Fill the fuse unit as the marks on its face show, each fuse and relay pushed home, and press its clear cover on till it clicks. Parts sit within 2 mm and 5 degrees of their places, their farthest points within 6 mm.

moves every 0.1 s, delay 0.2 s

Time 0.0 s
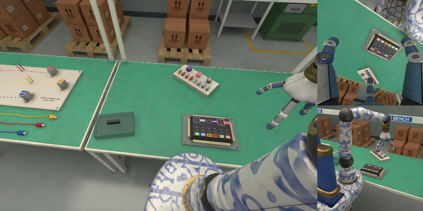C555 R600602317500600500401500515142t500418647i571541647m429541647e546528259 E509555

hold
R500497500
R500491500e500491500
R500483500e500482500
R500477500e500479500
R500475500e500480500
R500478500e500480500
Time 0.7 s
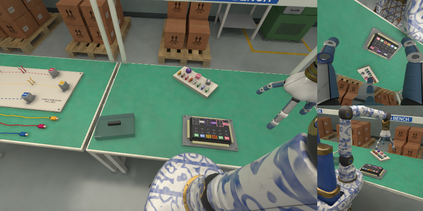C555 R600602317500600500401500515142t500418647i571541647m429541647e546530258 E509555

R500479500e500479500
R500482500e500479500
R500488500e500481501
hold
hold
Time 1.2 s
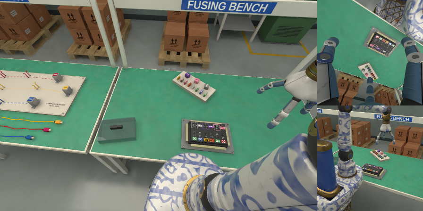C555 R600602317500600500401500515142t500418647i571541647m429541647e546530258 E509555

hold
hold
hold
E495500
E477500
E447500
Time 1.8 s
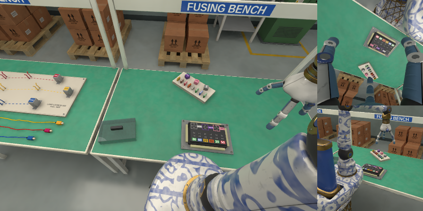C555 R600603317500600500401500515142t500418647i571541647m429541647e546528259 E509555

E414500
E386501
E366501
E359501
E365500
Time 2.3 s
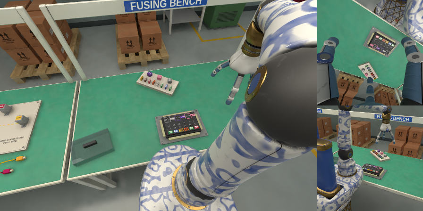C555 R560602349500600500403500477142t500418647i571541647m429541647e532528274 E486555

E386500
E416500
E451500
hold
hold
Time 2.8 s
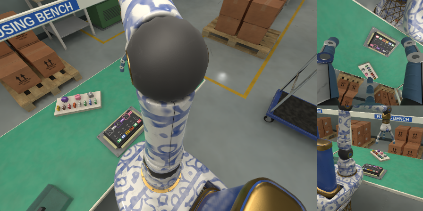C555 R478602361500600500436500423142t500418647i571541647m429541647e500528285 E450555

hold
hold
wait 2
B500501501
B503504510
B508511525
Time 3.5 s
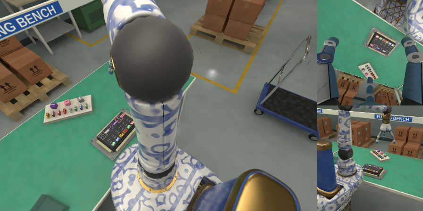C555 R471602360500600500440500420142t500418647i571541647m429541647e498528285 E447555

R499500500 B513519541
B516525553
B518528562
B520530567
B520531567
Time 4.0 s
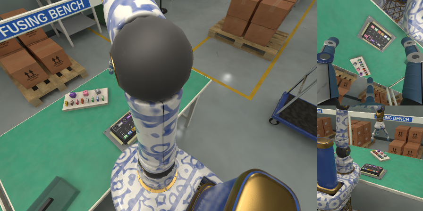C555 R471602360500600500440500420142t500418647i571541647m429541647e500528286 E447555

B519530563
B517526555
B513519543
B508512528
B504506513
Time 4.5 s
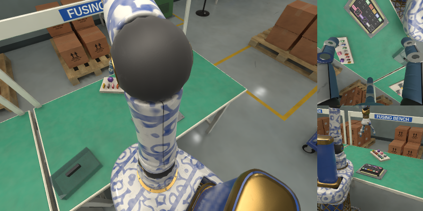C555 R471602360500600500440500420142t500418647i571541647m429541647e500528286 E447555

B506503505
B515505506
B526509511
B533512515
B533513516
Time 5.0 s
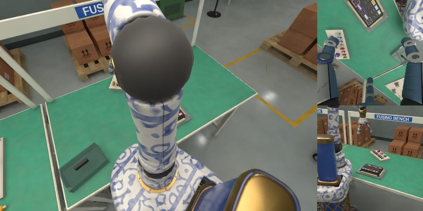C555 R471602360500600500440500420142t500418647i571541647m429541647e498528285 E447555

B528511514
B519507509
B509503504
hold
hold
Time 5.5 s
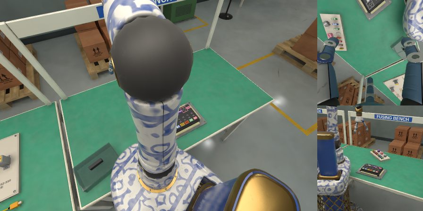C555 R471603360500600500440500420142t500418647i571541647m429541647e499528285 E447555

hold
hold
R500503504t500503500i498499500m502499500
R501506507500501500500t500508500i493496500m507496500
R501510512501504500500t500512500i490494500m510494500
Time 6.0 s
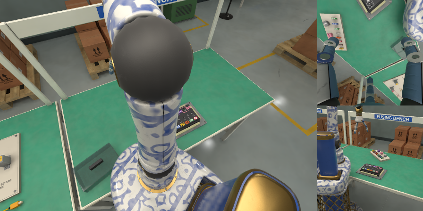C555 R471603360500600500440500420142t500418647i571541647m429541647e498528285 E447555

R501513516501507500500t500510500i491495500m509495500
R501516518501510500500t500508500i491495500m509495500
R501518521502513500500t500506500i491495500m509495500
R502521525503516500500t500505500i491495500m509495500
R503525529503519500500t500506500i491495500m509495500
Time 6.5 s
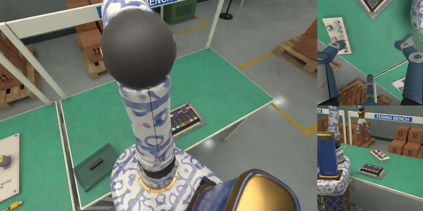C555 R472610368500600501430501428116t500433647i557533647m443533647e493529291 E447555

R503528533504522500500t500507500i491495500m509495500
R503531536504525501500t500507500i491494500m509494500
R502533538505526502500t500508500i490494500m510494500
R502534540505526501500t500508500i490494500m510494500
R503535540505527502500t500508500i490494500m510494500
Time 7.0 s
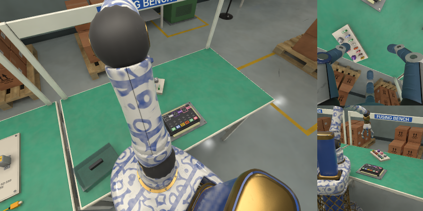C555 R473625386501600506407503463088t500444647i543525647m457525647e484534306 E447555

R503534540505527503500t500508500i489494500m511494500
R503534540505527503500t500510500i490495500m510495500
R503534539505526503500t500512499i495497499m505497499
R502532536505525503500t500513499i497498499m503498499
R502529534505523503500t500503500i495497499m505497499
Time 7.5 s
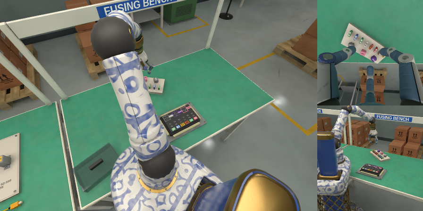C555 R474644409502599512401500513056t500458647i528516647m472516647e474546326 E447555

R502526531505520503500t500508498i486492495m514492495
R502523527504518503500t500503500i500500501m500500501
R501520523503516503500t500507499i496498499m504498499
R501517520503513502500t500501501i507504502m493504502
R501515518503510502500
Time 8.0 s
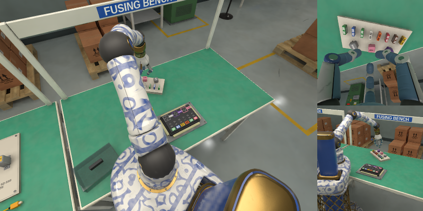C555 R475659426503598517414494550036t500469646i521512645m479512645e470562341 E447555

R500513515502506502500
R500511512501503501500
R501508509501502500500
hold
R500501501
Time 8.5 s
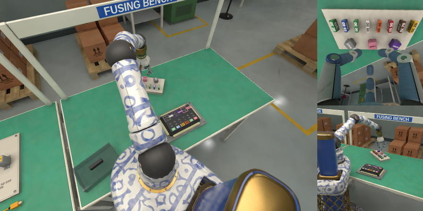C555 R476666435503598520422490562043t500470646i526515646m474515646e470572348 E447555

hold
hold
R500502501499500501500
R499504502498501501500
R499508503497502501500
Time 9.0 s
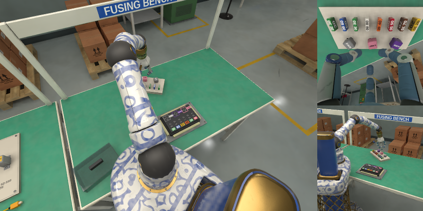C555 R476667436503598520422490562044t500470646i526515646m474515646e470574349 E447555

R500511504496503501500
R500513505494504502500
R499515505493504503500
R499514505494503502500
R499512504495503502500
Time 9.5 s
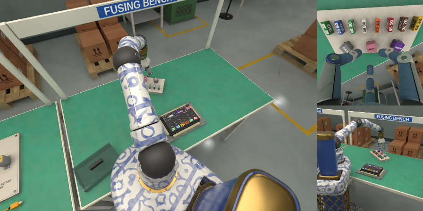C555 R475672437501599511426493567044t500470646i526515646m474515646e472582353 E447555

R499509502497502501500
R500507501498501501500
hold
R500501500
hold
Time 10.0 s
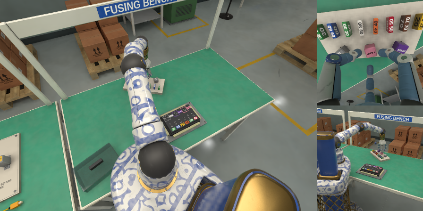C555 R475678439499600504429497570044t500470646i526515646m474515646e476593358 E447555

hold
R499506500500501500500
R499512499
R500513499
R500510500
R500508500
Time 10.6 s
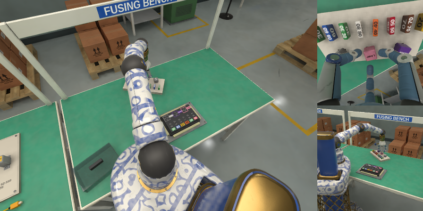C555 R475681439499600504430497571044t500470646i526515646m474515646e476595359 E447555

R500507500
hold
hold
hold
hold
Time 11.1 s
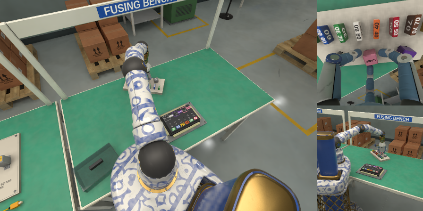C555 R475685439499600504430497571044t500470646i526515646m474515646e476597359 E447555

R500500500t500503500i498499500m502499500
R500501500t500505500i496498500m504498500
Rt500505500
R500501500t500505500i496498500m504498500
Rt500499500i496498500m504498500
R500500500t500499500i496498500m504498500
Rt500503499i498499499m502499499
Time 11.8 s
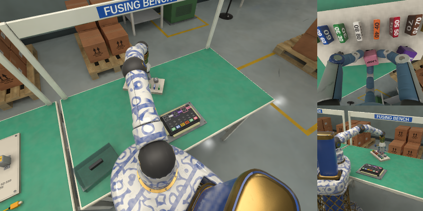C555 R475685439499600504429497571034t500475647i522513647m478513647e476597359 E447555

Rt500507498i494496497m506497497
Rt500509497i491495496m509495496
R500496500
R500490500
R501483499
R503479497e496486496
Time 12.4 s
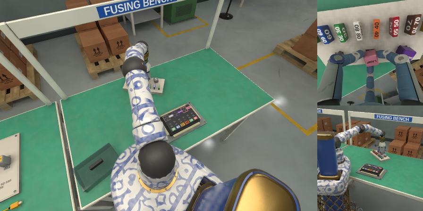C555 R475684439499600504429496571032t500476646i520513646m480512646e476597359 E447555

R510477491499499500500
R518477483499497500500
R527480475500495500500
R531486470500493500500
R534491467500492500500
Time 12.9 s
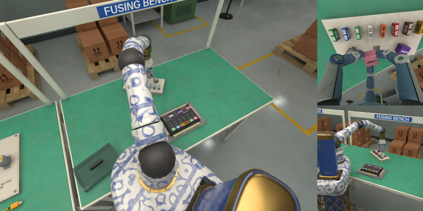C555 R481673433499600504427496568032t500476646i520513646m480512646e475585356 E447555

R537494465499492499500
R538495464499492499500
R537495465499492499500
R537495464499492499500e515477486
R537496464499492500500e516480486
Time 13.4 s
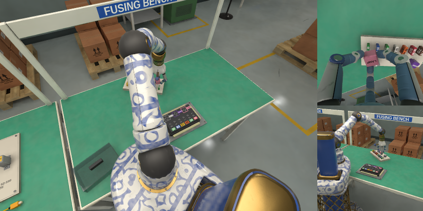C555 R500669414498600504418496557032t500476646i520513646m480512646e482565347 E447555

R537496464499492500500
R537495465499492499500
R537495465499492499500
R536496465499493500500
R534497467499493500500m508496497
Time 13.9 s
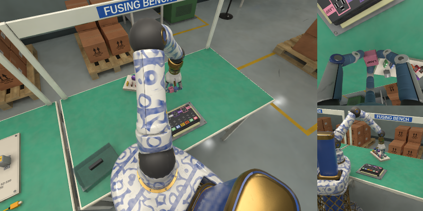C555 R520667394498600504410496543032t500476646i520513646m480512646e493553338 E447555

R532499470499493499500
R527502473499494499500
R524504477500495500500
R519508482500496500500
R514511487
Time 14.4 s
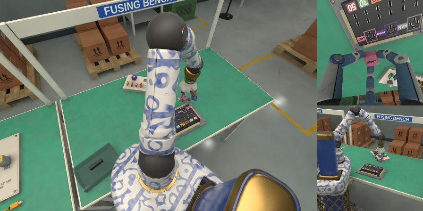C555 R538667378497600504405497531032t500476646i521513646m480512646e504546332 E447555

R507511493
R502510497
R500506499
hold
hold
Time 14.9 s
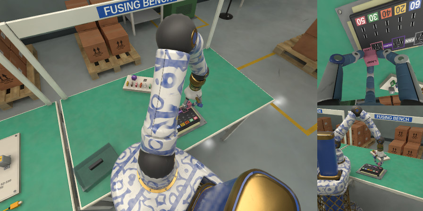C555 R543672373497600503404496528032t500476646i521513646m480512646e510548332 E447555

R498499499
R495500498499499499500
R492500497
R490501496499499499500
R492504496
R495506498499500500500
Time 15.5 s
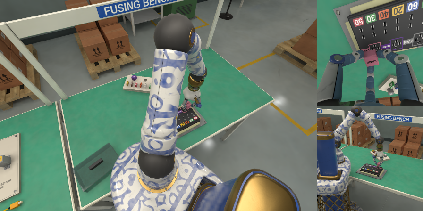C555 R541672372498600503404498527032t500476646i521513646m480512646e508547332 E447555

R498504499
hold
R500500500
hold
hold
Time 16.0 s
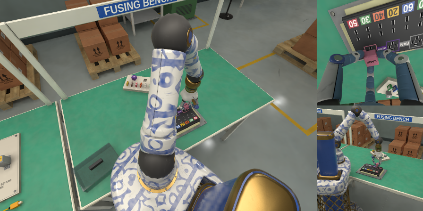C555 R538674371499600501404498527032t500476646i521513646m480512646e507548333 E447555

R500501500i491496496m508497497e497502503
R500503500
R499504500
R500504500
R500504500
R500504500
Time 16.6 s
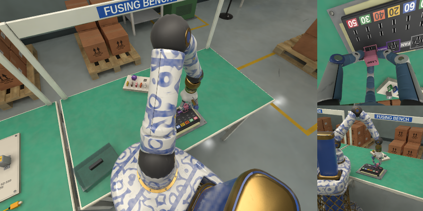C555 R538676371499600501404498527031t500477646i520513646m480513646e507549334 E447555

R500504499
R500504499
R500503500
hold
Ri492496498
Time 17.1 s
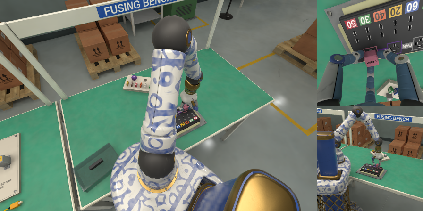C555 R538678371499600501404498527031t500477646i520513646m480513646e508550335 E447555

hold
R500502500t500505498i494497498m506497498
Rt500502499i498499499m502499499
Rt500499500i500500499m499500500
Rt500498500i501500500m499500500
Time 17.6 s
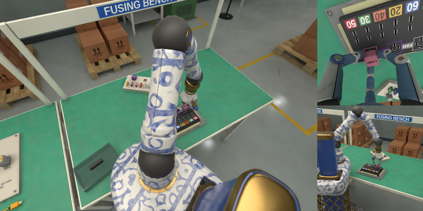C555 R538678371499600501404498527032t500477646i520513646m480513646e508550335 E447555

R500501500t500498500i501501500m498501500
Rt500498500i502501500m498501500
hold
R500499500t500499500i501500500
R500496500t500499500m499500500
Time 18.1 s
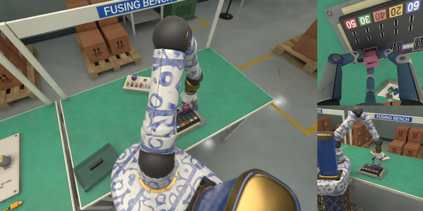C555 R538678371499600501404498527037t500474646i522515646m478514646e508550335 E447555

R500489500t500499500i501500500m499500500
R500484500i501500501m499500501
R499489500
Rt500499500m499500500
Ri501500500
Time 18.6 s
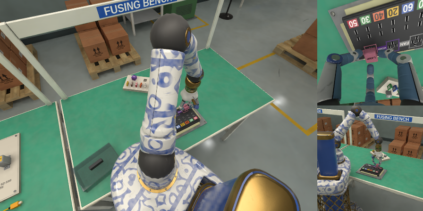C555 R538673371499600502404498527040t500472646i524515646m476515647e506548333 E447555

hold
R500499500t500502500i498498500m502498500
R500497500499501500500t500508500i493495500m507496500
R499494500499502500500t500511500i490494500m510494500
R499494501t500511500i489494500m510494500
R500496500t500502499i495497498m504498498
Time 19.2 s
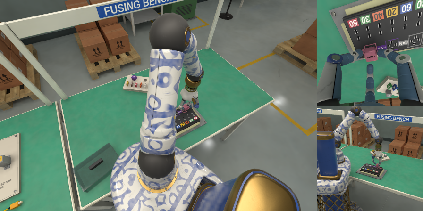C555 R538673371499600501404499528035t500474646i522513647m478513646e506547332 E447555

Rt500510495i486492492m514492492
Rt500503500i498499500m502499500
Rt500506498i492495497m507496497
Rt500511494i485491490m514492491
R500501500t500497502i503502502m496502502
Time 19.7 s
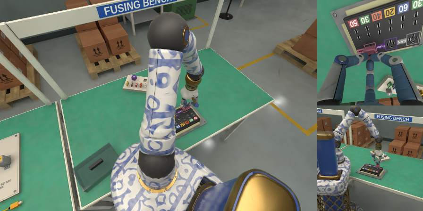C555 R538671371499600500404499529004t500488644i508505643m492505643e505546331 E447555

R500503500t500496503i503503503m497503503
R500505500t500495503i506504504m495504504
R500507500t500501500i499500500m501500500
R500510500t500507497i491495495m509495495
R500511500t500500501i500499500m500500501
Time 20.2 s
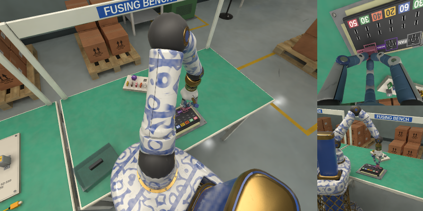C555 R538672371499600500404499529007t500487646i509505645m490506645e505547332 E447555

R500512500t500501500i499499500m502499500
R499512500499500500500i499500500m501500500
R499510501i499500500
Rt500498502i501500501m499500501
hold
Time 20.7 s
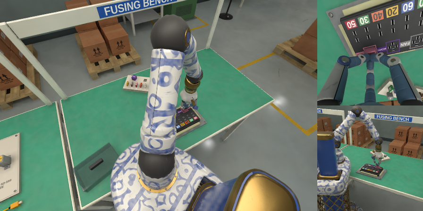C555 R538676371499600500404499529000t500492643i506504644m493504644e507549335 E447555

Ri500499500m500499500
R500508500
R500505500t500493502i505502501m496502501
R499501501t500485503i513507503m487506503
R498494502t500480503i518510503m482510503
R496487504500501500500t500480503i517510503m482510503
R488484510501503500500t500490501m490506501
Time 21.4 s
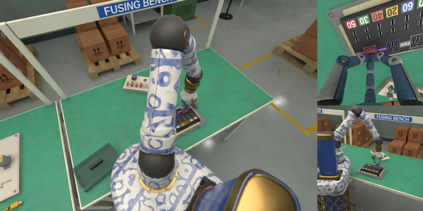C555 R538675371499600500404499529007t500488644i510506644m490506644e506549334 E447555

R480486518501505500500i504502500
R473492523501508501500m499500500
R468496528502511501500t500501500
R464499531502512501500
R461501533502513501500e474511511
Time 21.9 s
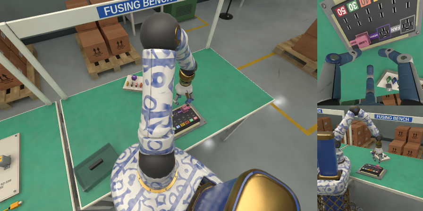C555 R530669378499600501407498536044t500470647i526515646m474515647e500547333 E447555

R460503534502514501500e473513511
R460503534503514501500e475514510
R459503534503514502500e476515510
R460503534503514502500
R460503534503514502500
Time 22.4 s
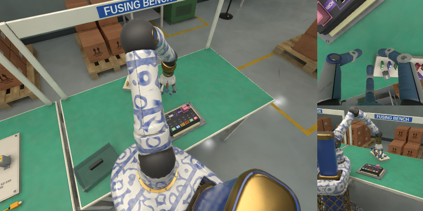C555 R508670396498600504419496559043t500471647i526515646m474515647e485553338 E447555

R460503534503514502500
R460502534502514502500
R460502535502514502500
R461503534503513502500
R461504533503513503500
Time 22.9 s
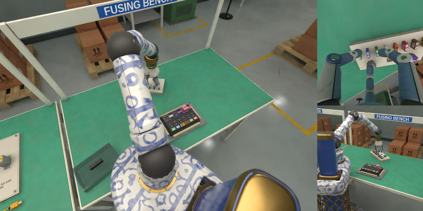C555 R486671415497600508439492579043t500471647i526515646m474515647e473565344 E447555

R464504531503513503500
R467504528502511502500
R472505524502510502500
R476507521502509502500
R481509517502506502500
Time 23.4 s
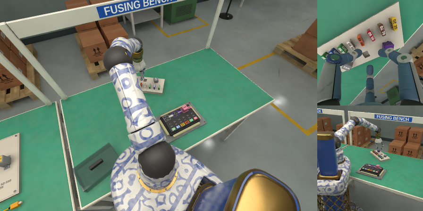C555 R465673433497599512460488591043t500471647i526515646m474515647e465581350 E447555

R485511514501503502500
R491511509501502501500
R496510504
R498505501
hold
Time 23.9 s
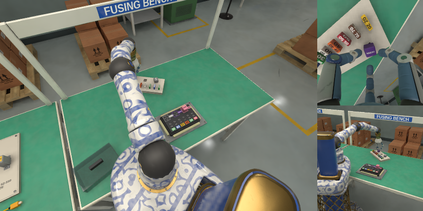C555 R455678441496599514470486594043t500471647i526515646m474515647e465595355 E447555

hold
hold
R501504499
R501507498499500501500
R501509498
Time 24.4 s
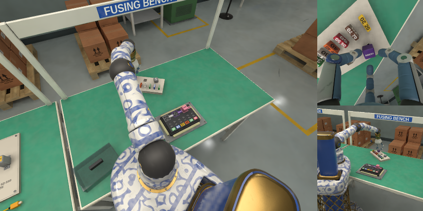C555 R455679442496599515470485594043t500471647i526515646m474515647e465596355 E447555

R501508499
R500508500
R500507500
hold
R500501500
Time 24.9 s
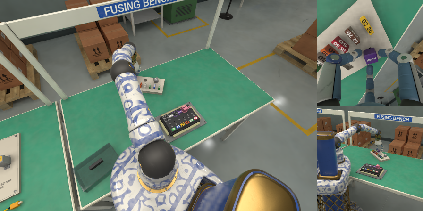C555 R455684441495599514471485594043t500471647i526515646m474515647e465598356 E447555

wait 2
R500500500t500503500i498499500m503499500
R500501500t500505500i496498500m505498500
Rt500505500
R500501500t500505500i496498500m504497500
Rt500505500i499499500m504497500
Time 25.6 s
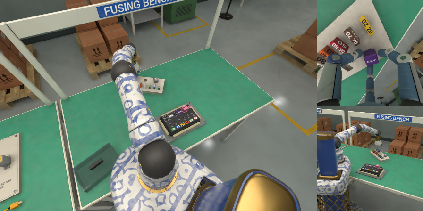C555 R455685441495599514471485594039t500473647i524514646m476514647e465599356 E447555

Rt500501500m501499500
Rt500504498i494496498m505497497
Rt500507497i490494496m509494496
R500500500t500505498i493496497m506496497e497502499
R500495500i494496498
R500490500m506497498
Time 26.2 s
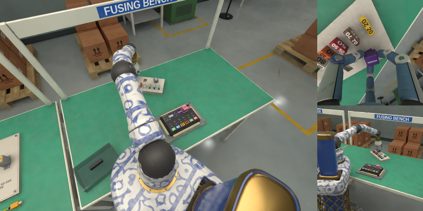C555 R455685441495599514471485594032t500477647i522513646m479512646e465599356 E447555

R501483499
R503478497
R509476490500498500500t500505498i494496497
R517477482500495500500
R524481474500491499500t500506497i493495497m507496497
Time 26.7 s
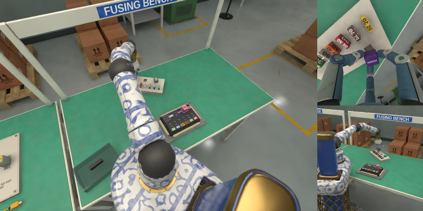C555 R456679441495599514471485594033t500476647i522513647m479512646e464594354 E447555

R529487469500488499500t500507497i492495497m508495497
R533491465499487499500i492494497
R535494462499486499500e514465484
R535495461499486500500e517467484
R536495462499486499500e520470486
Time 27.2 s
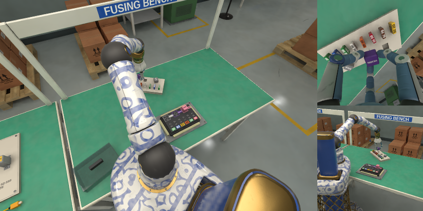C555 R469670426493599514454484588032t500477646i522513646m479512646e467571346 E447555

R536496462499486499500e522473486
R535497461499486499500
R536496461499486499500
R536496462499486500500
R536496462499485500500
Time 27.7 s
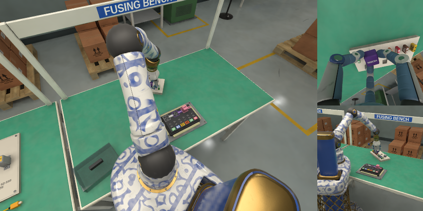C555 R488668404490599512432484572032t500477646i522512646m480512646e479554337 E447555

R536496461499485499500
R535496462499486499500
R535497463498486499500
R532499466498487500500e517492489
R529501469499489500500e515494491
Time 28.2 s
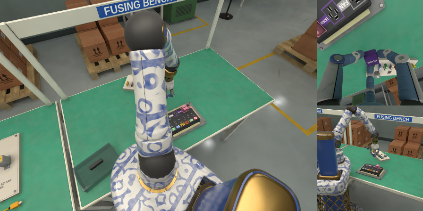C555 R507666383487599509415485550032t500477646i522512646m480512646e494544328 E447555

R525504473499490499500
R522507477499492499500
R516512482499494500500
R510514488500496500500
R506513494
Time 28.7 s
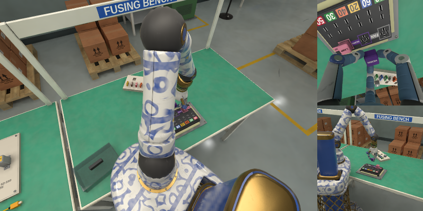C555 R522667367486599505406485532032t500477646i522512646m480512646e503541324 E447555

R502511497
R501506499
hold
hold
R499502500499500501500
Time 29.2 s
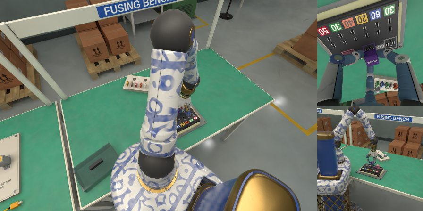C555 R525674363486599505405485528032t500477646i522512646m480512646e507543327 E447555

R499504500498499501500
R500505500
R500504500
R500504500
R500504500
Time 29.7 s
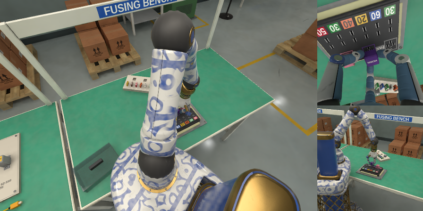C555 R525675363485599503405485528032t500477646i522512646m480512646e507545329 E447555

R500504499
R500504499
R500503500
hold
hold
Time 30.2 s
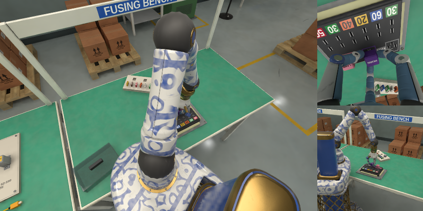C555 R525677363485599503405485528032t500477646i522512646m480512646e508546330 E447555

Rt500505499i494495498m505496498
Rt500502499i498498499m502499499
Rt500499500i501500500m499500500
Ri501501500m499501500
Rt500498500i502501500m498501500
R500501500t500498500i502501500m498501500
hold
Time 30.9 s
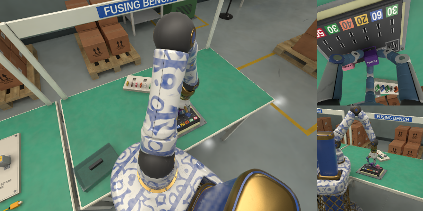C555 R525678363485599503405485528035t500475646i523513646m478512646e508546330 E447555

Rt500499500m499501500
Rt500499500m499501500
R500498500t500499500
R500496500t500499500
R500490500m499500500
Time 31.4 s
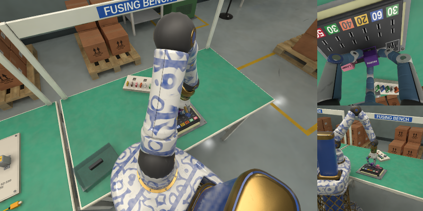C555 R525678363485599503405485528039t500473647i525514646m476514646e509546330 E447555

R500485500
R500489500
hold
hold
hold
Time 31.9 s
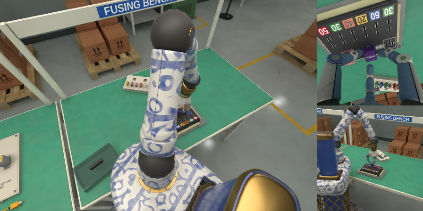C555 R525673363485599503405485528041t500472647i525514646m475514646e507543327 E447555

R497497500498501493500t500503500i498499500m502499500
R496494501496501486500t500508500i493496500m507496500
R496493502498500489500t500512500i490494500m510494500
R499495501t500511500i490494500m510494500
Rt500503498i496498498m504498498
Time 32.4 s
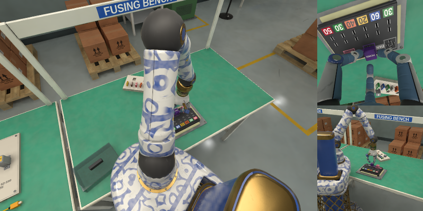C555 R524672363495600500404495529035t500475647i523513646m477513646e500543327 E447555

Rt500511495i486492493m514492493
Rt500502500i497499500m503499500
Rt500505498i493496497m507496497
R500501500t500511494i486492491m514492491
R500503500t500498501i502501501m498501501
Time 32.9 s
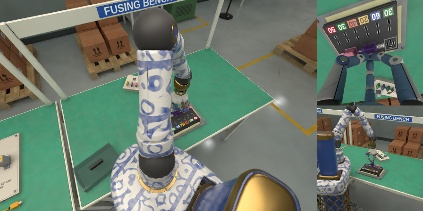C555 R524671363499600500404499529004t500489644i508505643m492505643e498542326 E447555

R500505500t500497502i502501502m498501502
R500507500t500497502i503502502m497502502
R500509499t500498502i502502502m498502502
R500511499t500504499i495498498m505498498
R500511500t500504498
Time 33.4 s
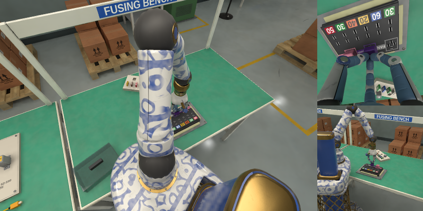C555 R524673363499600500404499529004t500489645i508504644m492504644e498543328 E447555

R499511500
R498509500t500500501i498499499m502499499
hold
Rt500500501
Rm503498499
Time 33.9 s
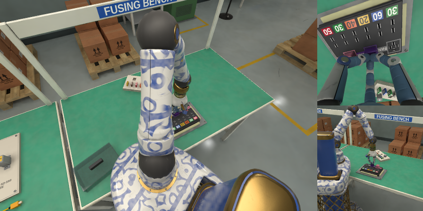C555 R525676364499600500404499529000t500492643i506504643m493504643e499545330 E447555

R498507500m502499500
R498505500t500495502i503501501m497501501
R498501500t500486503i512507503m488507503
R498494502t500480503i518511503m482511503
R498487505t500480503i518511503m482511503
R494484515500501500500i511506501
R489487527500502500500t500497500i504502500m495502500e484503504
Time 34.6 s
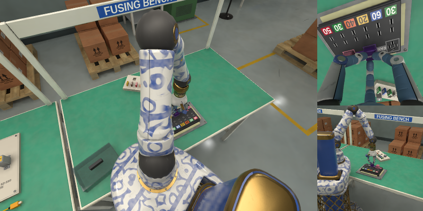C555 R524675364499600500404499529021t500480645i516509645m484509645e498544329 E447555

R484493537500503500500m499500500
R482497543500503500500
R481501546500503500500
R480503548501504500500
R480504549501504500500
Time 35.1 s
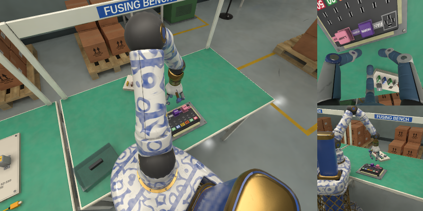C555 R518669379499600499406499533043t500470646i526515646m474515646e491547332 E447555

R480504549501504500500
R480504549501503500500
R479505549501503500500
R480505546501504500500
R482506544501504500500e494535520
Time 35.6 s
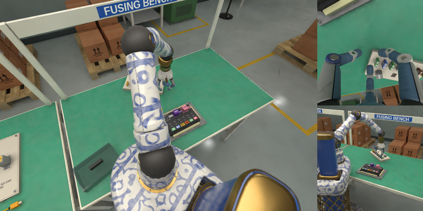C555 R507671406500600499408500539043t500470646i526515646m474515647e484561345 E447555

R484507539501503501500e497536519
R486509534501502501500
R490510527
R493511519502501500500
R496511512
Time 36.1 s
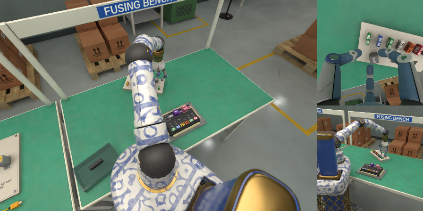C555 R497674429500600498411501545043t500470646i526515646m474515647e482582356 E447555

R498510506
R500506502
hold
hold
hold
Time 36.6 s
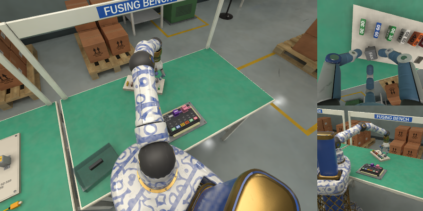C555 R495679435500600500411500546043t500470646i526515646m474515647e484590359 E447555

R499503501500501501500
R499506502
R500508501
R500508500
R500508500
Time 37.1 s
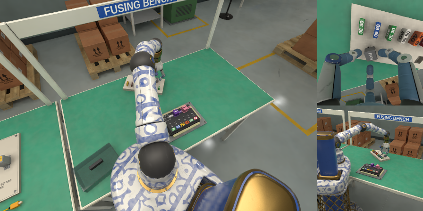C555 R495681436499600500412500547043t500470646i526515646m474515647e484592360 E447555

R500507500
R500504500
hold
R500500500
hold
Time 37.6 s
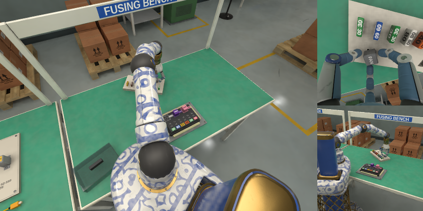C555 R495685436499600500412500547043t500470646i526515646m474515647e484594361 E447555

Rt500502500i498499500m502499500
R500500500t500504500i496498500m504498500
R500501500m504498500
R500502500t500504500i496498500m504498500
Rt500504500i496498500m504498500
Rt500499500i496498500m504498500
Rt500501500i499499500m501499500
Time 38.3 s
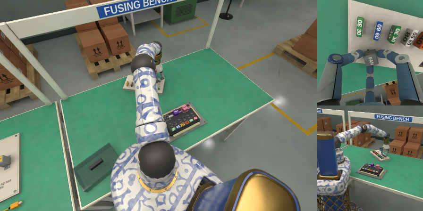C555 R495685436499600500412500547034t500475646i521513646m479512647e484594361 E447555

Rt500504499i495497498m505497498
Rt500508497i492495496m509495496
hold
R500496500
R500489499
R500481498
R501477495499502500500
R503476487499506500500
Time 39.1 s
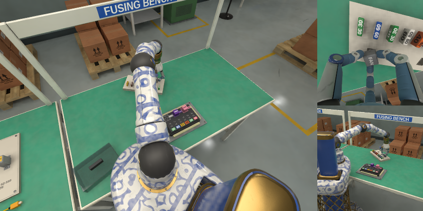C555 R495682435499600500412499547031t500475646i520512646m480512646e484593360 E447555

R505477477500511500500
R506481467500516500500
R508486460500520499500
R510490454499523499500
R511492450499526500500e487467474
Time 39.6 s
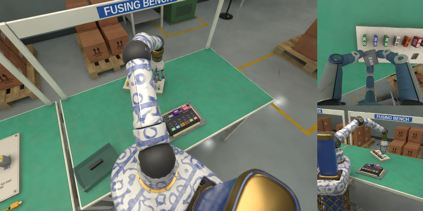C555 R497671423499600500423499563031t500475646i520512646m480512646e481576354 E447555

R511494448499527500500
R511495447499527499500
R512495446499527499500
R511494447499527500500
R511494449499526500500
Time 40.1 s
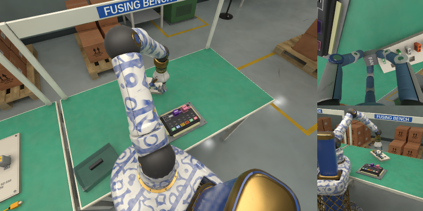C555 R503668395500600501462499592031t500475646i520512646m480512646e475557339 E447555

R510496452499524499500
R509498456499522499500
R508500460499520499500i493494496m507494496
R508503466499518500500
R506506472500515500500e499496494
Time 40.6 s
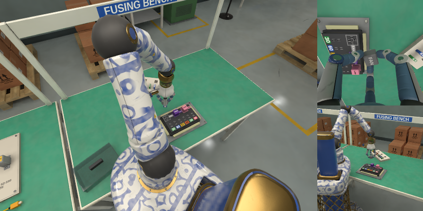C555 R508666369500600500507500600031t500475646i520512646m480512646e476545325 E447555

R505511478500511499500e499500500
R504514484499507499500e501503506
R503513491499504500500e502505508
R501511496
R500506499
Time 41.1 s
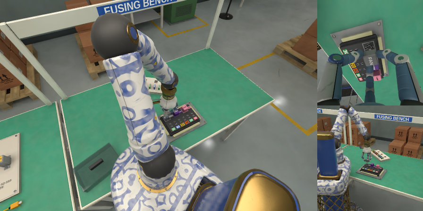C555 R510672356500600500528500596031t500475646i520511646m480511646e477543322 E447555

hold
R500500500
hold
R500500500
R499503500498500501500
R498507500497500502500
R498507500
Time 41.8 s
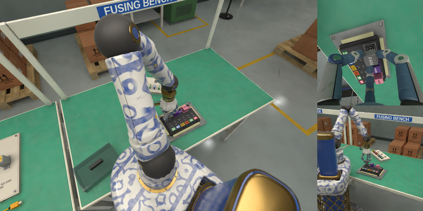C555 R510674355500600500529500596031t500475646i520511646m480511646e477544324 E447555

R499504500i494494498
R500503499
R500504500
R500505500
R500505500
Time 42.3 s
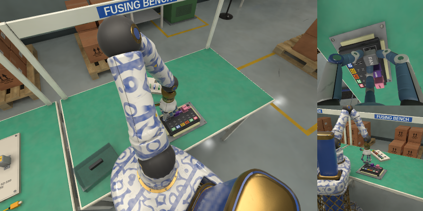C555 R510677355498600497529503596031t500475646i521511646m480511646e478547328 E447555

hold
Ri493495497m506496498
hold
hold
Rt500504499i496497499m503498499
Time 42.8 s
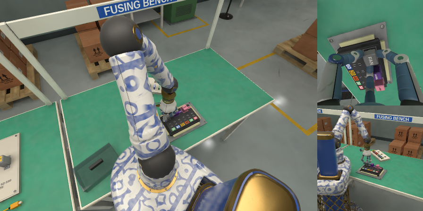C555 R510678355498600497529503596031t500474646i521511646m481511646e478547329 E447555

R500501500t500499500i500500501m501500500
Ri501500500m499500500
Rt500498500i502501500m499501500
Rm498501500
hold
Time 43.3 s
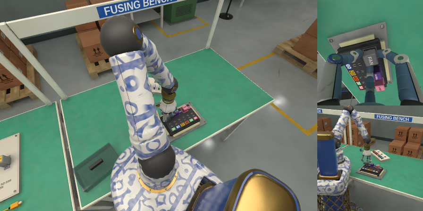C555 R510678355498600497529503596034t500473646i522512647m480511646e478547329 E447555

hold
R500498500i502501500m498501500
R500493500i502502500m498502500
R500485500m498502500
R500485500
R500493500
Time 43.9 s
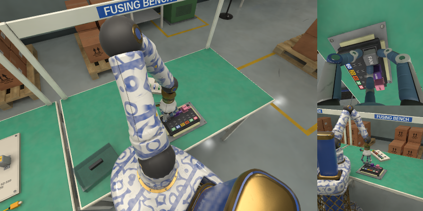C555 R510677355498600497529503596039t500472646i524513647m477513646e478547328 E447555

hold
hold
hold
R500497499501500500500t500505500i495497500m504498500
R499494499502500500500t500511500i490495500m508495500
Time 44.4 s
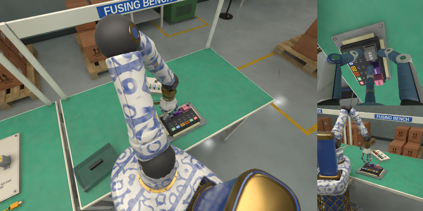C555 R510674355498600497529503596040t500472646i525514647m476514646e477545325 E447555

R500494499502500500500t500511500i489494500m509494500
R500496500i493496499m509494500
Rt500506498i491495496m508496497
Rt500501500i498499500m501500500
Rt500501499i498499499m502499499
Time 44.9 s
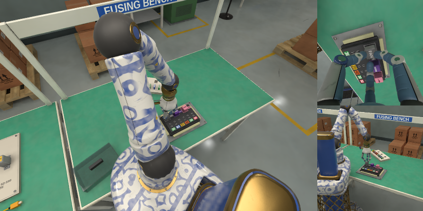C555 R510671355498600500529501596018t500483646i515509647m485509646e478543322 E447555

Rt500509496i490494494m511493494
R500501500t500500501i500500501m499500501
R500502500t500501500i499499500m501499500
R500505500t500506497i491495495m508496495
R500507500t500500501i500501501m499501501
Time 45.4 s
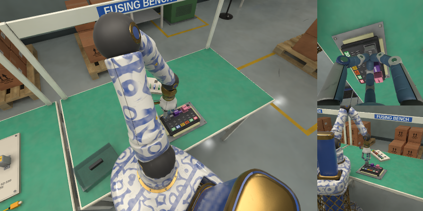C555 R510672355498600500529501596002t500490644i507504643m493504643e478543322 E447555

R500509500t500503499i496498498m504498498
R500511500t500496503i505503504m495503504
R501511500i505503503
R500511500t500494503
R500509500t500493504i507503503m495503503
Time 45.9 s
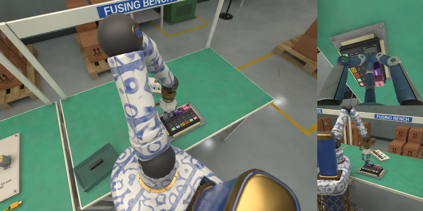C555 R510675355498600500529501596001t500491644i506504644m492504644e479545326 E447555

Rt500492505i508504504m494503504
Rt500491505i509504504m493504504
R500509500t500490506i509504505m492504505
Rt500485506i513506505m489506505
R500506500t500479505i517509505m484508505
R499501501t500477505i519509505m482509505
R498494501t500477505i519510505m482510505
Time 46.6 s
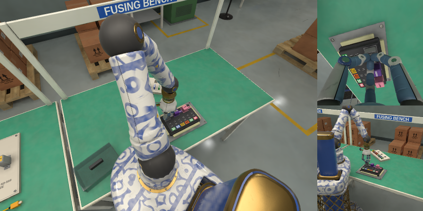C555 R510676355498600500529501596003t500491644i509505644m492505644e479545327 E447555

R497489504500502500500t500489502i514507503m486508503
R493486511500505500500t500506499i500500499m498501500
R487487519500508500500t500511498i492496498m506497498
R482491525500512500500t500509498i491496498m509495498
R480496529501516500500t500505499i494497499
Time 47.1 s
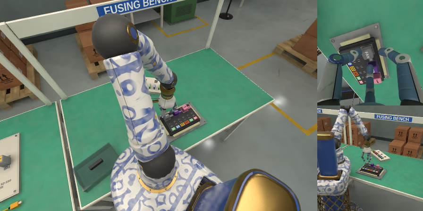C555 R507671359498600500534501594041t500473648i525514648m475514649e476544323 E447555

R478499533501519500500e473518509
R475501537500521500500e471523512
R472503540500522500500
R471504541501524500500i499500500
R471504542501524500500
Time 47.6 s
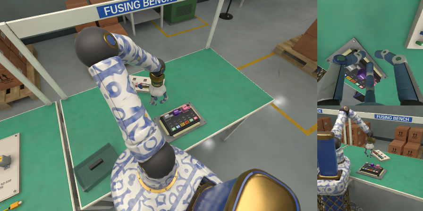C555 R495669376499600499564502577024t500480647i518510647m482510647e463552326 E447555

R470504542501524500500
R471504542501524501500
R471504542502524501500
R473504539501523500500e490532515
R475504536501521500500e494530515
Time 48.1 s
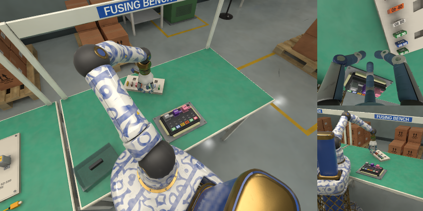C555 R479671399500600499591501540024t500480647i517510647m483510647e452568334 E447555

R477505533501519501500e499527515
R481505530501517501500e502525514
R484506526501515501500
R486507522501513501500
R488509517501509500500
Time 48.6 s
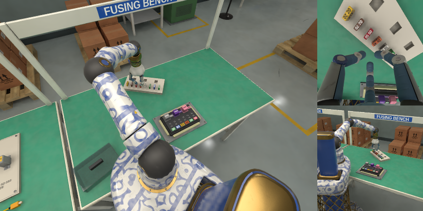C555 R466674418500600499600500505024t500480647i517510647m483510647e449585342 E447555

R491510513501506500500
R494510509501504501500
R498509505
R500505502
hold
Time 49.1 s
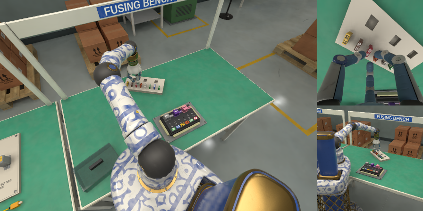C555 R461679425500600499600500491024t500480647i517510647m483510647e452594348 E447555

hold
hold
R500502498
R501505497
R501505498
R500505499
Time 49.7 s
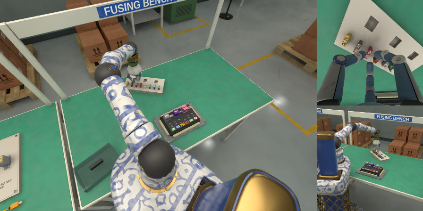C555 R461680425500600500600500491024t500480647i517510647m483510647e452595348 E447555

R500506500
R500507500
R500507500
R500507500
hold
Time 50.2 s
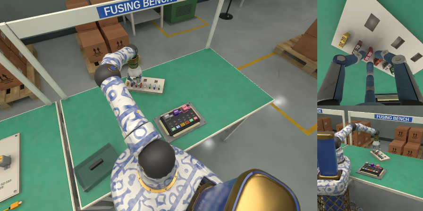C555 R461684425500600500600500491024t500480647i517510647m483510647e452596348 E447555

hold
hold
R500501500t500506500i495497500m505497500
hold
R500501500t500506500i495497500m505497500
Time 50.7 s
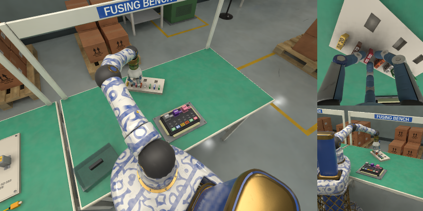C555 R461686425500600500600500491023t500481647i517510647m483510647e452597349 E447555

Rt500501499i495497499m506497499
Ri494496499m501500499
Ri494496499m500500499
Ri494496499
Rt500501500i494496499
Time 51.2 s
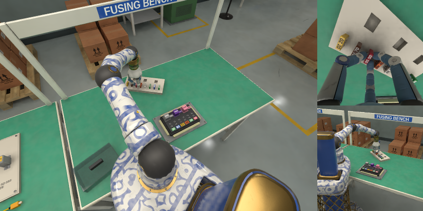C555 R461686425500600500600500491013t500484647i511507647m488507647e452598349 E447555

Rt500506497i492494495m507496496
R500496500t500516492i481488486m518489489
R500490500t500524486i472483476m527484480
R501483499t500526485i473482475m524485481
R503477497t500525485i474482476m522486482
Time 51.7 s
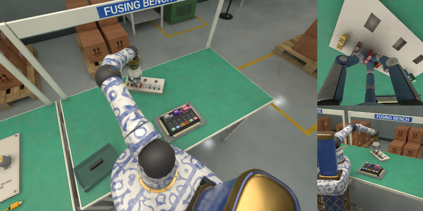C555 R461685425500600500600500491005t500485646i505505646m493505644e452597349 E447555

R511475492500499500500m523485480e496482491
R521476486500497500500i475481476
R531480480500495500500
R538486475499493500500
R542491471499492499500
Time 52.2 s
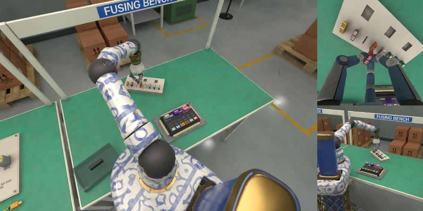C555 R468673420499600501600501494004t500486646i504506646m494505643e451588345 E447555

R544494469499491499500
R543495470499492499500e509480494
R544496470499492499500e510482495
R544496470499491499500e514482497
R544496470499491499500i476480477e517482498
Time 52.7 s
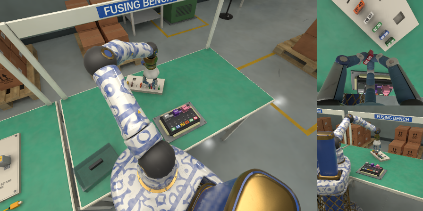C555 R491669404499600500600501509004t500486646i504506646m494505643e455573340 E447555

R544496470499492499500e519483499
R544496470499492499500e520484499
R543497470500492500500e522485500
R544497469500492500500
R544496469499492499500
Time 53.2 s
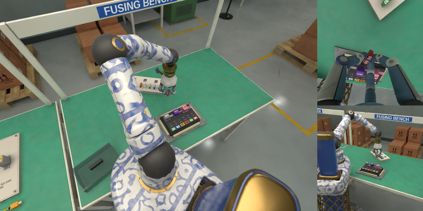C555 R515667387499600500597501526004t500486646i505505646m494505643e465563339 E447555

R543496470499492499500
R540498472499492499500
R538500473499493499500
R533504476499493499500e522499504
R528507480499494500500e520503506
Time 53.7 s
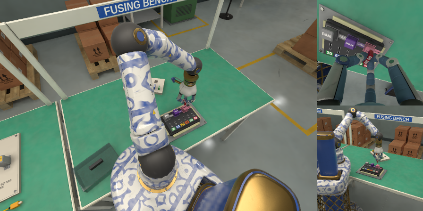C555 R538666371500600500592500540003t500486646i505505646m494505643e480555339 E447555

R521511485
R514515490500498500500
R507514495t500525484i477479477
R503511498
R500506500
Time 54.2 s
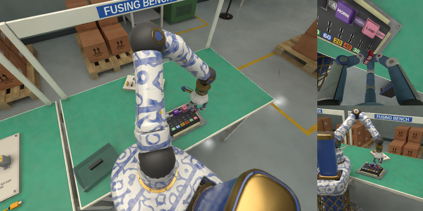C555 R550671363499600500588501547003t500486646i505505646m494505643e492556342 E447555

hold
hold
R499503501499499500500
R498506503498499501500
R498506503498499501500i478479478m523485480
R499505501
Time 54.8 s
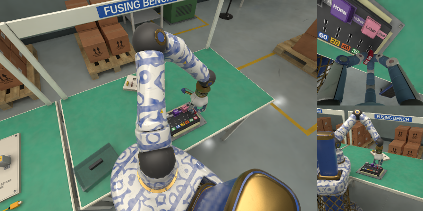C555 R550674363499600500588501548003t500486646i505505646m494505643e493558344 E447555

R500504500
R500504500
R500504500
R500505500
R500505500
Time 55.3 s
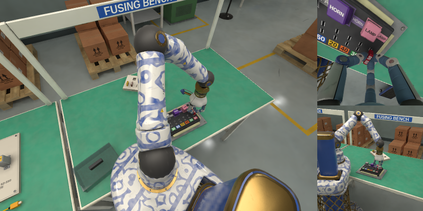C555 R550677364499600498587502549003t500486646i505505646m494505643e494560346 E447555

R500506500
R500507500
R500506500
R500507500i479478479
R500508500
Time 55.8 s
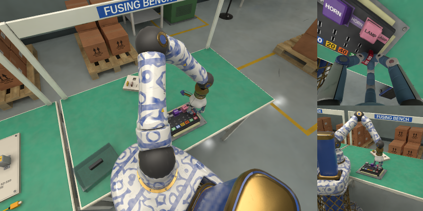C555 R550679364499600498587502549003t500486646i505505646m494505643e495562347 E447555

hold
hold
R499505500
hold
R499504500t500519490i482486486m517488487
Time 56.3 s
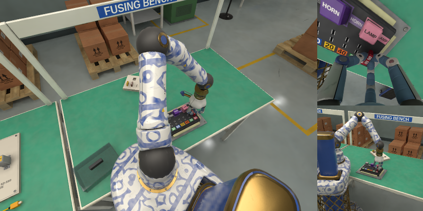C555 R550681364499600498587502549003t500486645i505505646m495505643e495562347 E447555

R499503500t500507497i494494496m506496496
R500501500t500499500i501500500m499500500
R500500500t500499500i501500500m499500500
R499498500t500498500i501500500m499500500
R499491500t500498500i502500500m499501500
R498485502t500497499i504501499m497501499
R494481507500502500500t500497499m497501499
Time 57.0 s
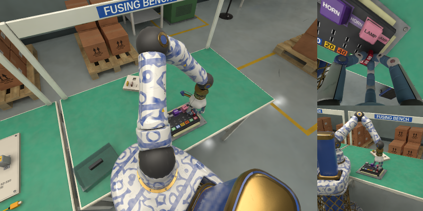C555 R550680363499600498587502549008t500483646i507507646m492507644e495562347 E447555

R488480514500504500500t500499500i505502500m496501501
R480485523500507500500i507503501m495502503
R474491530500511500500t500501501i506502501m495502503e473507502
R468497537501513499500t500500501m496501502e471513505
R465501540501513499500i502500500m497501501e473515505
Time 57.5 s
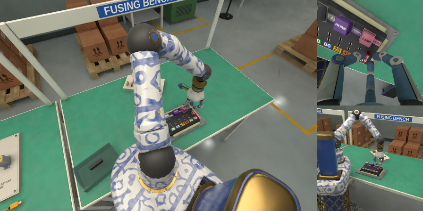C555 R544671369498600498590502543017t500480646i512509646m488508644e488559344 E447555

R464503540501514500500e476518506
R464504541501515500500i501500500
R464504542501514500500m499500500
R464504541502514500500
R466504538502513500500
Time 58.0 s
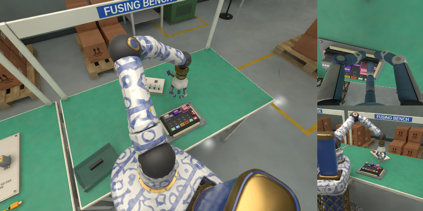C555 R526671391499600498598501518023t500480647i517510646m484510646e473568346 E447555

R469505535501512500500
R472506531501511500500e491522507
R476508526501509500500e493520506
R482510521502507501500e497517506
R487511516502506501500
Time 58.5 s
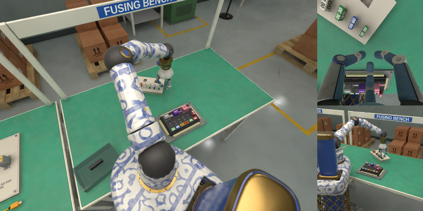C555 R508674411500600498600500494023t500480647i517510646m483510646e466580350 E447555

R492511510
R496510504500501500500
R499506502
hold
hold
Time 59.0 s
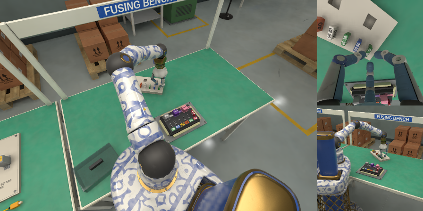C555 R501679419500600499599500485023t500480647i517510646m483510646e465588353 E447555

hold
R500503499501501501500
R499507499
R500508499
R500508499
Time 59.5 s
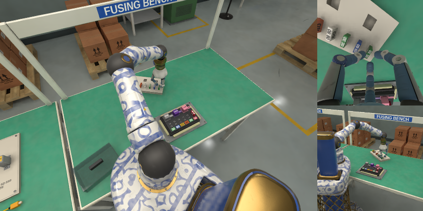C555 R501681419499600500599501484023t500480647i517510646m483510646e465588353 E447555

R500508500
R500507500
R500504500
hold
hold
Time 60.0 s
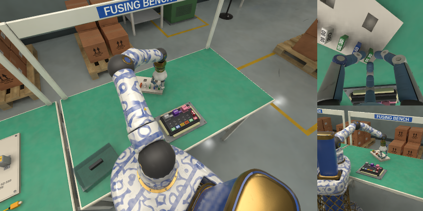C555 R501685418499600500599501484023t500480647i517510646m483510646e465590354 E447555

R500501500t500503500i498499500m502499500
R500502500t500505500i496498500m504498500
Rt500505500
R501501500t500505500i496498500m504498500
Rt500501500i496497500m504497500
Rt500500499i496497500m499500500
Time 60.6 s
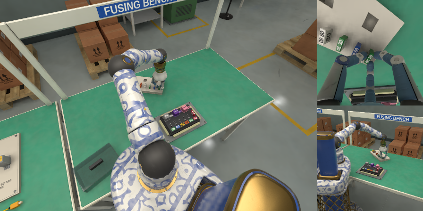C555 R501686419499600500599501484016t500485647i514509647m486508647e465590354 E447555

Ri495497500m499500500
Ri495496500
Rt500505498i494496497m505497498
R500495500t500515493i484490488m517490490
R500490500t500523487i475484478m527484480
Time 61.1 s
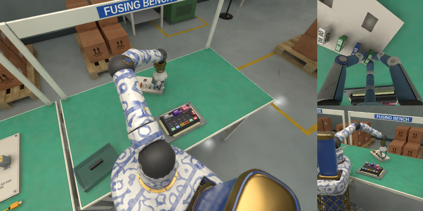C555 R501686419499600500599501484013t500484647i510506648m487508647e465590354 E447555

R500483499t500525485i475482477m525484480
R502477497i477482479m521485482
R507474489500497500500t500525485i478482480m523485481
R514475481500494500500
R521479471500491500500e500475488
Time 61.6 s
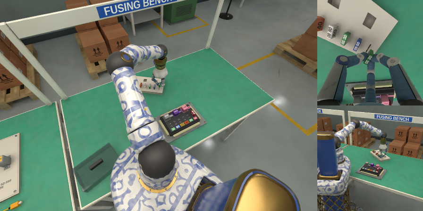C555 R502678417499600501599501485004t500486646i505506644m494506643e465586352 E447555

R526484464499488500500t500524486i475483478
R529489460499487499500
R531492458499487499500
R532494457499486499500
R532495457499486499500e514479491
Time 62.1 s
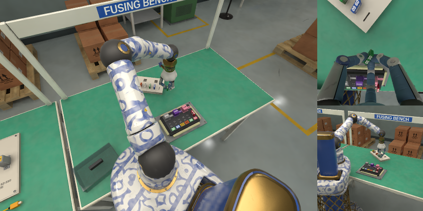C555 R515669399499600501600501505004t500487646i505506644m494506644e466571346 E447555

R532495457498486499500e515481492
R531495457498487499500e518480491
R530496460499488499500e520482491
R527499463499488500500e520486493
R523503468499490500500
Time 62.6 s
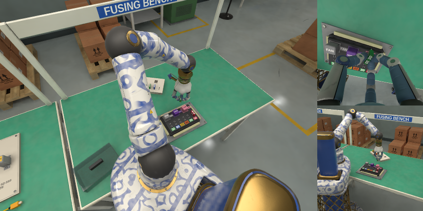C555 R532666376500600501595500530004t500487646i505506644m494506644e475558340 E447555

R520506473499492499500
R515510480499494499500
R510514486499496500500
R506514492499498500500
R502511496
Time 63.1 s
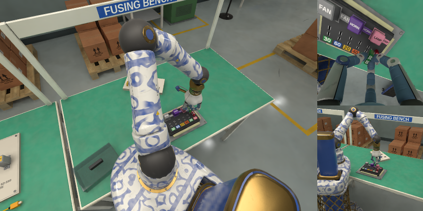C555 R542670361500600501589500546004t500487646i505506644m494506644e486553338 E447555

R500506499
hold
hold
hold
R499504500500499502500
R498508499499499504500
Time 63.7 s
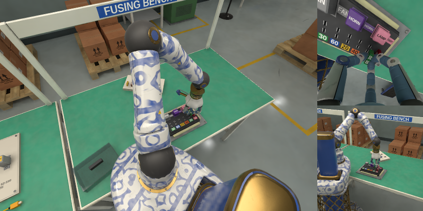C555 R543674360500600500588500547004t500487646i505506644m494506644e489555340 E447555

R499508499499500503500
R500505500
R500504500
R500504500
R500504500
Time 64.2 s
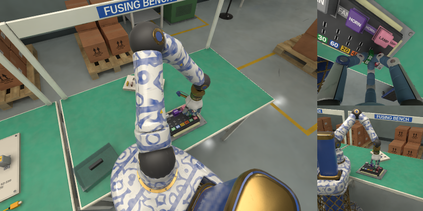C555 R543677359496600499588504547004t500487646i505506644m494506644e492557342 E447555

R500505500
R500506500
R500506500
R500506500
R500508500
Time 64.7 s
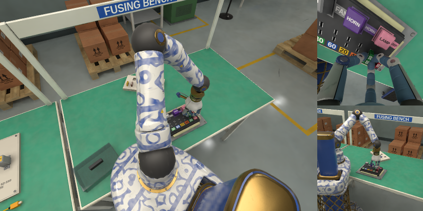C555 R543679359496600499588504547004t500487646i505506644m494506644e492558343 E447555

R500509500
R500509500
hold
hold
R500504500t500512494i487490491m512491492
R500501500t500501500i499500500m501500500
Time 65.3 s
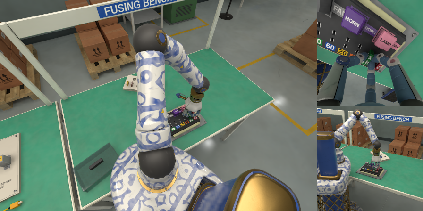C555 R543681360496600499588504547004t500487646i505506644m495506643e493559344 E447555

R500500500t500499500i501500500m499500500
R500498500t500499500i501500500m499501500
R500492500t500498499i501500499m499500499
R498486501t500498499i502501499m498501499e492494495
R492481507500501500500t500497499i503501499m498501499e486493493
R486480513500503500500t500498500i506502500m496502501e482493491
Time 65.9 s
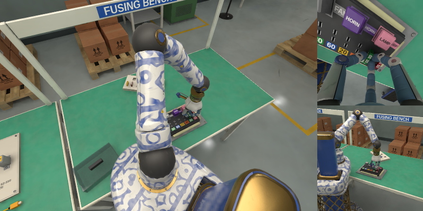C555 R543679359496600499588504547009t500483646i507508645m492508644e493558343 E447555

R478484520500506500500i507502501m494501502e477497492
R470490527500508500500t500500501i506501502m494501503e473502495
R464496532500510499500t500499501i504501502m495501502e470507498
R461500534500511499500i503500501e469511500
R459502535501512500500e471514501
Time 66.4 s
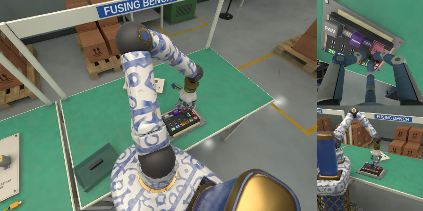C555 R533670368496600499592504540019t500481646i514510645m486509645e481555339 E447555

R458502536501512500500m499500500
R458502536501512500500
R459503536501512500500m499500500
R460503536501512500500
R459503536501512500500
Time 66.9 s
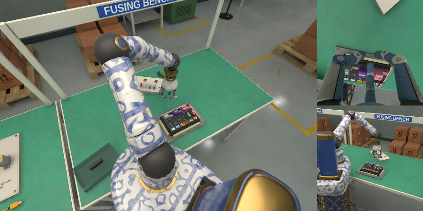C555 R511671387498600499598502518023t500480647i517510646m484510646e465563339 E447555

R458503536501511500500e481524505
R459503535501511500500
R462504533501511500500
R465504531501511500500
R469505527501509500500
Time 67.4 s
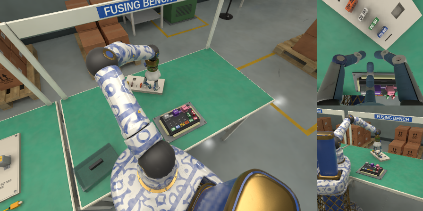C555 R488673407499600499600501496023t500480647i517510646m483510646e455576342 E447555

R474507523501507500500
R479510519501506500500
R484512514501504501500
R491511509500502501500
R496509505
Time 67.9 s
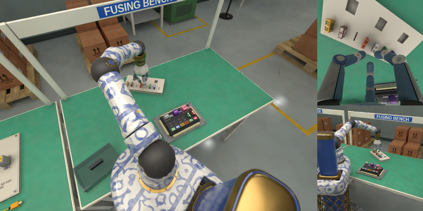C555 R472676421501600499598499479023t500480647i517510646m483510646e453588346 E447555

R498506502
R500501500501500500500
hold
hold
R500504500500501501500
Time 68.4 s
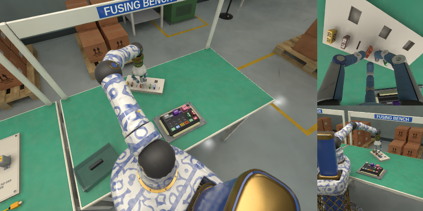C555 R469680424500600500597500478023t500480647i517510646m483510646e454592348 E447555

R500508500
R501509500e499507501
R501509499e498507501
R500508499e499505501
R500506500e500504501
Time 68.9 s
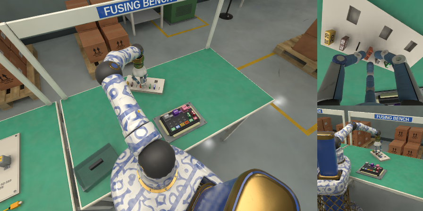C555 R469682424499600500597501477023t500480647i517510646m483510646e454594349 E447555

R500504500
hold
hold
R500501500t500503500i498499500m502499500
Rt500505500i496498500m504498500
R501501500t500505500
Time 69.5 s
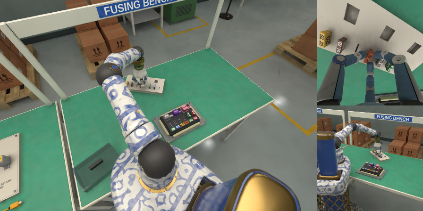C555 R469685423499600500597501477023t500480647i517510646m483510646e454596349 E447555

Rt500505500i496498500m504498500
R500501500t500500499i496498500m504497500
Rt500499500i498499500m504497500
Ri501500500m505497500
Rm505497500
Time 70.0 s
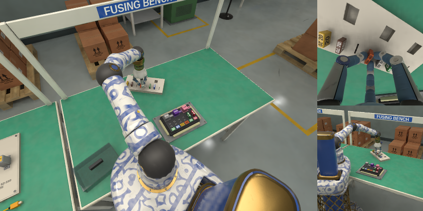C555 R469686424499600500597501477014t500485647i513508647m487508647e454596349 E447555

R500499500m505496500
R500495500m506496499
R500490500t500506497i494496497m507495495
R501483499t500516492i482489489m518488486
R503478497t500524486i473484480m527483476
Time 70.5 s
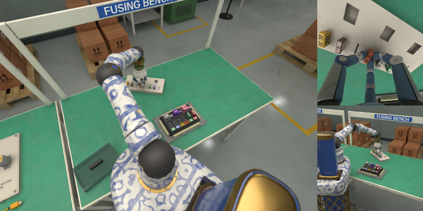C555 R469685424499600500597501477013t500483647i514508647m492506648e454595349 E447555

R509475491500498500500t500526485i476486481m527482475
R517475483500495500500i476486480m524482477
R525480475500492500500t500524485m525482476
R531485469500490500500e499473487
R535490465499489499500
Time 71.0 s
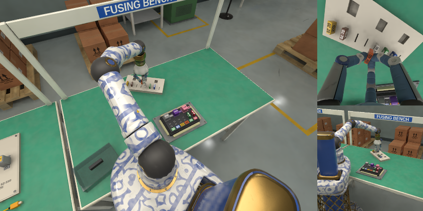C555 R473674419499600500598501480004t500486646i507505644m497506645e453585345 E447555

R537493463499489499500
R537495463499489499500
R538496463499488499500
R538496463499488499500
R538496462499488499500e515480493
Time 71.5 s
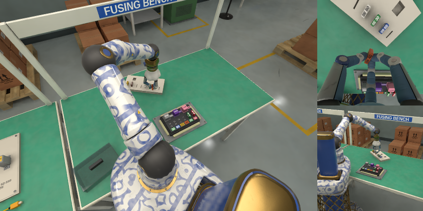C555 R492669400499600501600501501004t500486646i507505644m497506645e455570338 E447555

R538495463499488499500e516482494
R538495463499489499500
R538496462499489499500
R537497463499488499500
R534498466499489499500
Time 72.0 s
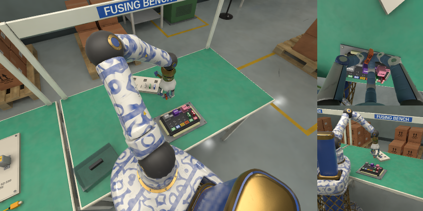C555 R512667380499600501597501523004t500486646i507505644m497506645e465557334 E447555

R532500468499490499500
R529503471499492499500e520494501
R524507476499493500500e517499505
R517512483499495500500e516502507
R512515488499497499500e513504508
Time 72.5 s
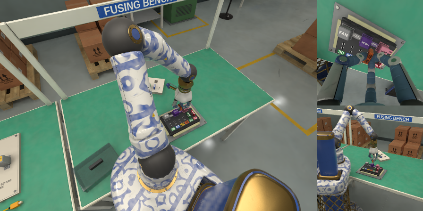C555 R530667362500600501591500542004t500486646i507505644m497506645e479549332 E447555

R506513493e508505508
R502511497e505505507
R501506500500500500500t500523486e502504505
hold
hold
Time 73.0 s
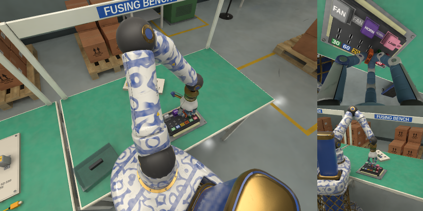C555 R536674356500600500588500547004t500486646i507505644m497506645e485551336 E447555

R500503499500506503500
R501507498499511505500
R501507498499507503500
R500505499500502501500
R500504500
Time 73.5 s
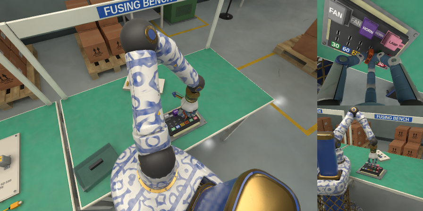C555 R536676355496600499592504540004t500486646i507505644m497506645e487553338 E447555

R501504500
R500504500
R499505500
R500505500
R500506500
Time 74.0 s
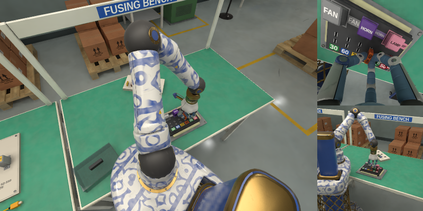C555 R536678355495600499592505538004t500486646i507505644m497506645e489555340 E447555

R500507500
R499506500
R499507500
R499508500
hold
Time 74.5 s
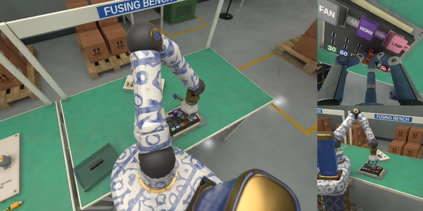C555 R537680356495600499592505538003t500486645i507505643m497506645e490556341 E447555

hold
R500503500t500512494i487492492m514490490
R500501500t500499500i499500500m501500500
R500500500i501500500m499500500
R500498500t500499500i501501500m499500500
R499492500t500499499i501501499m499500499
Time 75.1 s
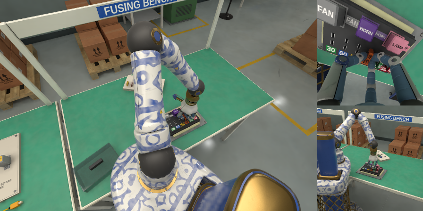C555 R537681355495600500592505538006t500484646i508506644m496507646e490556341 E447555

R498486501t500498499i502501499m498501499
R494481505500501500500t500497500i503502500m497501499
R487480511500502500500m496501500
R478484518500503499500t500499501i504502502m491502501
R470489524500505499500i504501502m492502502
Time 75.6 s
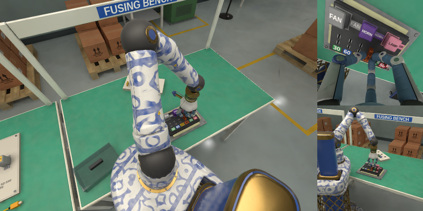C555 R534674357495600500593505537013t500481646i511508644m493508645e487553338 E447555

R464495529500506500500i504501502m493501501
R461499532500507500500i503501501e469511499
R460501532500507500500e469513500
R458501532501507500500e472513499
R459502533501507500500
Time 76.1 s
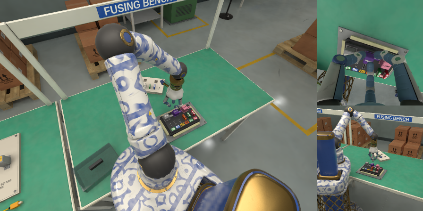C555 R516670371497600499596504527022t500481646i516510646m484510646e472554334 E447555

R459502533501507500500
R459502532501507500500
R459502532501507500500
R459503532500508500500
R459503533500508500500e482523504
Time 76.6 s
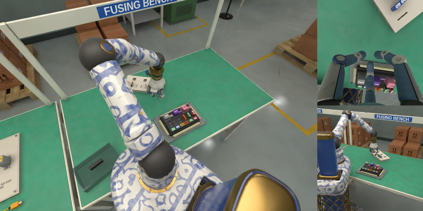C555 R494671389498600499599502513023t500481646i517510646m483510646e458563334 E447555

R459502532501507500500e484524505
R459502532501507500500
R460502532501507500500
R460503532501507500500
R462503530501507501500
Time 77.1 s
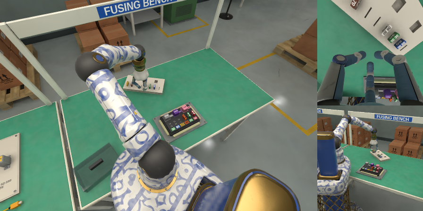C555 R471672407499600499600501499023t500481646i517510646m483510646e449575337 E447555

R465504528501507501500
R470506525501506500500
R473507522501504500500
R479509517501503501500
R485511513
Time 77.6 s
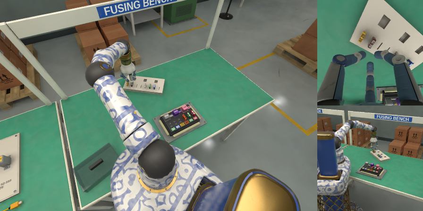C555 R451674422501600499599499487023t500481646i517510646m483510646e448590344 E447555

R492510509501501501500
R496509504
R499505501
R500501501
hold
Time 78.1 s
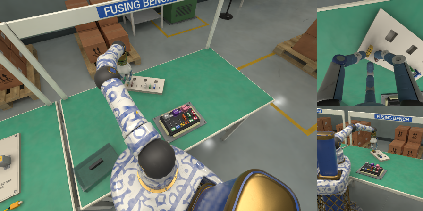C555 R445680427500600500599500484023t500481646i517510646m483510646e451599348 E447555

hold
R501504500
R501507500499501500500
R501508500
R501509500500500501500
R500509499
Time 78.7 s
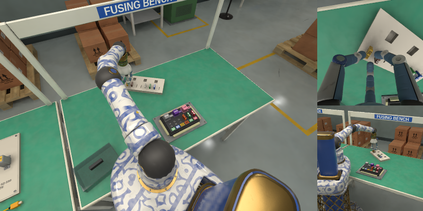C555 R445681427500600499599500483023t500481646i517510646m483510646e452601349 E447555

R500507500
R500503500
Re497504499
R500500500
hold
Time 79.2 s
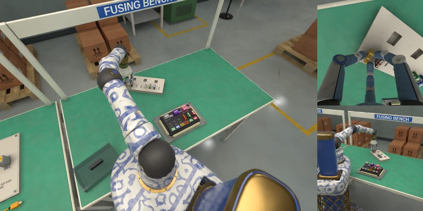C555 R445685427499600499599501483023t500481646i517510646m483510646e452602349 E447555

Rt500502500i498499500m502499500
Rt500504500i497498500m503498500
R500501500t500504500i497498500m503498500
R500502500t500504500i496498500m504498500
Rt500500501i496498500m504498500
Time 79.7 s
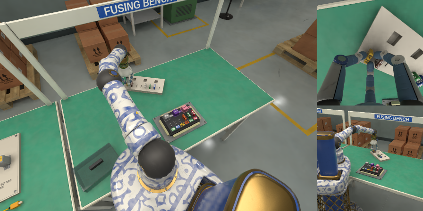C555 R445685427499600499599501483018t500483646i515509646m485509646e452604349 E447555

Rt500499500i499499500m504497500
Ri501500500m504497500
Rm502498500
Rt500511495i488493493m510494493
Rt500521490i477486485m521487485
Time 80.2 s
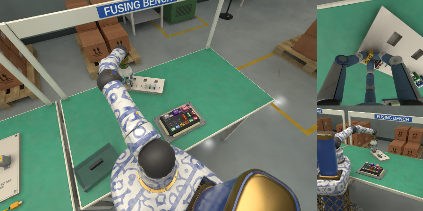C555 R445686427499600499599501483014t500483647i513508647m489507647e452604349 E447555

R500495500t500526485i472483478m527483477
R501489499t500525485i478484482m523483480
R502482499
R504477497i480484483m522483480
R511474491500498499500i480483483
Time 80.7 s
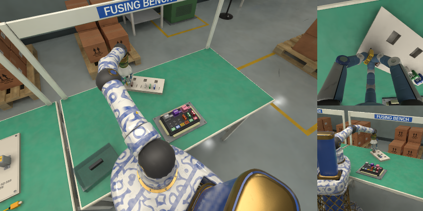C555 R446683427499600499599501483004t500486646i506506643m494506644e451602349 E447555

R521475483500496499500
R530480474500494500500m521482481
R536486468500492500500
R539491465500491499500i481482482m521481480
R541494464499491498500i477484480m524484479e499472483
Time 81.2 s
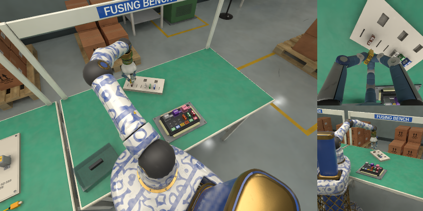C555 R456671418498600500600502491004t500486646i505506644m494506644e448587342 E447555

R542496463499491499500e502475485
R542496464499490499500
R541496464499490499500
R541496464499491499500
R541496464499491499500
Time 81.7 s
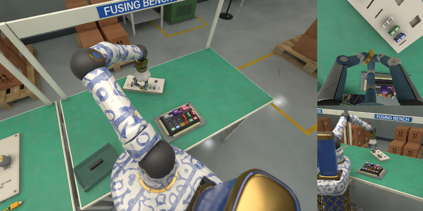C555 R478668398499600500600501509004t500486646i505506644m494506644e449570333 E447555

R541496464499491499500
R542496464499491499500e518480494
R542496464499491499500
R541496464499491499500
R541497464499491499500
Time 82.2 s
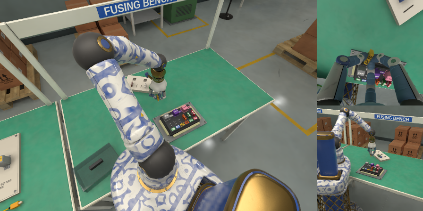C555 R500667378499600500597501526004t500486646i505506644m494506644e459556329 E447555

R540498466499491499500
R537500468500492499500
R533503471499493499500e521493501
R528507475499494499500e518498505
R520512482499496499500
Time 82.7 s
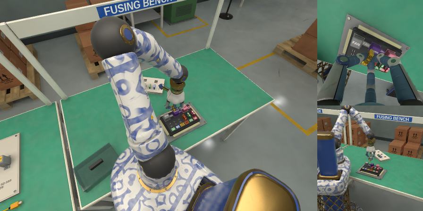C555 R521666359499600501591501542004t500486646i505506644m494506644e474546326 E447555

R514515488499497499500
R508514493
R503511497500500500500
R501506499
R500502500
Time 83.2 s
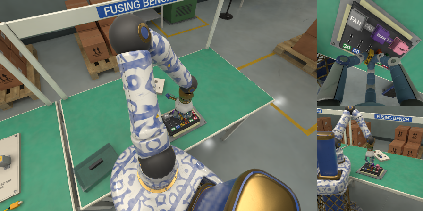C555 R530673352500600500588500547004t500486646i505506644m494506644e483547330 E447555

hold
hold
R500504500498501502500
R500507501497501504500
R500507501498501503500
R500505500
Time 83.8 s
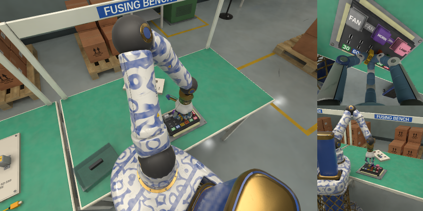C555 R530675352498600499589502547004t500486646i505506644m494506644e484549333 E447555

R500504500
R500504500
R500504500
R500505500
R500505500t500523486
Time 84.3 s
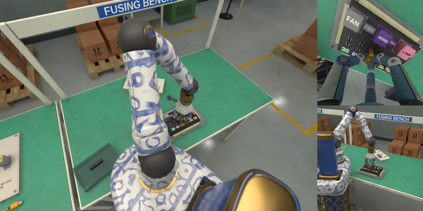C555 R530678352496600497589505546004t500486646i505506644m494506644e486551336 E447555

R500506500
R500507500
R500507500
R500508500
R499508500
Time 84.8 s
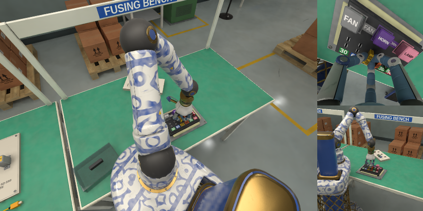C555 R530680352496600497589505546004t500487645i505506643m495506644e487553338 E447555

R500505500
R500505500
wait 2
R500503500t500512494i488491492m513491491
R500501500t500499500i499500500m501500500
R500500500i501500500m499500500
R500498500t500499500i501501500m499501500
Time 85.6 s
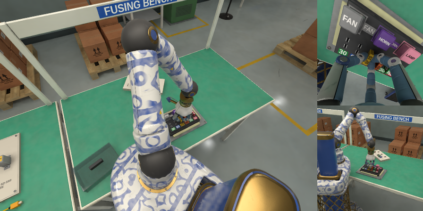C555 R530681352496600497589505546004t500487646i505506643m495506644e487553338 E447555

R500493500t500499499i501501499m499501499
R499487501t500498499i502501499m498501499
R496482507500501500500t500497500i502501500
R492480514500503500500i504501501m495502501
R488484523500505500500t500499501i506501502m494501502
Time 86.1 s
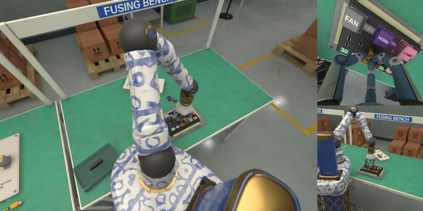C555 R529678352496600497589505546010t500483645i508508643m492508644e486551336 E447555

R484490531500508499500i507501502m494501502
R480495538501510499500t500499500m495500501e476514506
R477499542501511499500t500499500i504501501m497500501
R476502544501512499500
R476503544501512500500
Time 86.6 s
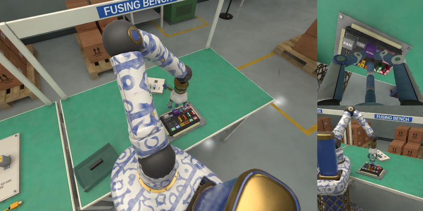C555 R522670366496600497594504535020t500481646i515509645m485510646e475553334 E447555

R476503545501512500500i501500501m499500500
R475503545501512499500
R475504545502512499500
R476504543502512500500
R478504540501511500500e492526513
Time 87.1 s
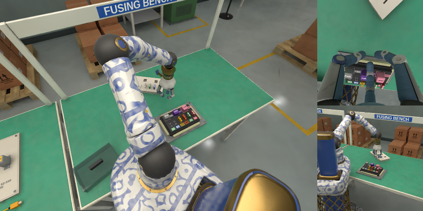C555 R509671391498600498599502512023t500480646i517510647m483510646e465565341 E447555

R480505537501510500500e494526512
R483507532502509500500
R487508527502508500500
R489509521501506500500
R491511517501504500500
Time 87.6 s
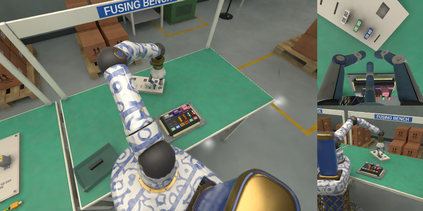C555 R497674412500600499600500492024t500480646i517510647m483510646e462579348 E447555

R495511510
R498509505501501500500
R500505502
hold
hold
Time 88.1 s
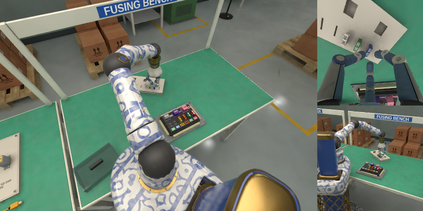C555 R493679420500600499599500485024t500480646i517510647m483510646e462587351 E447555

hold
R499503500500500501500
R499507500
R500509500
R500509499
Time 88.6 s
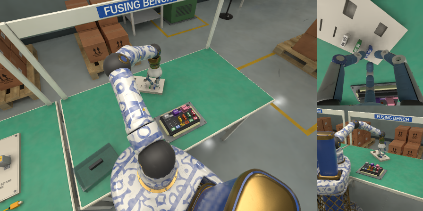C555 R493680420500600500599500484024t500480646i517510647m483510646e463587352 E447555

R500508499
R500507500
R500504500
R500501500
hold
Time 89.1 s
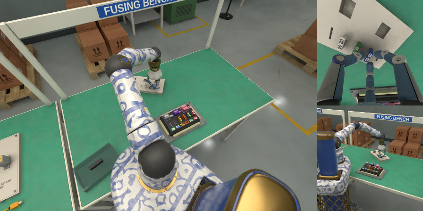C555 R493685420499600499599501484024t500480646i517510647m483510646e463590353 E447555

hold
R500501500t500504500i495497500m504498500
hold
R500501500t500504500i495497500m504498500
R500501500t500504500i495497499m504498500
Rt500499500i497498500m504498500
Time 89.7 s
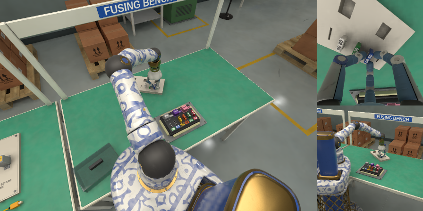C555 R493686420499600500599501484018t500483646i514508647m485508647e463590353 E447555

Rt500499500i500500499m505497500
Rm505497500
Rm505497500
Rt500506497i492495496m507495495
R500495500t500516492i481489488m518489486
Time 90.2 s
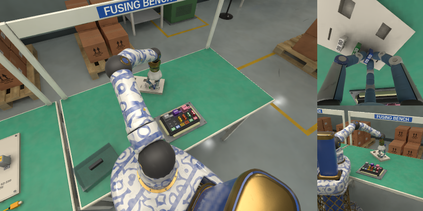C555 R493686420499600500599501484013t500483647i512507646m490506647e463590353 E447555

R500489500t500524486i473484479m526484477
R501482499t500525485i476485481m524483478
R502476496i476485480m523483479
R506474486500497500500e495479489
R510475475500493500500t500523486m523482479e493473485
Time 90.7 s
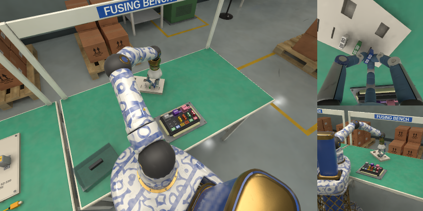C555 R493681420499600500599501484004t500485645i506505643m495505645e463587352 E447555

R515480464500491500500e495468482
R519486456499489500500e498467480
R521490452499487499500
R522493450499487499500
R522494449499487499500
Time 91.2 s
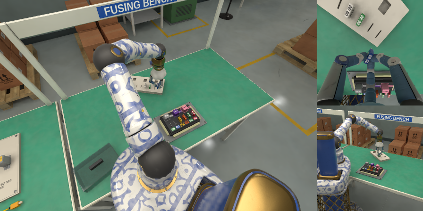C555 R499670404499600501600501498004t500485645i505505643m495505645e461572343 E447555

R522495449499486499500
R522495449498486499500m522481479
R522495450498487499500e514476481
R521496451499488499500m525484477e516478482
R519499455499488499500e517481484
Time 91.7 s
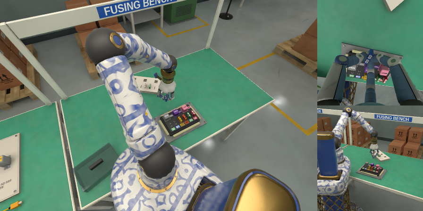C555 R511667376499600501597501523003t500485645i505505643m495505645e467554332 E447555

R517502461499489499500
R515506467499491500500
R511511474498494500500
R508514482498496499500
R504514490
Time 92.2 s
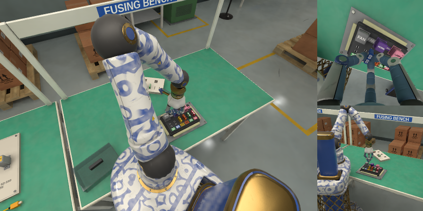C555 R521668353499600501590500543003t500486645i505505643m495505645e477544323 E447555

R502512496500499500500
R500507499
R500502500
hold
hold
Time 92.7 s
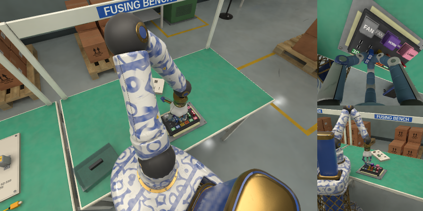C555 R523674348500600500588500547003t500486645i505505643m495505645e482545327 E447555

hold
R500503500500501502500
R500506500499502503500
R500506500499501502500
R500505499
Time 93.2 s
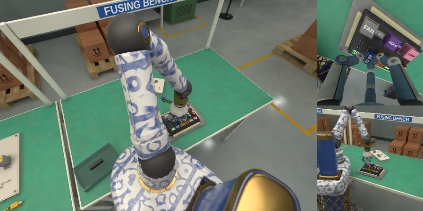C555 R523675348498600500589502546003t500486645i505505643m495505645e483545328 E447555

R500504499
R500504500
R500505500
R500505500
R499505500m525483478
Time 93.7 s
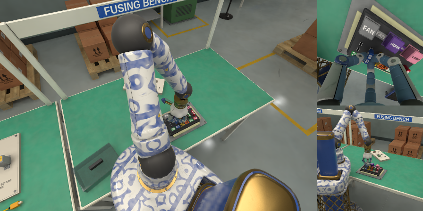C555 R523678348497600499589503546003t500486645i505505643m495505645e484547331 E447555

R499506499
R500507499t500522487
R499507500
R499507500
R499508500
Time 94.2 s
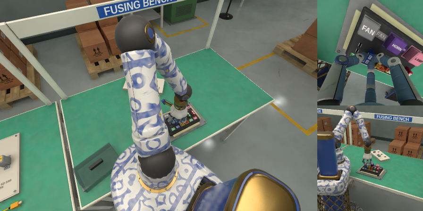C555 R523680348497600499589503546003t500486645i505506643m495506644e485548333 E447555

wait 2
R499503500t500517491i482487486m519487484
R499501499t500506497i493495496m507495495
R499500499t500499500i501500500m500501500
R499498500t500499500i501500500m499500500
R499492500t500498500i501500500m499500500
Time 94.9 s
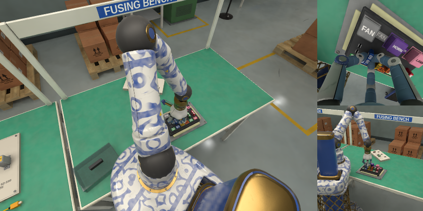C555 R523681348497600499589503546005t500486645i506506644m494507645e486549333 E447555

R499486501t500498500i501500500m499500500
R496481508500501500500t500497499i502500499m498500499
R492480516500503500500t500498500i504501500m496501499
R486485526500506500500t500499501i506502502m493502501
R482490534500509500500i507502502m493502501e474510502
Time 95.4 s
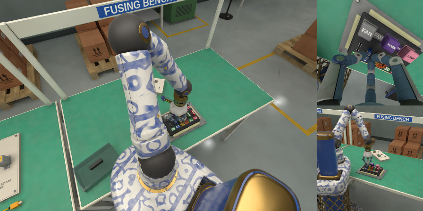C555 R522674351497600499589503545011t500482645i508507644m492508645e483546329 E447555

R479496541500510499500m494501501e473516508
R477500545501511499500t500499501i504501501e475520512
R476502547501512500500m498500501
R475503548501512500500
R475503548501512500500
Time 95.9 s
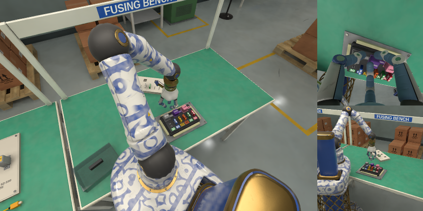C555 R511671371498600499596502528022t500481646i516510646m484510646e469552331 E447555

R476503547501512500500
R476504546501512500500
R475504547501512500500
R477504544501511500500
R479505541502510500500e496528515
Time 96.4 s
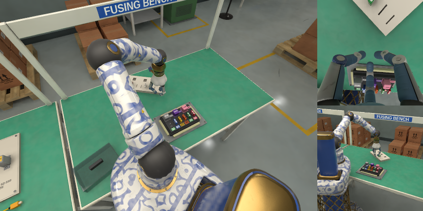C555 R498672397499600499600501504023t500480647i517510646m483510647e460567339 E447555

R482507535502509500500e498527514
R485508530501508501500
R489510524501506501500
R492512519501504500500
R494511512
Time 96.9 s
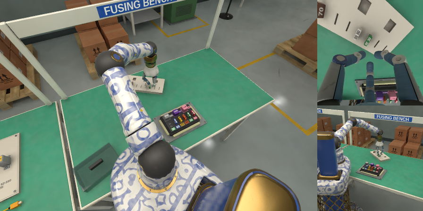C555 R487675417500600499599500487023t500480647i517510646m483510647e458582347 E447555

R498509506
R500505502
hold
hold
hold
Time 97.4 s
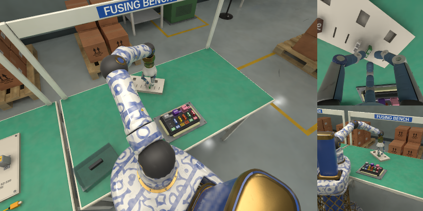C555 R485679421500600499599500484023t500480647i517510646m483510647e460588350 E447555

R500504499500501501500
R499508499
R499510499501500501500
R500509499
R501508500500500500500
R500507500
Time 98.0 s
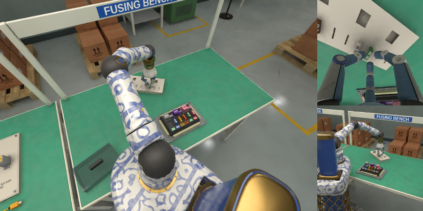C555 R485682421499600500599501484023t500480647i517510646m483510647e460589351 E447555

hold
hold
hold
R500501500t500505500i497498501m504498500
hold
R500501500t500505500i496497500m505498500
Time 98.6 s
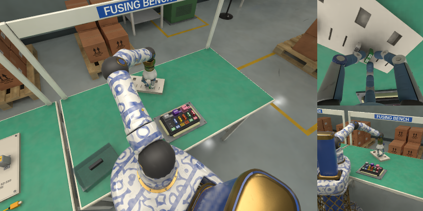C555 R485685421499600500599501484023t500480647i517510646m483510647e460590351 E447555

R500501500t500505500i495497500m505497500
Rt500500499i495497500m505497500
Rt500500499i494496499m500499499
Ri493496499m499500499
Ri494496499
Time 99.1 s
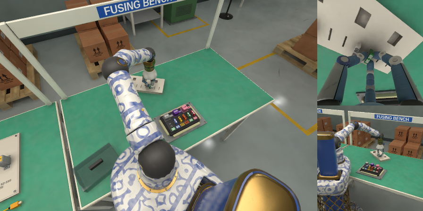C555 R485686421499600500599501484013t500485647i513508648m488508648e460590351 E447555

Rt500507497i492494495m509494496
R500496500t500516492i482488486m521487488
R501490500t500525485i473483475m529483478
R501483499t500526484i475482477
R501478497m523484480
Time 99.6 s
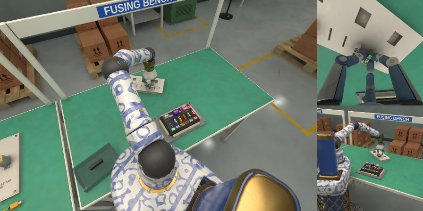C555 R485685421499600500599501484005t500484647i506505646m493505645e460590351 E447555

R505475489500498500500i477482479m525484478
R509475479500495500500e493475486
R513479468499492500500
R516484460499490499500
R519490456500489499500
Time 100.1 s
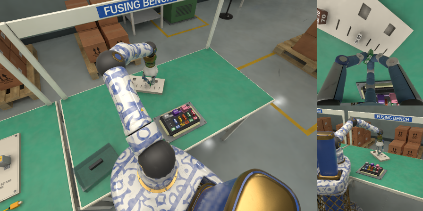C555 R487674416499600501599502487003t500485646i505505645m494505644e458581347 E447555

R520493452499488499500
R520495451499488499500i478481479
R520495451499488499500e506473479
R521495452499488499500e509475480
R520495452498488499500e513475481
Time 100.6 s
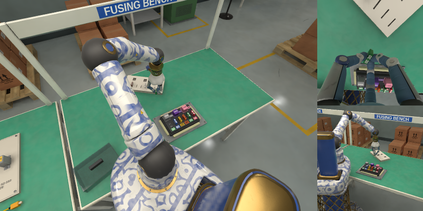C555 R497669391499600501600501509003t500485646i505505645m494505644e459562335 E447555

R520495452498488499500e515475481
R520496452499488499500e517477481
R519498454499489499500t500524485i474483476e519479482
R518500458499490499500e519483485
R516504464499491499500e518488490
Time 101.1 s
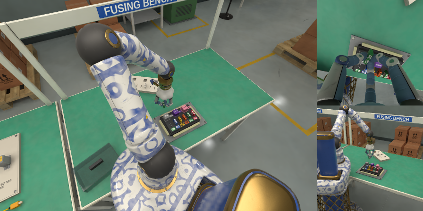C555 R508667365499600501595501531003t500485646i505505645m494505644e467548323 E447555

R513507470499493499500e516493496
R510511477499495500500t500524486e513498503
R507514484499496500500e511502509
R503514492
R501511497
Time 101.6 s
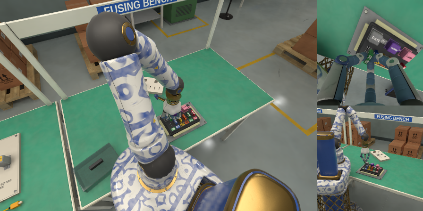C555 R515669347499600501589500545003t500486646i505505645m494505644e477541319 E447555

R500506499
hold
R500500500
hold
R501501500
R501504500499500502500
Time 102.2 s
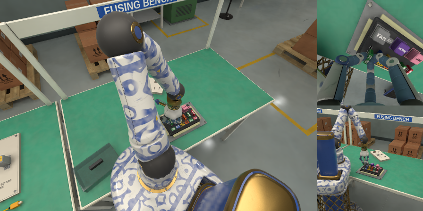C555 R516674345500600500588500547003t500486646i505505645m494505644e479543323 E447555

R502506501498499503500
R502506502498499502500
R500505501
R500504500
R501504499
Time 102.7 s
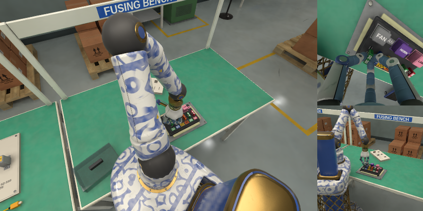C555 R517677345497600498588504548003t500486646i505505645m494505644e481545327 E447555

R500504500
R500505500
R500506500
R500506500
R500506500
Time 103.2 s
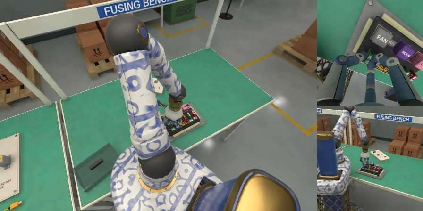C555 R517679345497600498588504548003t500486646i505505645m494505644e482546329 E447555

R500508499
R500508500
R500507500
R500506499i475483477
hold
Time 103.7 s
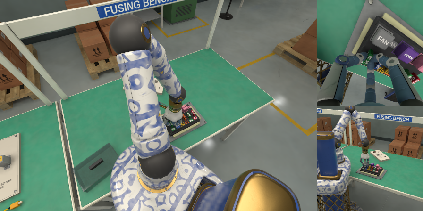C555 R517681345497600498588504548003t500486646i505505645m494505644e483547331 E447555

hold
R500504500t500513494i486490490m513491491
R500502500t500499500i499500500m501500500
R500500500i501500500m499500500
R500498500t500499500i501500500m499500500
R500492500t500499499i501500499m499500499
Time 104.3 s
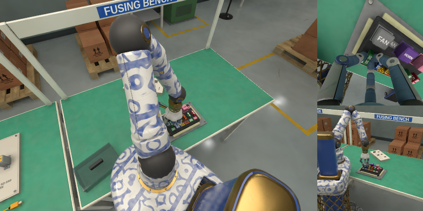C555 R517681345497600498588504548005t500485646i505506645m494506644e483547331 E447555

R498486500t500498499i502501499m498501499
R490482503500499500500t500495500i509504500m493503501
R481481506500496500500t500496501i510504501m492503502
R473484509500491500500t500499501i508502501
R467488511500487500500t500501501m496501501
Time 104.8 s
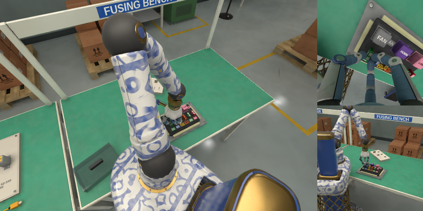C555 R515675345497600498587504548013t500481645i509508645m490508644e480544325 E447555

R462492512500484500500i501500501
R458495512501483501500
R456497511501482501500
R456497510500482501500
R456498508500482501500
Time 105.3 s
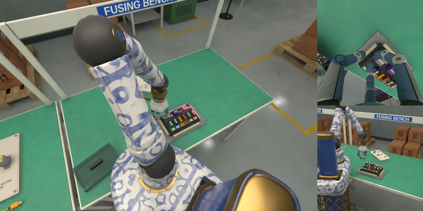C555 R496669351497600498573504569023t500480647i517510647m484510646e471541314 E447555

R456499507501482501500
R456499503501482501500
R455499499500482501500
R456499495500482501500e486503487
R457499490500482501500
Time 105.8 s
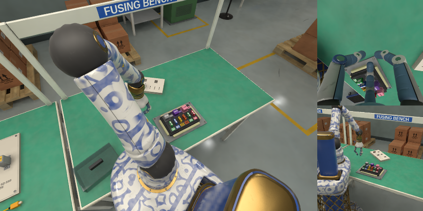C555 R472668354498600498544503590023t500480647i517510647m483510646e462542308 E447555

R459499484501482501500
R463499478501482500500
R467498472500482500500
R470498468500481501500
R474499465500482501500
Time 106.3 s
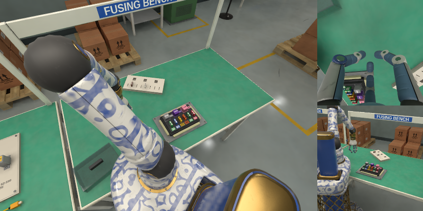C555 R449668347499600498511502599023t500480647i517510647m483510646e456542299 E447555

R478499462500482500500
R481499459500482500500
R484499458500482500500
R486499458500482500500
R487499458500482500500
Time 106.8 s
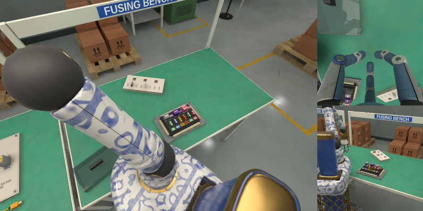C555 R436667327500600498476501597023t500480647i517510647m483510646e459538287 E447555

R489501459500483500500
R491502461500484500500
R493503465500486500500
R494504470500488500500
R494506474499492500500
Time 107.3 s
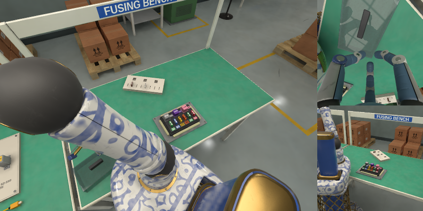C555 R429667304501600500445500583023t500480647i517510647m483510646e462536277 E447555

R496508479499495500500
R497509486500497501500
R499508493
R500505497
hold
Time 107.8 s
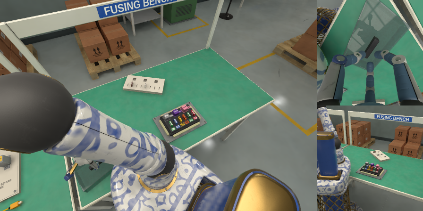C555 R427671291500600501433500575023t500480647i517510647m483510646e460538273 E447555

hold
hold
R498502501499500499500e495502498
R496505502499501499500
R496510501
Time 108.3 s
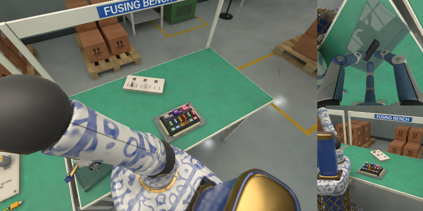C555 R427673290500600500433500574023t500480647i517510647m483510646e459538273 E447555

R498515501499501500500
R500515501
R500511500
hold
R500501500m499500501
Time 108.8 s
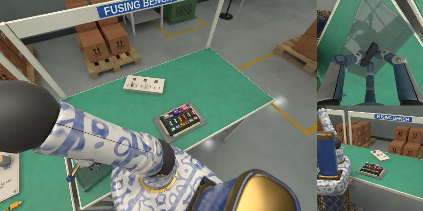C555 R425679291501600499434502575023t500480647i517510647m483510646e452542274 E447555

hold
hold
R500501500t500506500i496497500m505497500
hold
R500501500t500500499i495497500m501499500
Ri494496499m500500499
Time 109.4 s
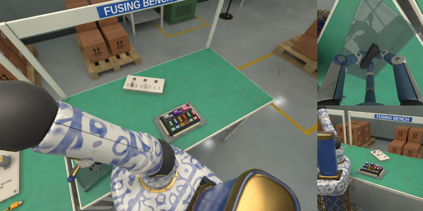C555 R425680291501600499434502575021t500481647i516510647m484510647e451543275 E447555

Rt500502499i496497499m503498499
R501501500t500513495i487492492m514491492
Rt500522490i477486483m525485484
Rt500528484i470481475m530482476
R499499501i475481478m526482479
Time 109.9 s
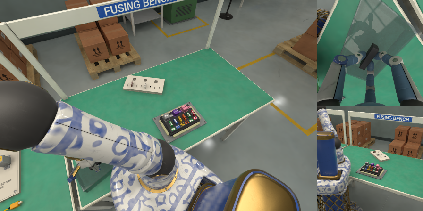C555 R425680291501600499434502575015t500482647i511509646m488508646e450543275 E447555

R500494500i479481480m522482481
R500489500i479481481m521481482
R500481500i480480481
R499473502
R499468510
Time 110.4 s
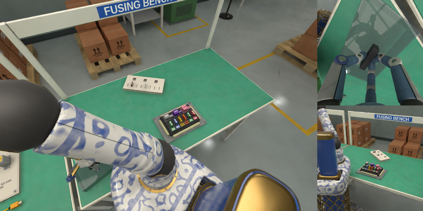C555 R425677291501600499434502575009t500483646i506508644m493508644e452542274 E447555

R498467521500501500500m520480482
R497471534t500526485i477482480m523482480
R496477545501501500500
R496484552501502500500
R497489554
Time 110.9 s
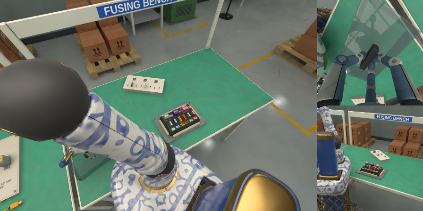C555 R424661302500600498435502576009t500483646i506508644m493508644e465535276 E447555

R498493555501502500500e483508516
R498496555501502500500e479511517
R499498554501502500500
R500499554
R502499555501502500500
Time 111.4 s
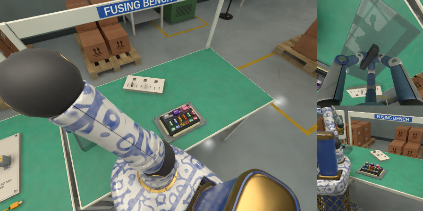C555 R423657332500600498438501578009t500483646i506508644m493508644e459538285 E447555

R504500555
R506500554500502500500
R509499553500502500500
R514500552501502500500
R519500551
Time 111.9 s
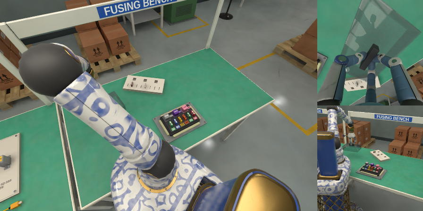C555 R424656362501600498441502581009t500483646i506508644m493508644e451546301 E447555

R527499546501502500500e503514528
R535499540e507510525
R544499529501502501500e513502520
R550499517501502500500
R553498506501502500500
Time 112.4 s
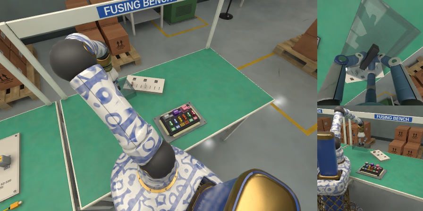C555 R439656388501600499443501582009t500484646i506508644m493508644e451554318 E447555

R555498498500502500500
R554498491500502500500
R553498486500502499500
R552498482500502499500
R552499479500502499500
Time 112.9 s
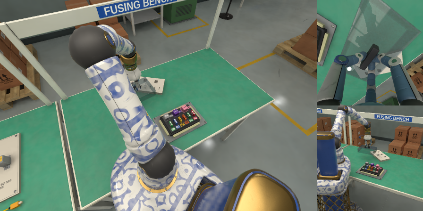C555 R468656388499600499447500585009t500483646i506508644m493508644e463549322 E447555

R551499477
R550498476500502499500e520490493
R549499476e519491494
R548500475499502500500e520492495
R547500475499502500500
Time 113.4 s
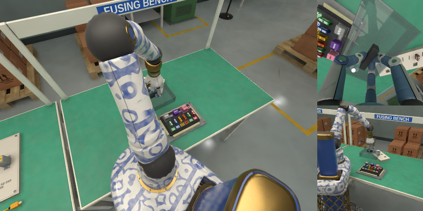C555 R496656376500600500450500586009t500483646i506508644m493508644e476541318 E447555

R545500476500502499500
R541501477
R536502480499501499500i478481480
R528503484
R522504487
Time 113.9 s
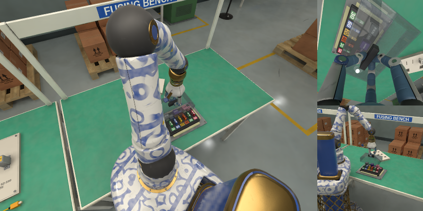C555 R520657363500600500452499588009t500483646i506508644m493508644e487537316 E447555

R516504491
R510504495
R505503497
hold
hold
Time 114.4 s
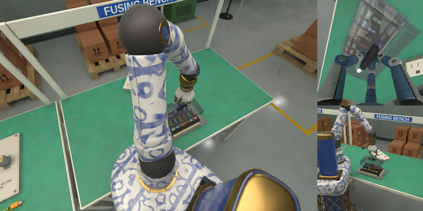C555 R530659358500600500452500588009t500483646i506508644m493508644e493537317 E447555

hold
R499502501498501499500
R498505502497500499500
R499509502
R500513500
R500513499
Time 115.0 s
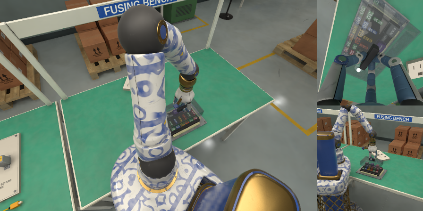C555 R530661358501600497453503588009t500483646i506508644m493508644e492539320 E447555

R500511499
R500509500
R500507500
R500507500
R500506500
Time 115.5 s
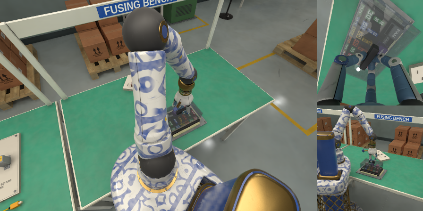C555 R530667358501600497452503588009t500483646i506508644m493508644e493542325 E447555

R500505500
R500505499
R500506500i479480480m522481480
R500505500
hold
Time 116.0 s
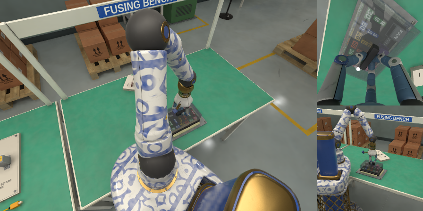C555 R530671358501600497452503588009t500483646i506508644m493508644e494543328 E447555

hold
R500500500
R500500500
R500500500
R500504500
R500507500
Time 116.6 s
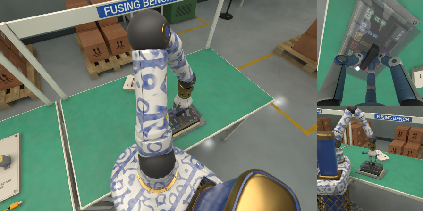C555 R530672358501600497452503588009t500483646i506508644m494508644e494544329 E447555

R500510500e499507509
R500512500i478482480m522483480e499508510
R499514500e502508509
R500513499e504507508
R499513500e504507508
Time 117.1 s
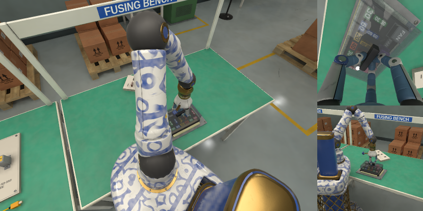C555 R530674359501600497453503588008t500484646i505509643m494509643e493545331 E447555

Re505506508
hold
hold
R499506500t500519490i483486487m517486487
R499499500t500507497i494495496m506495496
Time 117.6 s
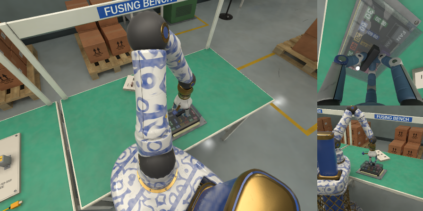C555 R530674359501600497453503588008t500485645i505509643m494509643e494545331 E447555

R499497501t500499500i501500500m500500499
R500497500t500499500m500501500
R500492500t500499499i501501499m499501499
R500486500t500499499i501501499
R500479500t500495499i507503500m494502500
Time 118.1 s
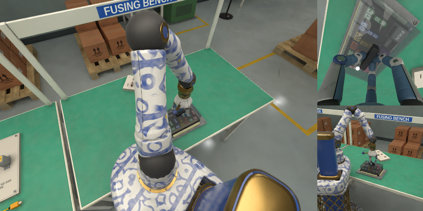C555 R530672358501600497452503588014t500482646i507511644m493511644e493545329 E447555

R500474500t500487500i516505502m486504502
R500472501t500483501i520507503m480507503
R500471501t500482501i521508502m479508502
R499474501t500482501i519508502m480509502
R500479500t500489501i514506501m486506501
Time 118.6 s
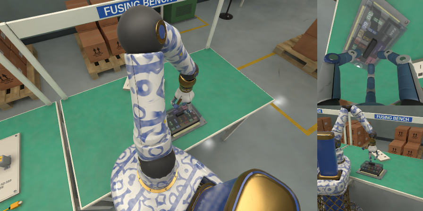C555 R530659358501600497452503588044t500466646i524516646m477516645e491539320 E447555

R500485500t500495500
R500490501
R500494501m498501500
hold
hold
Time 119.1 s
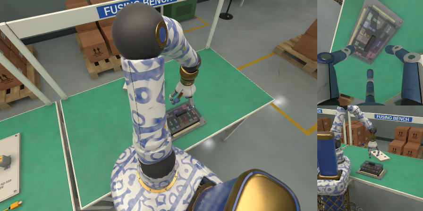C555 R530650358501600497452503588077t500453646i540524647m460523647e491535312 E447555

hold
hold
hold
hold
hold
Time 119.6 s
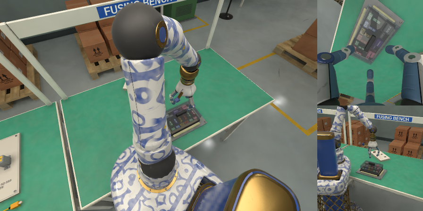C555 R530650358501600497452503588078t500453646i540524647m459523647e491535312 E447555

hold
hold
hold
hold
hold
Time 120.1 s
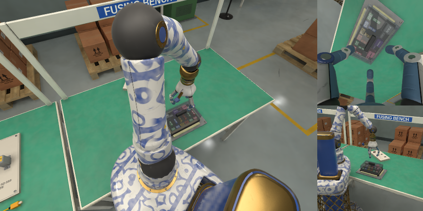C555 R530650358501600497452503588078t500453646i540524647m459523647e491535312 E447555

done
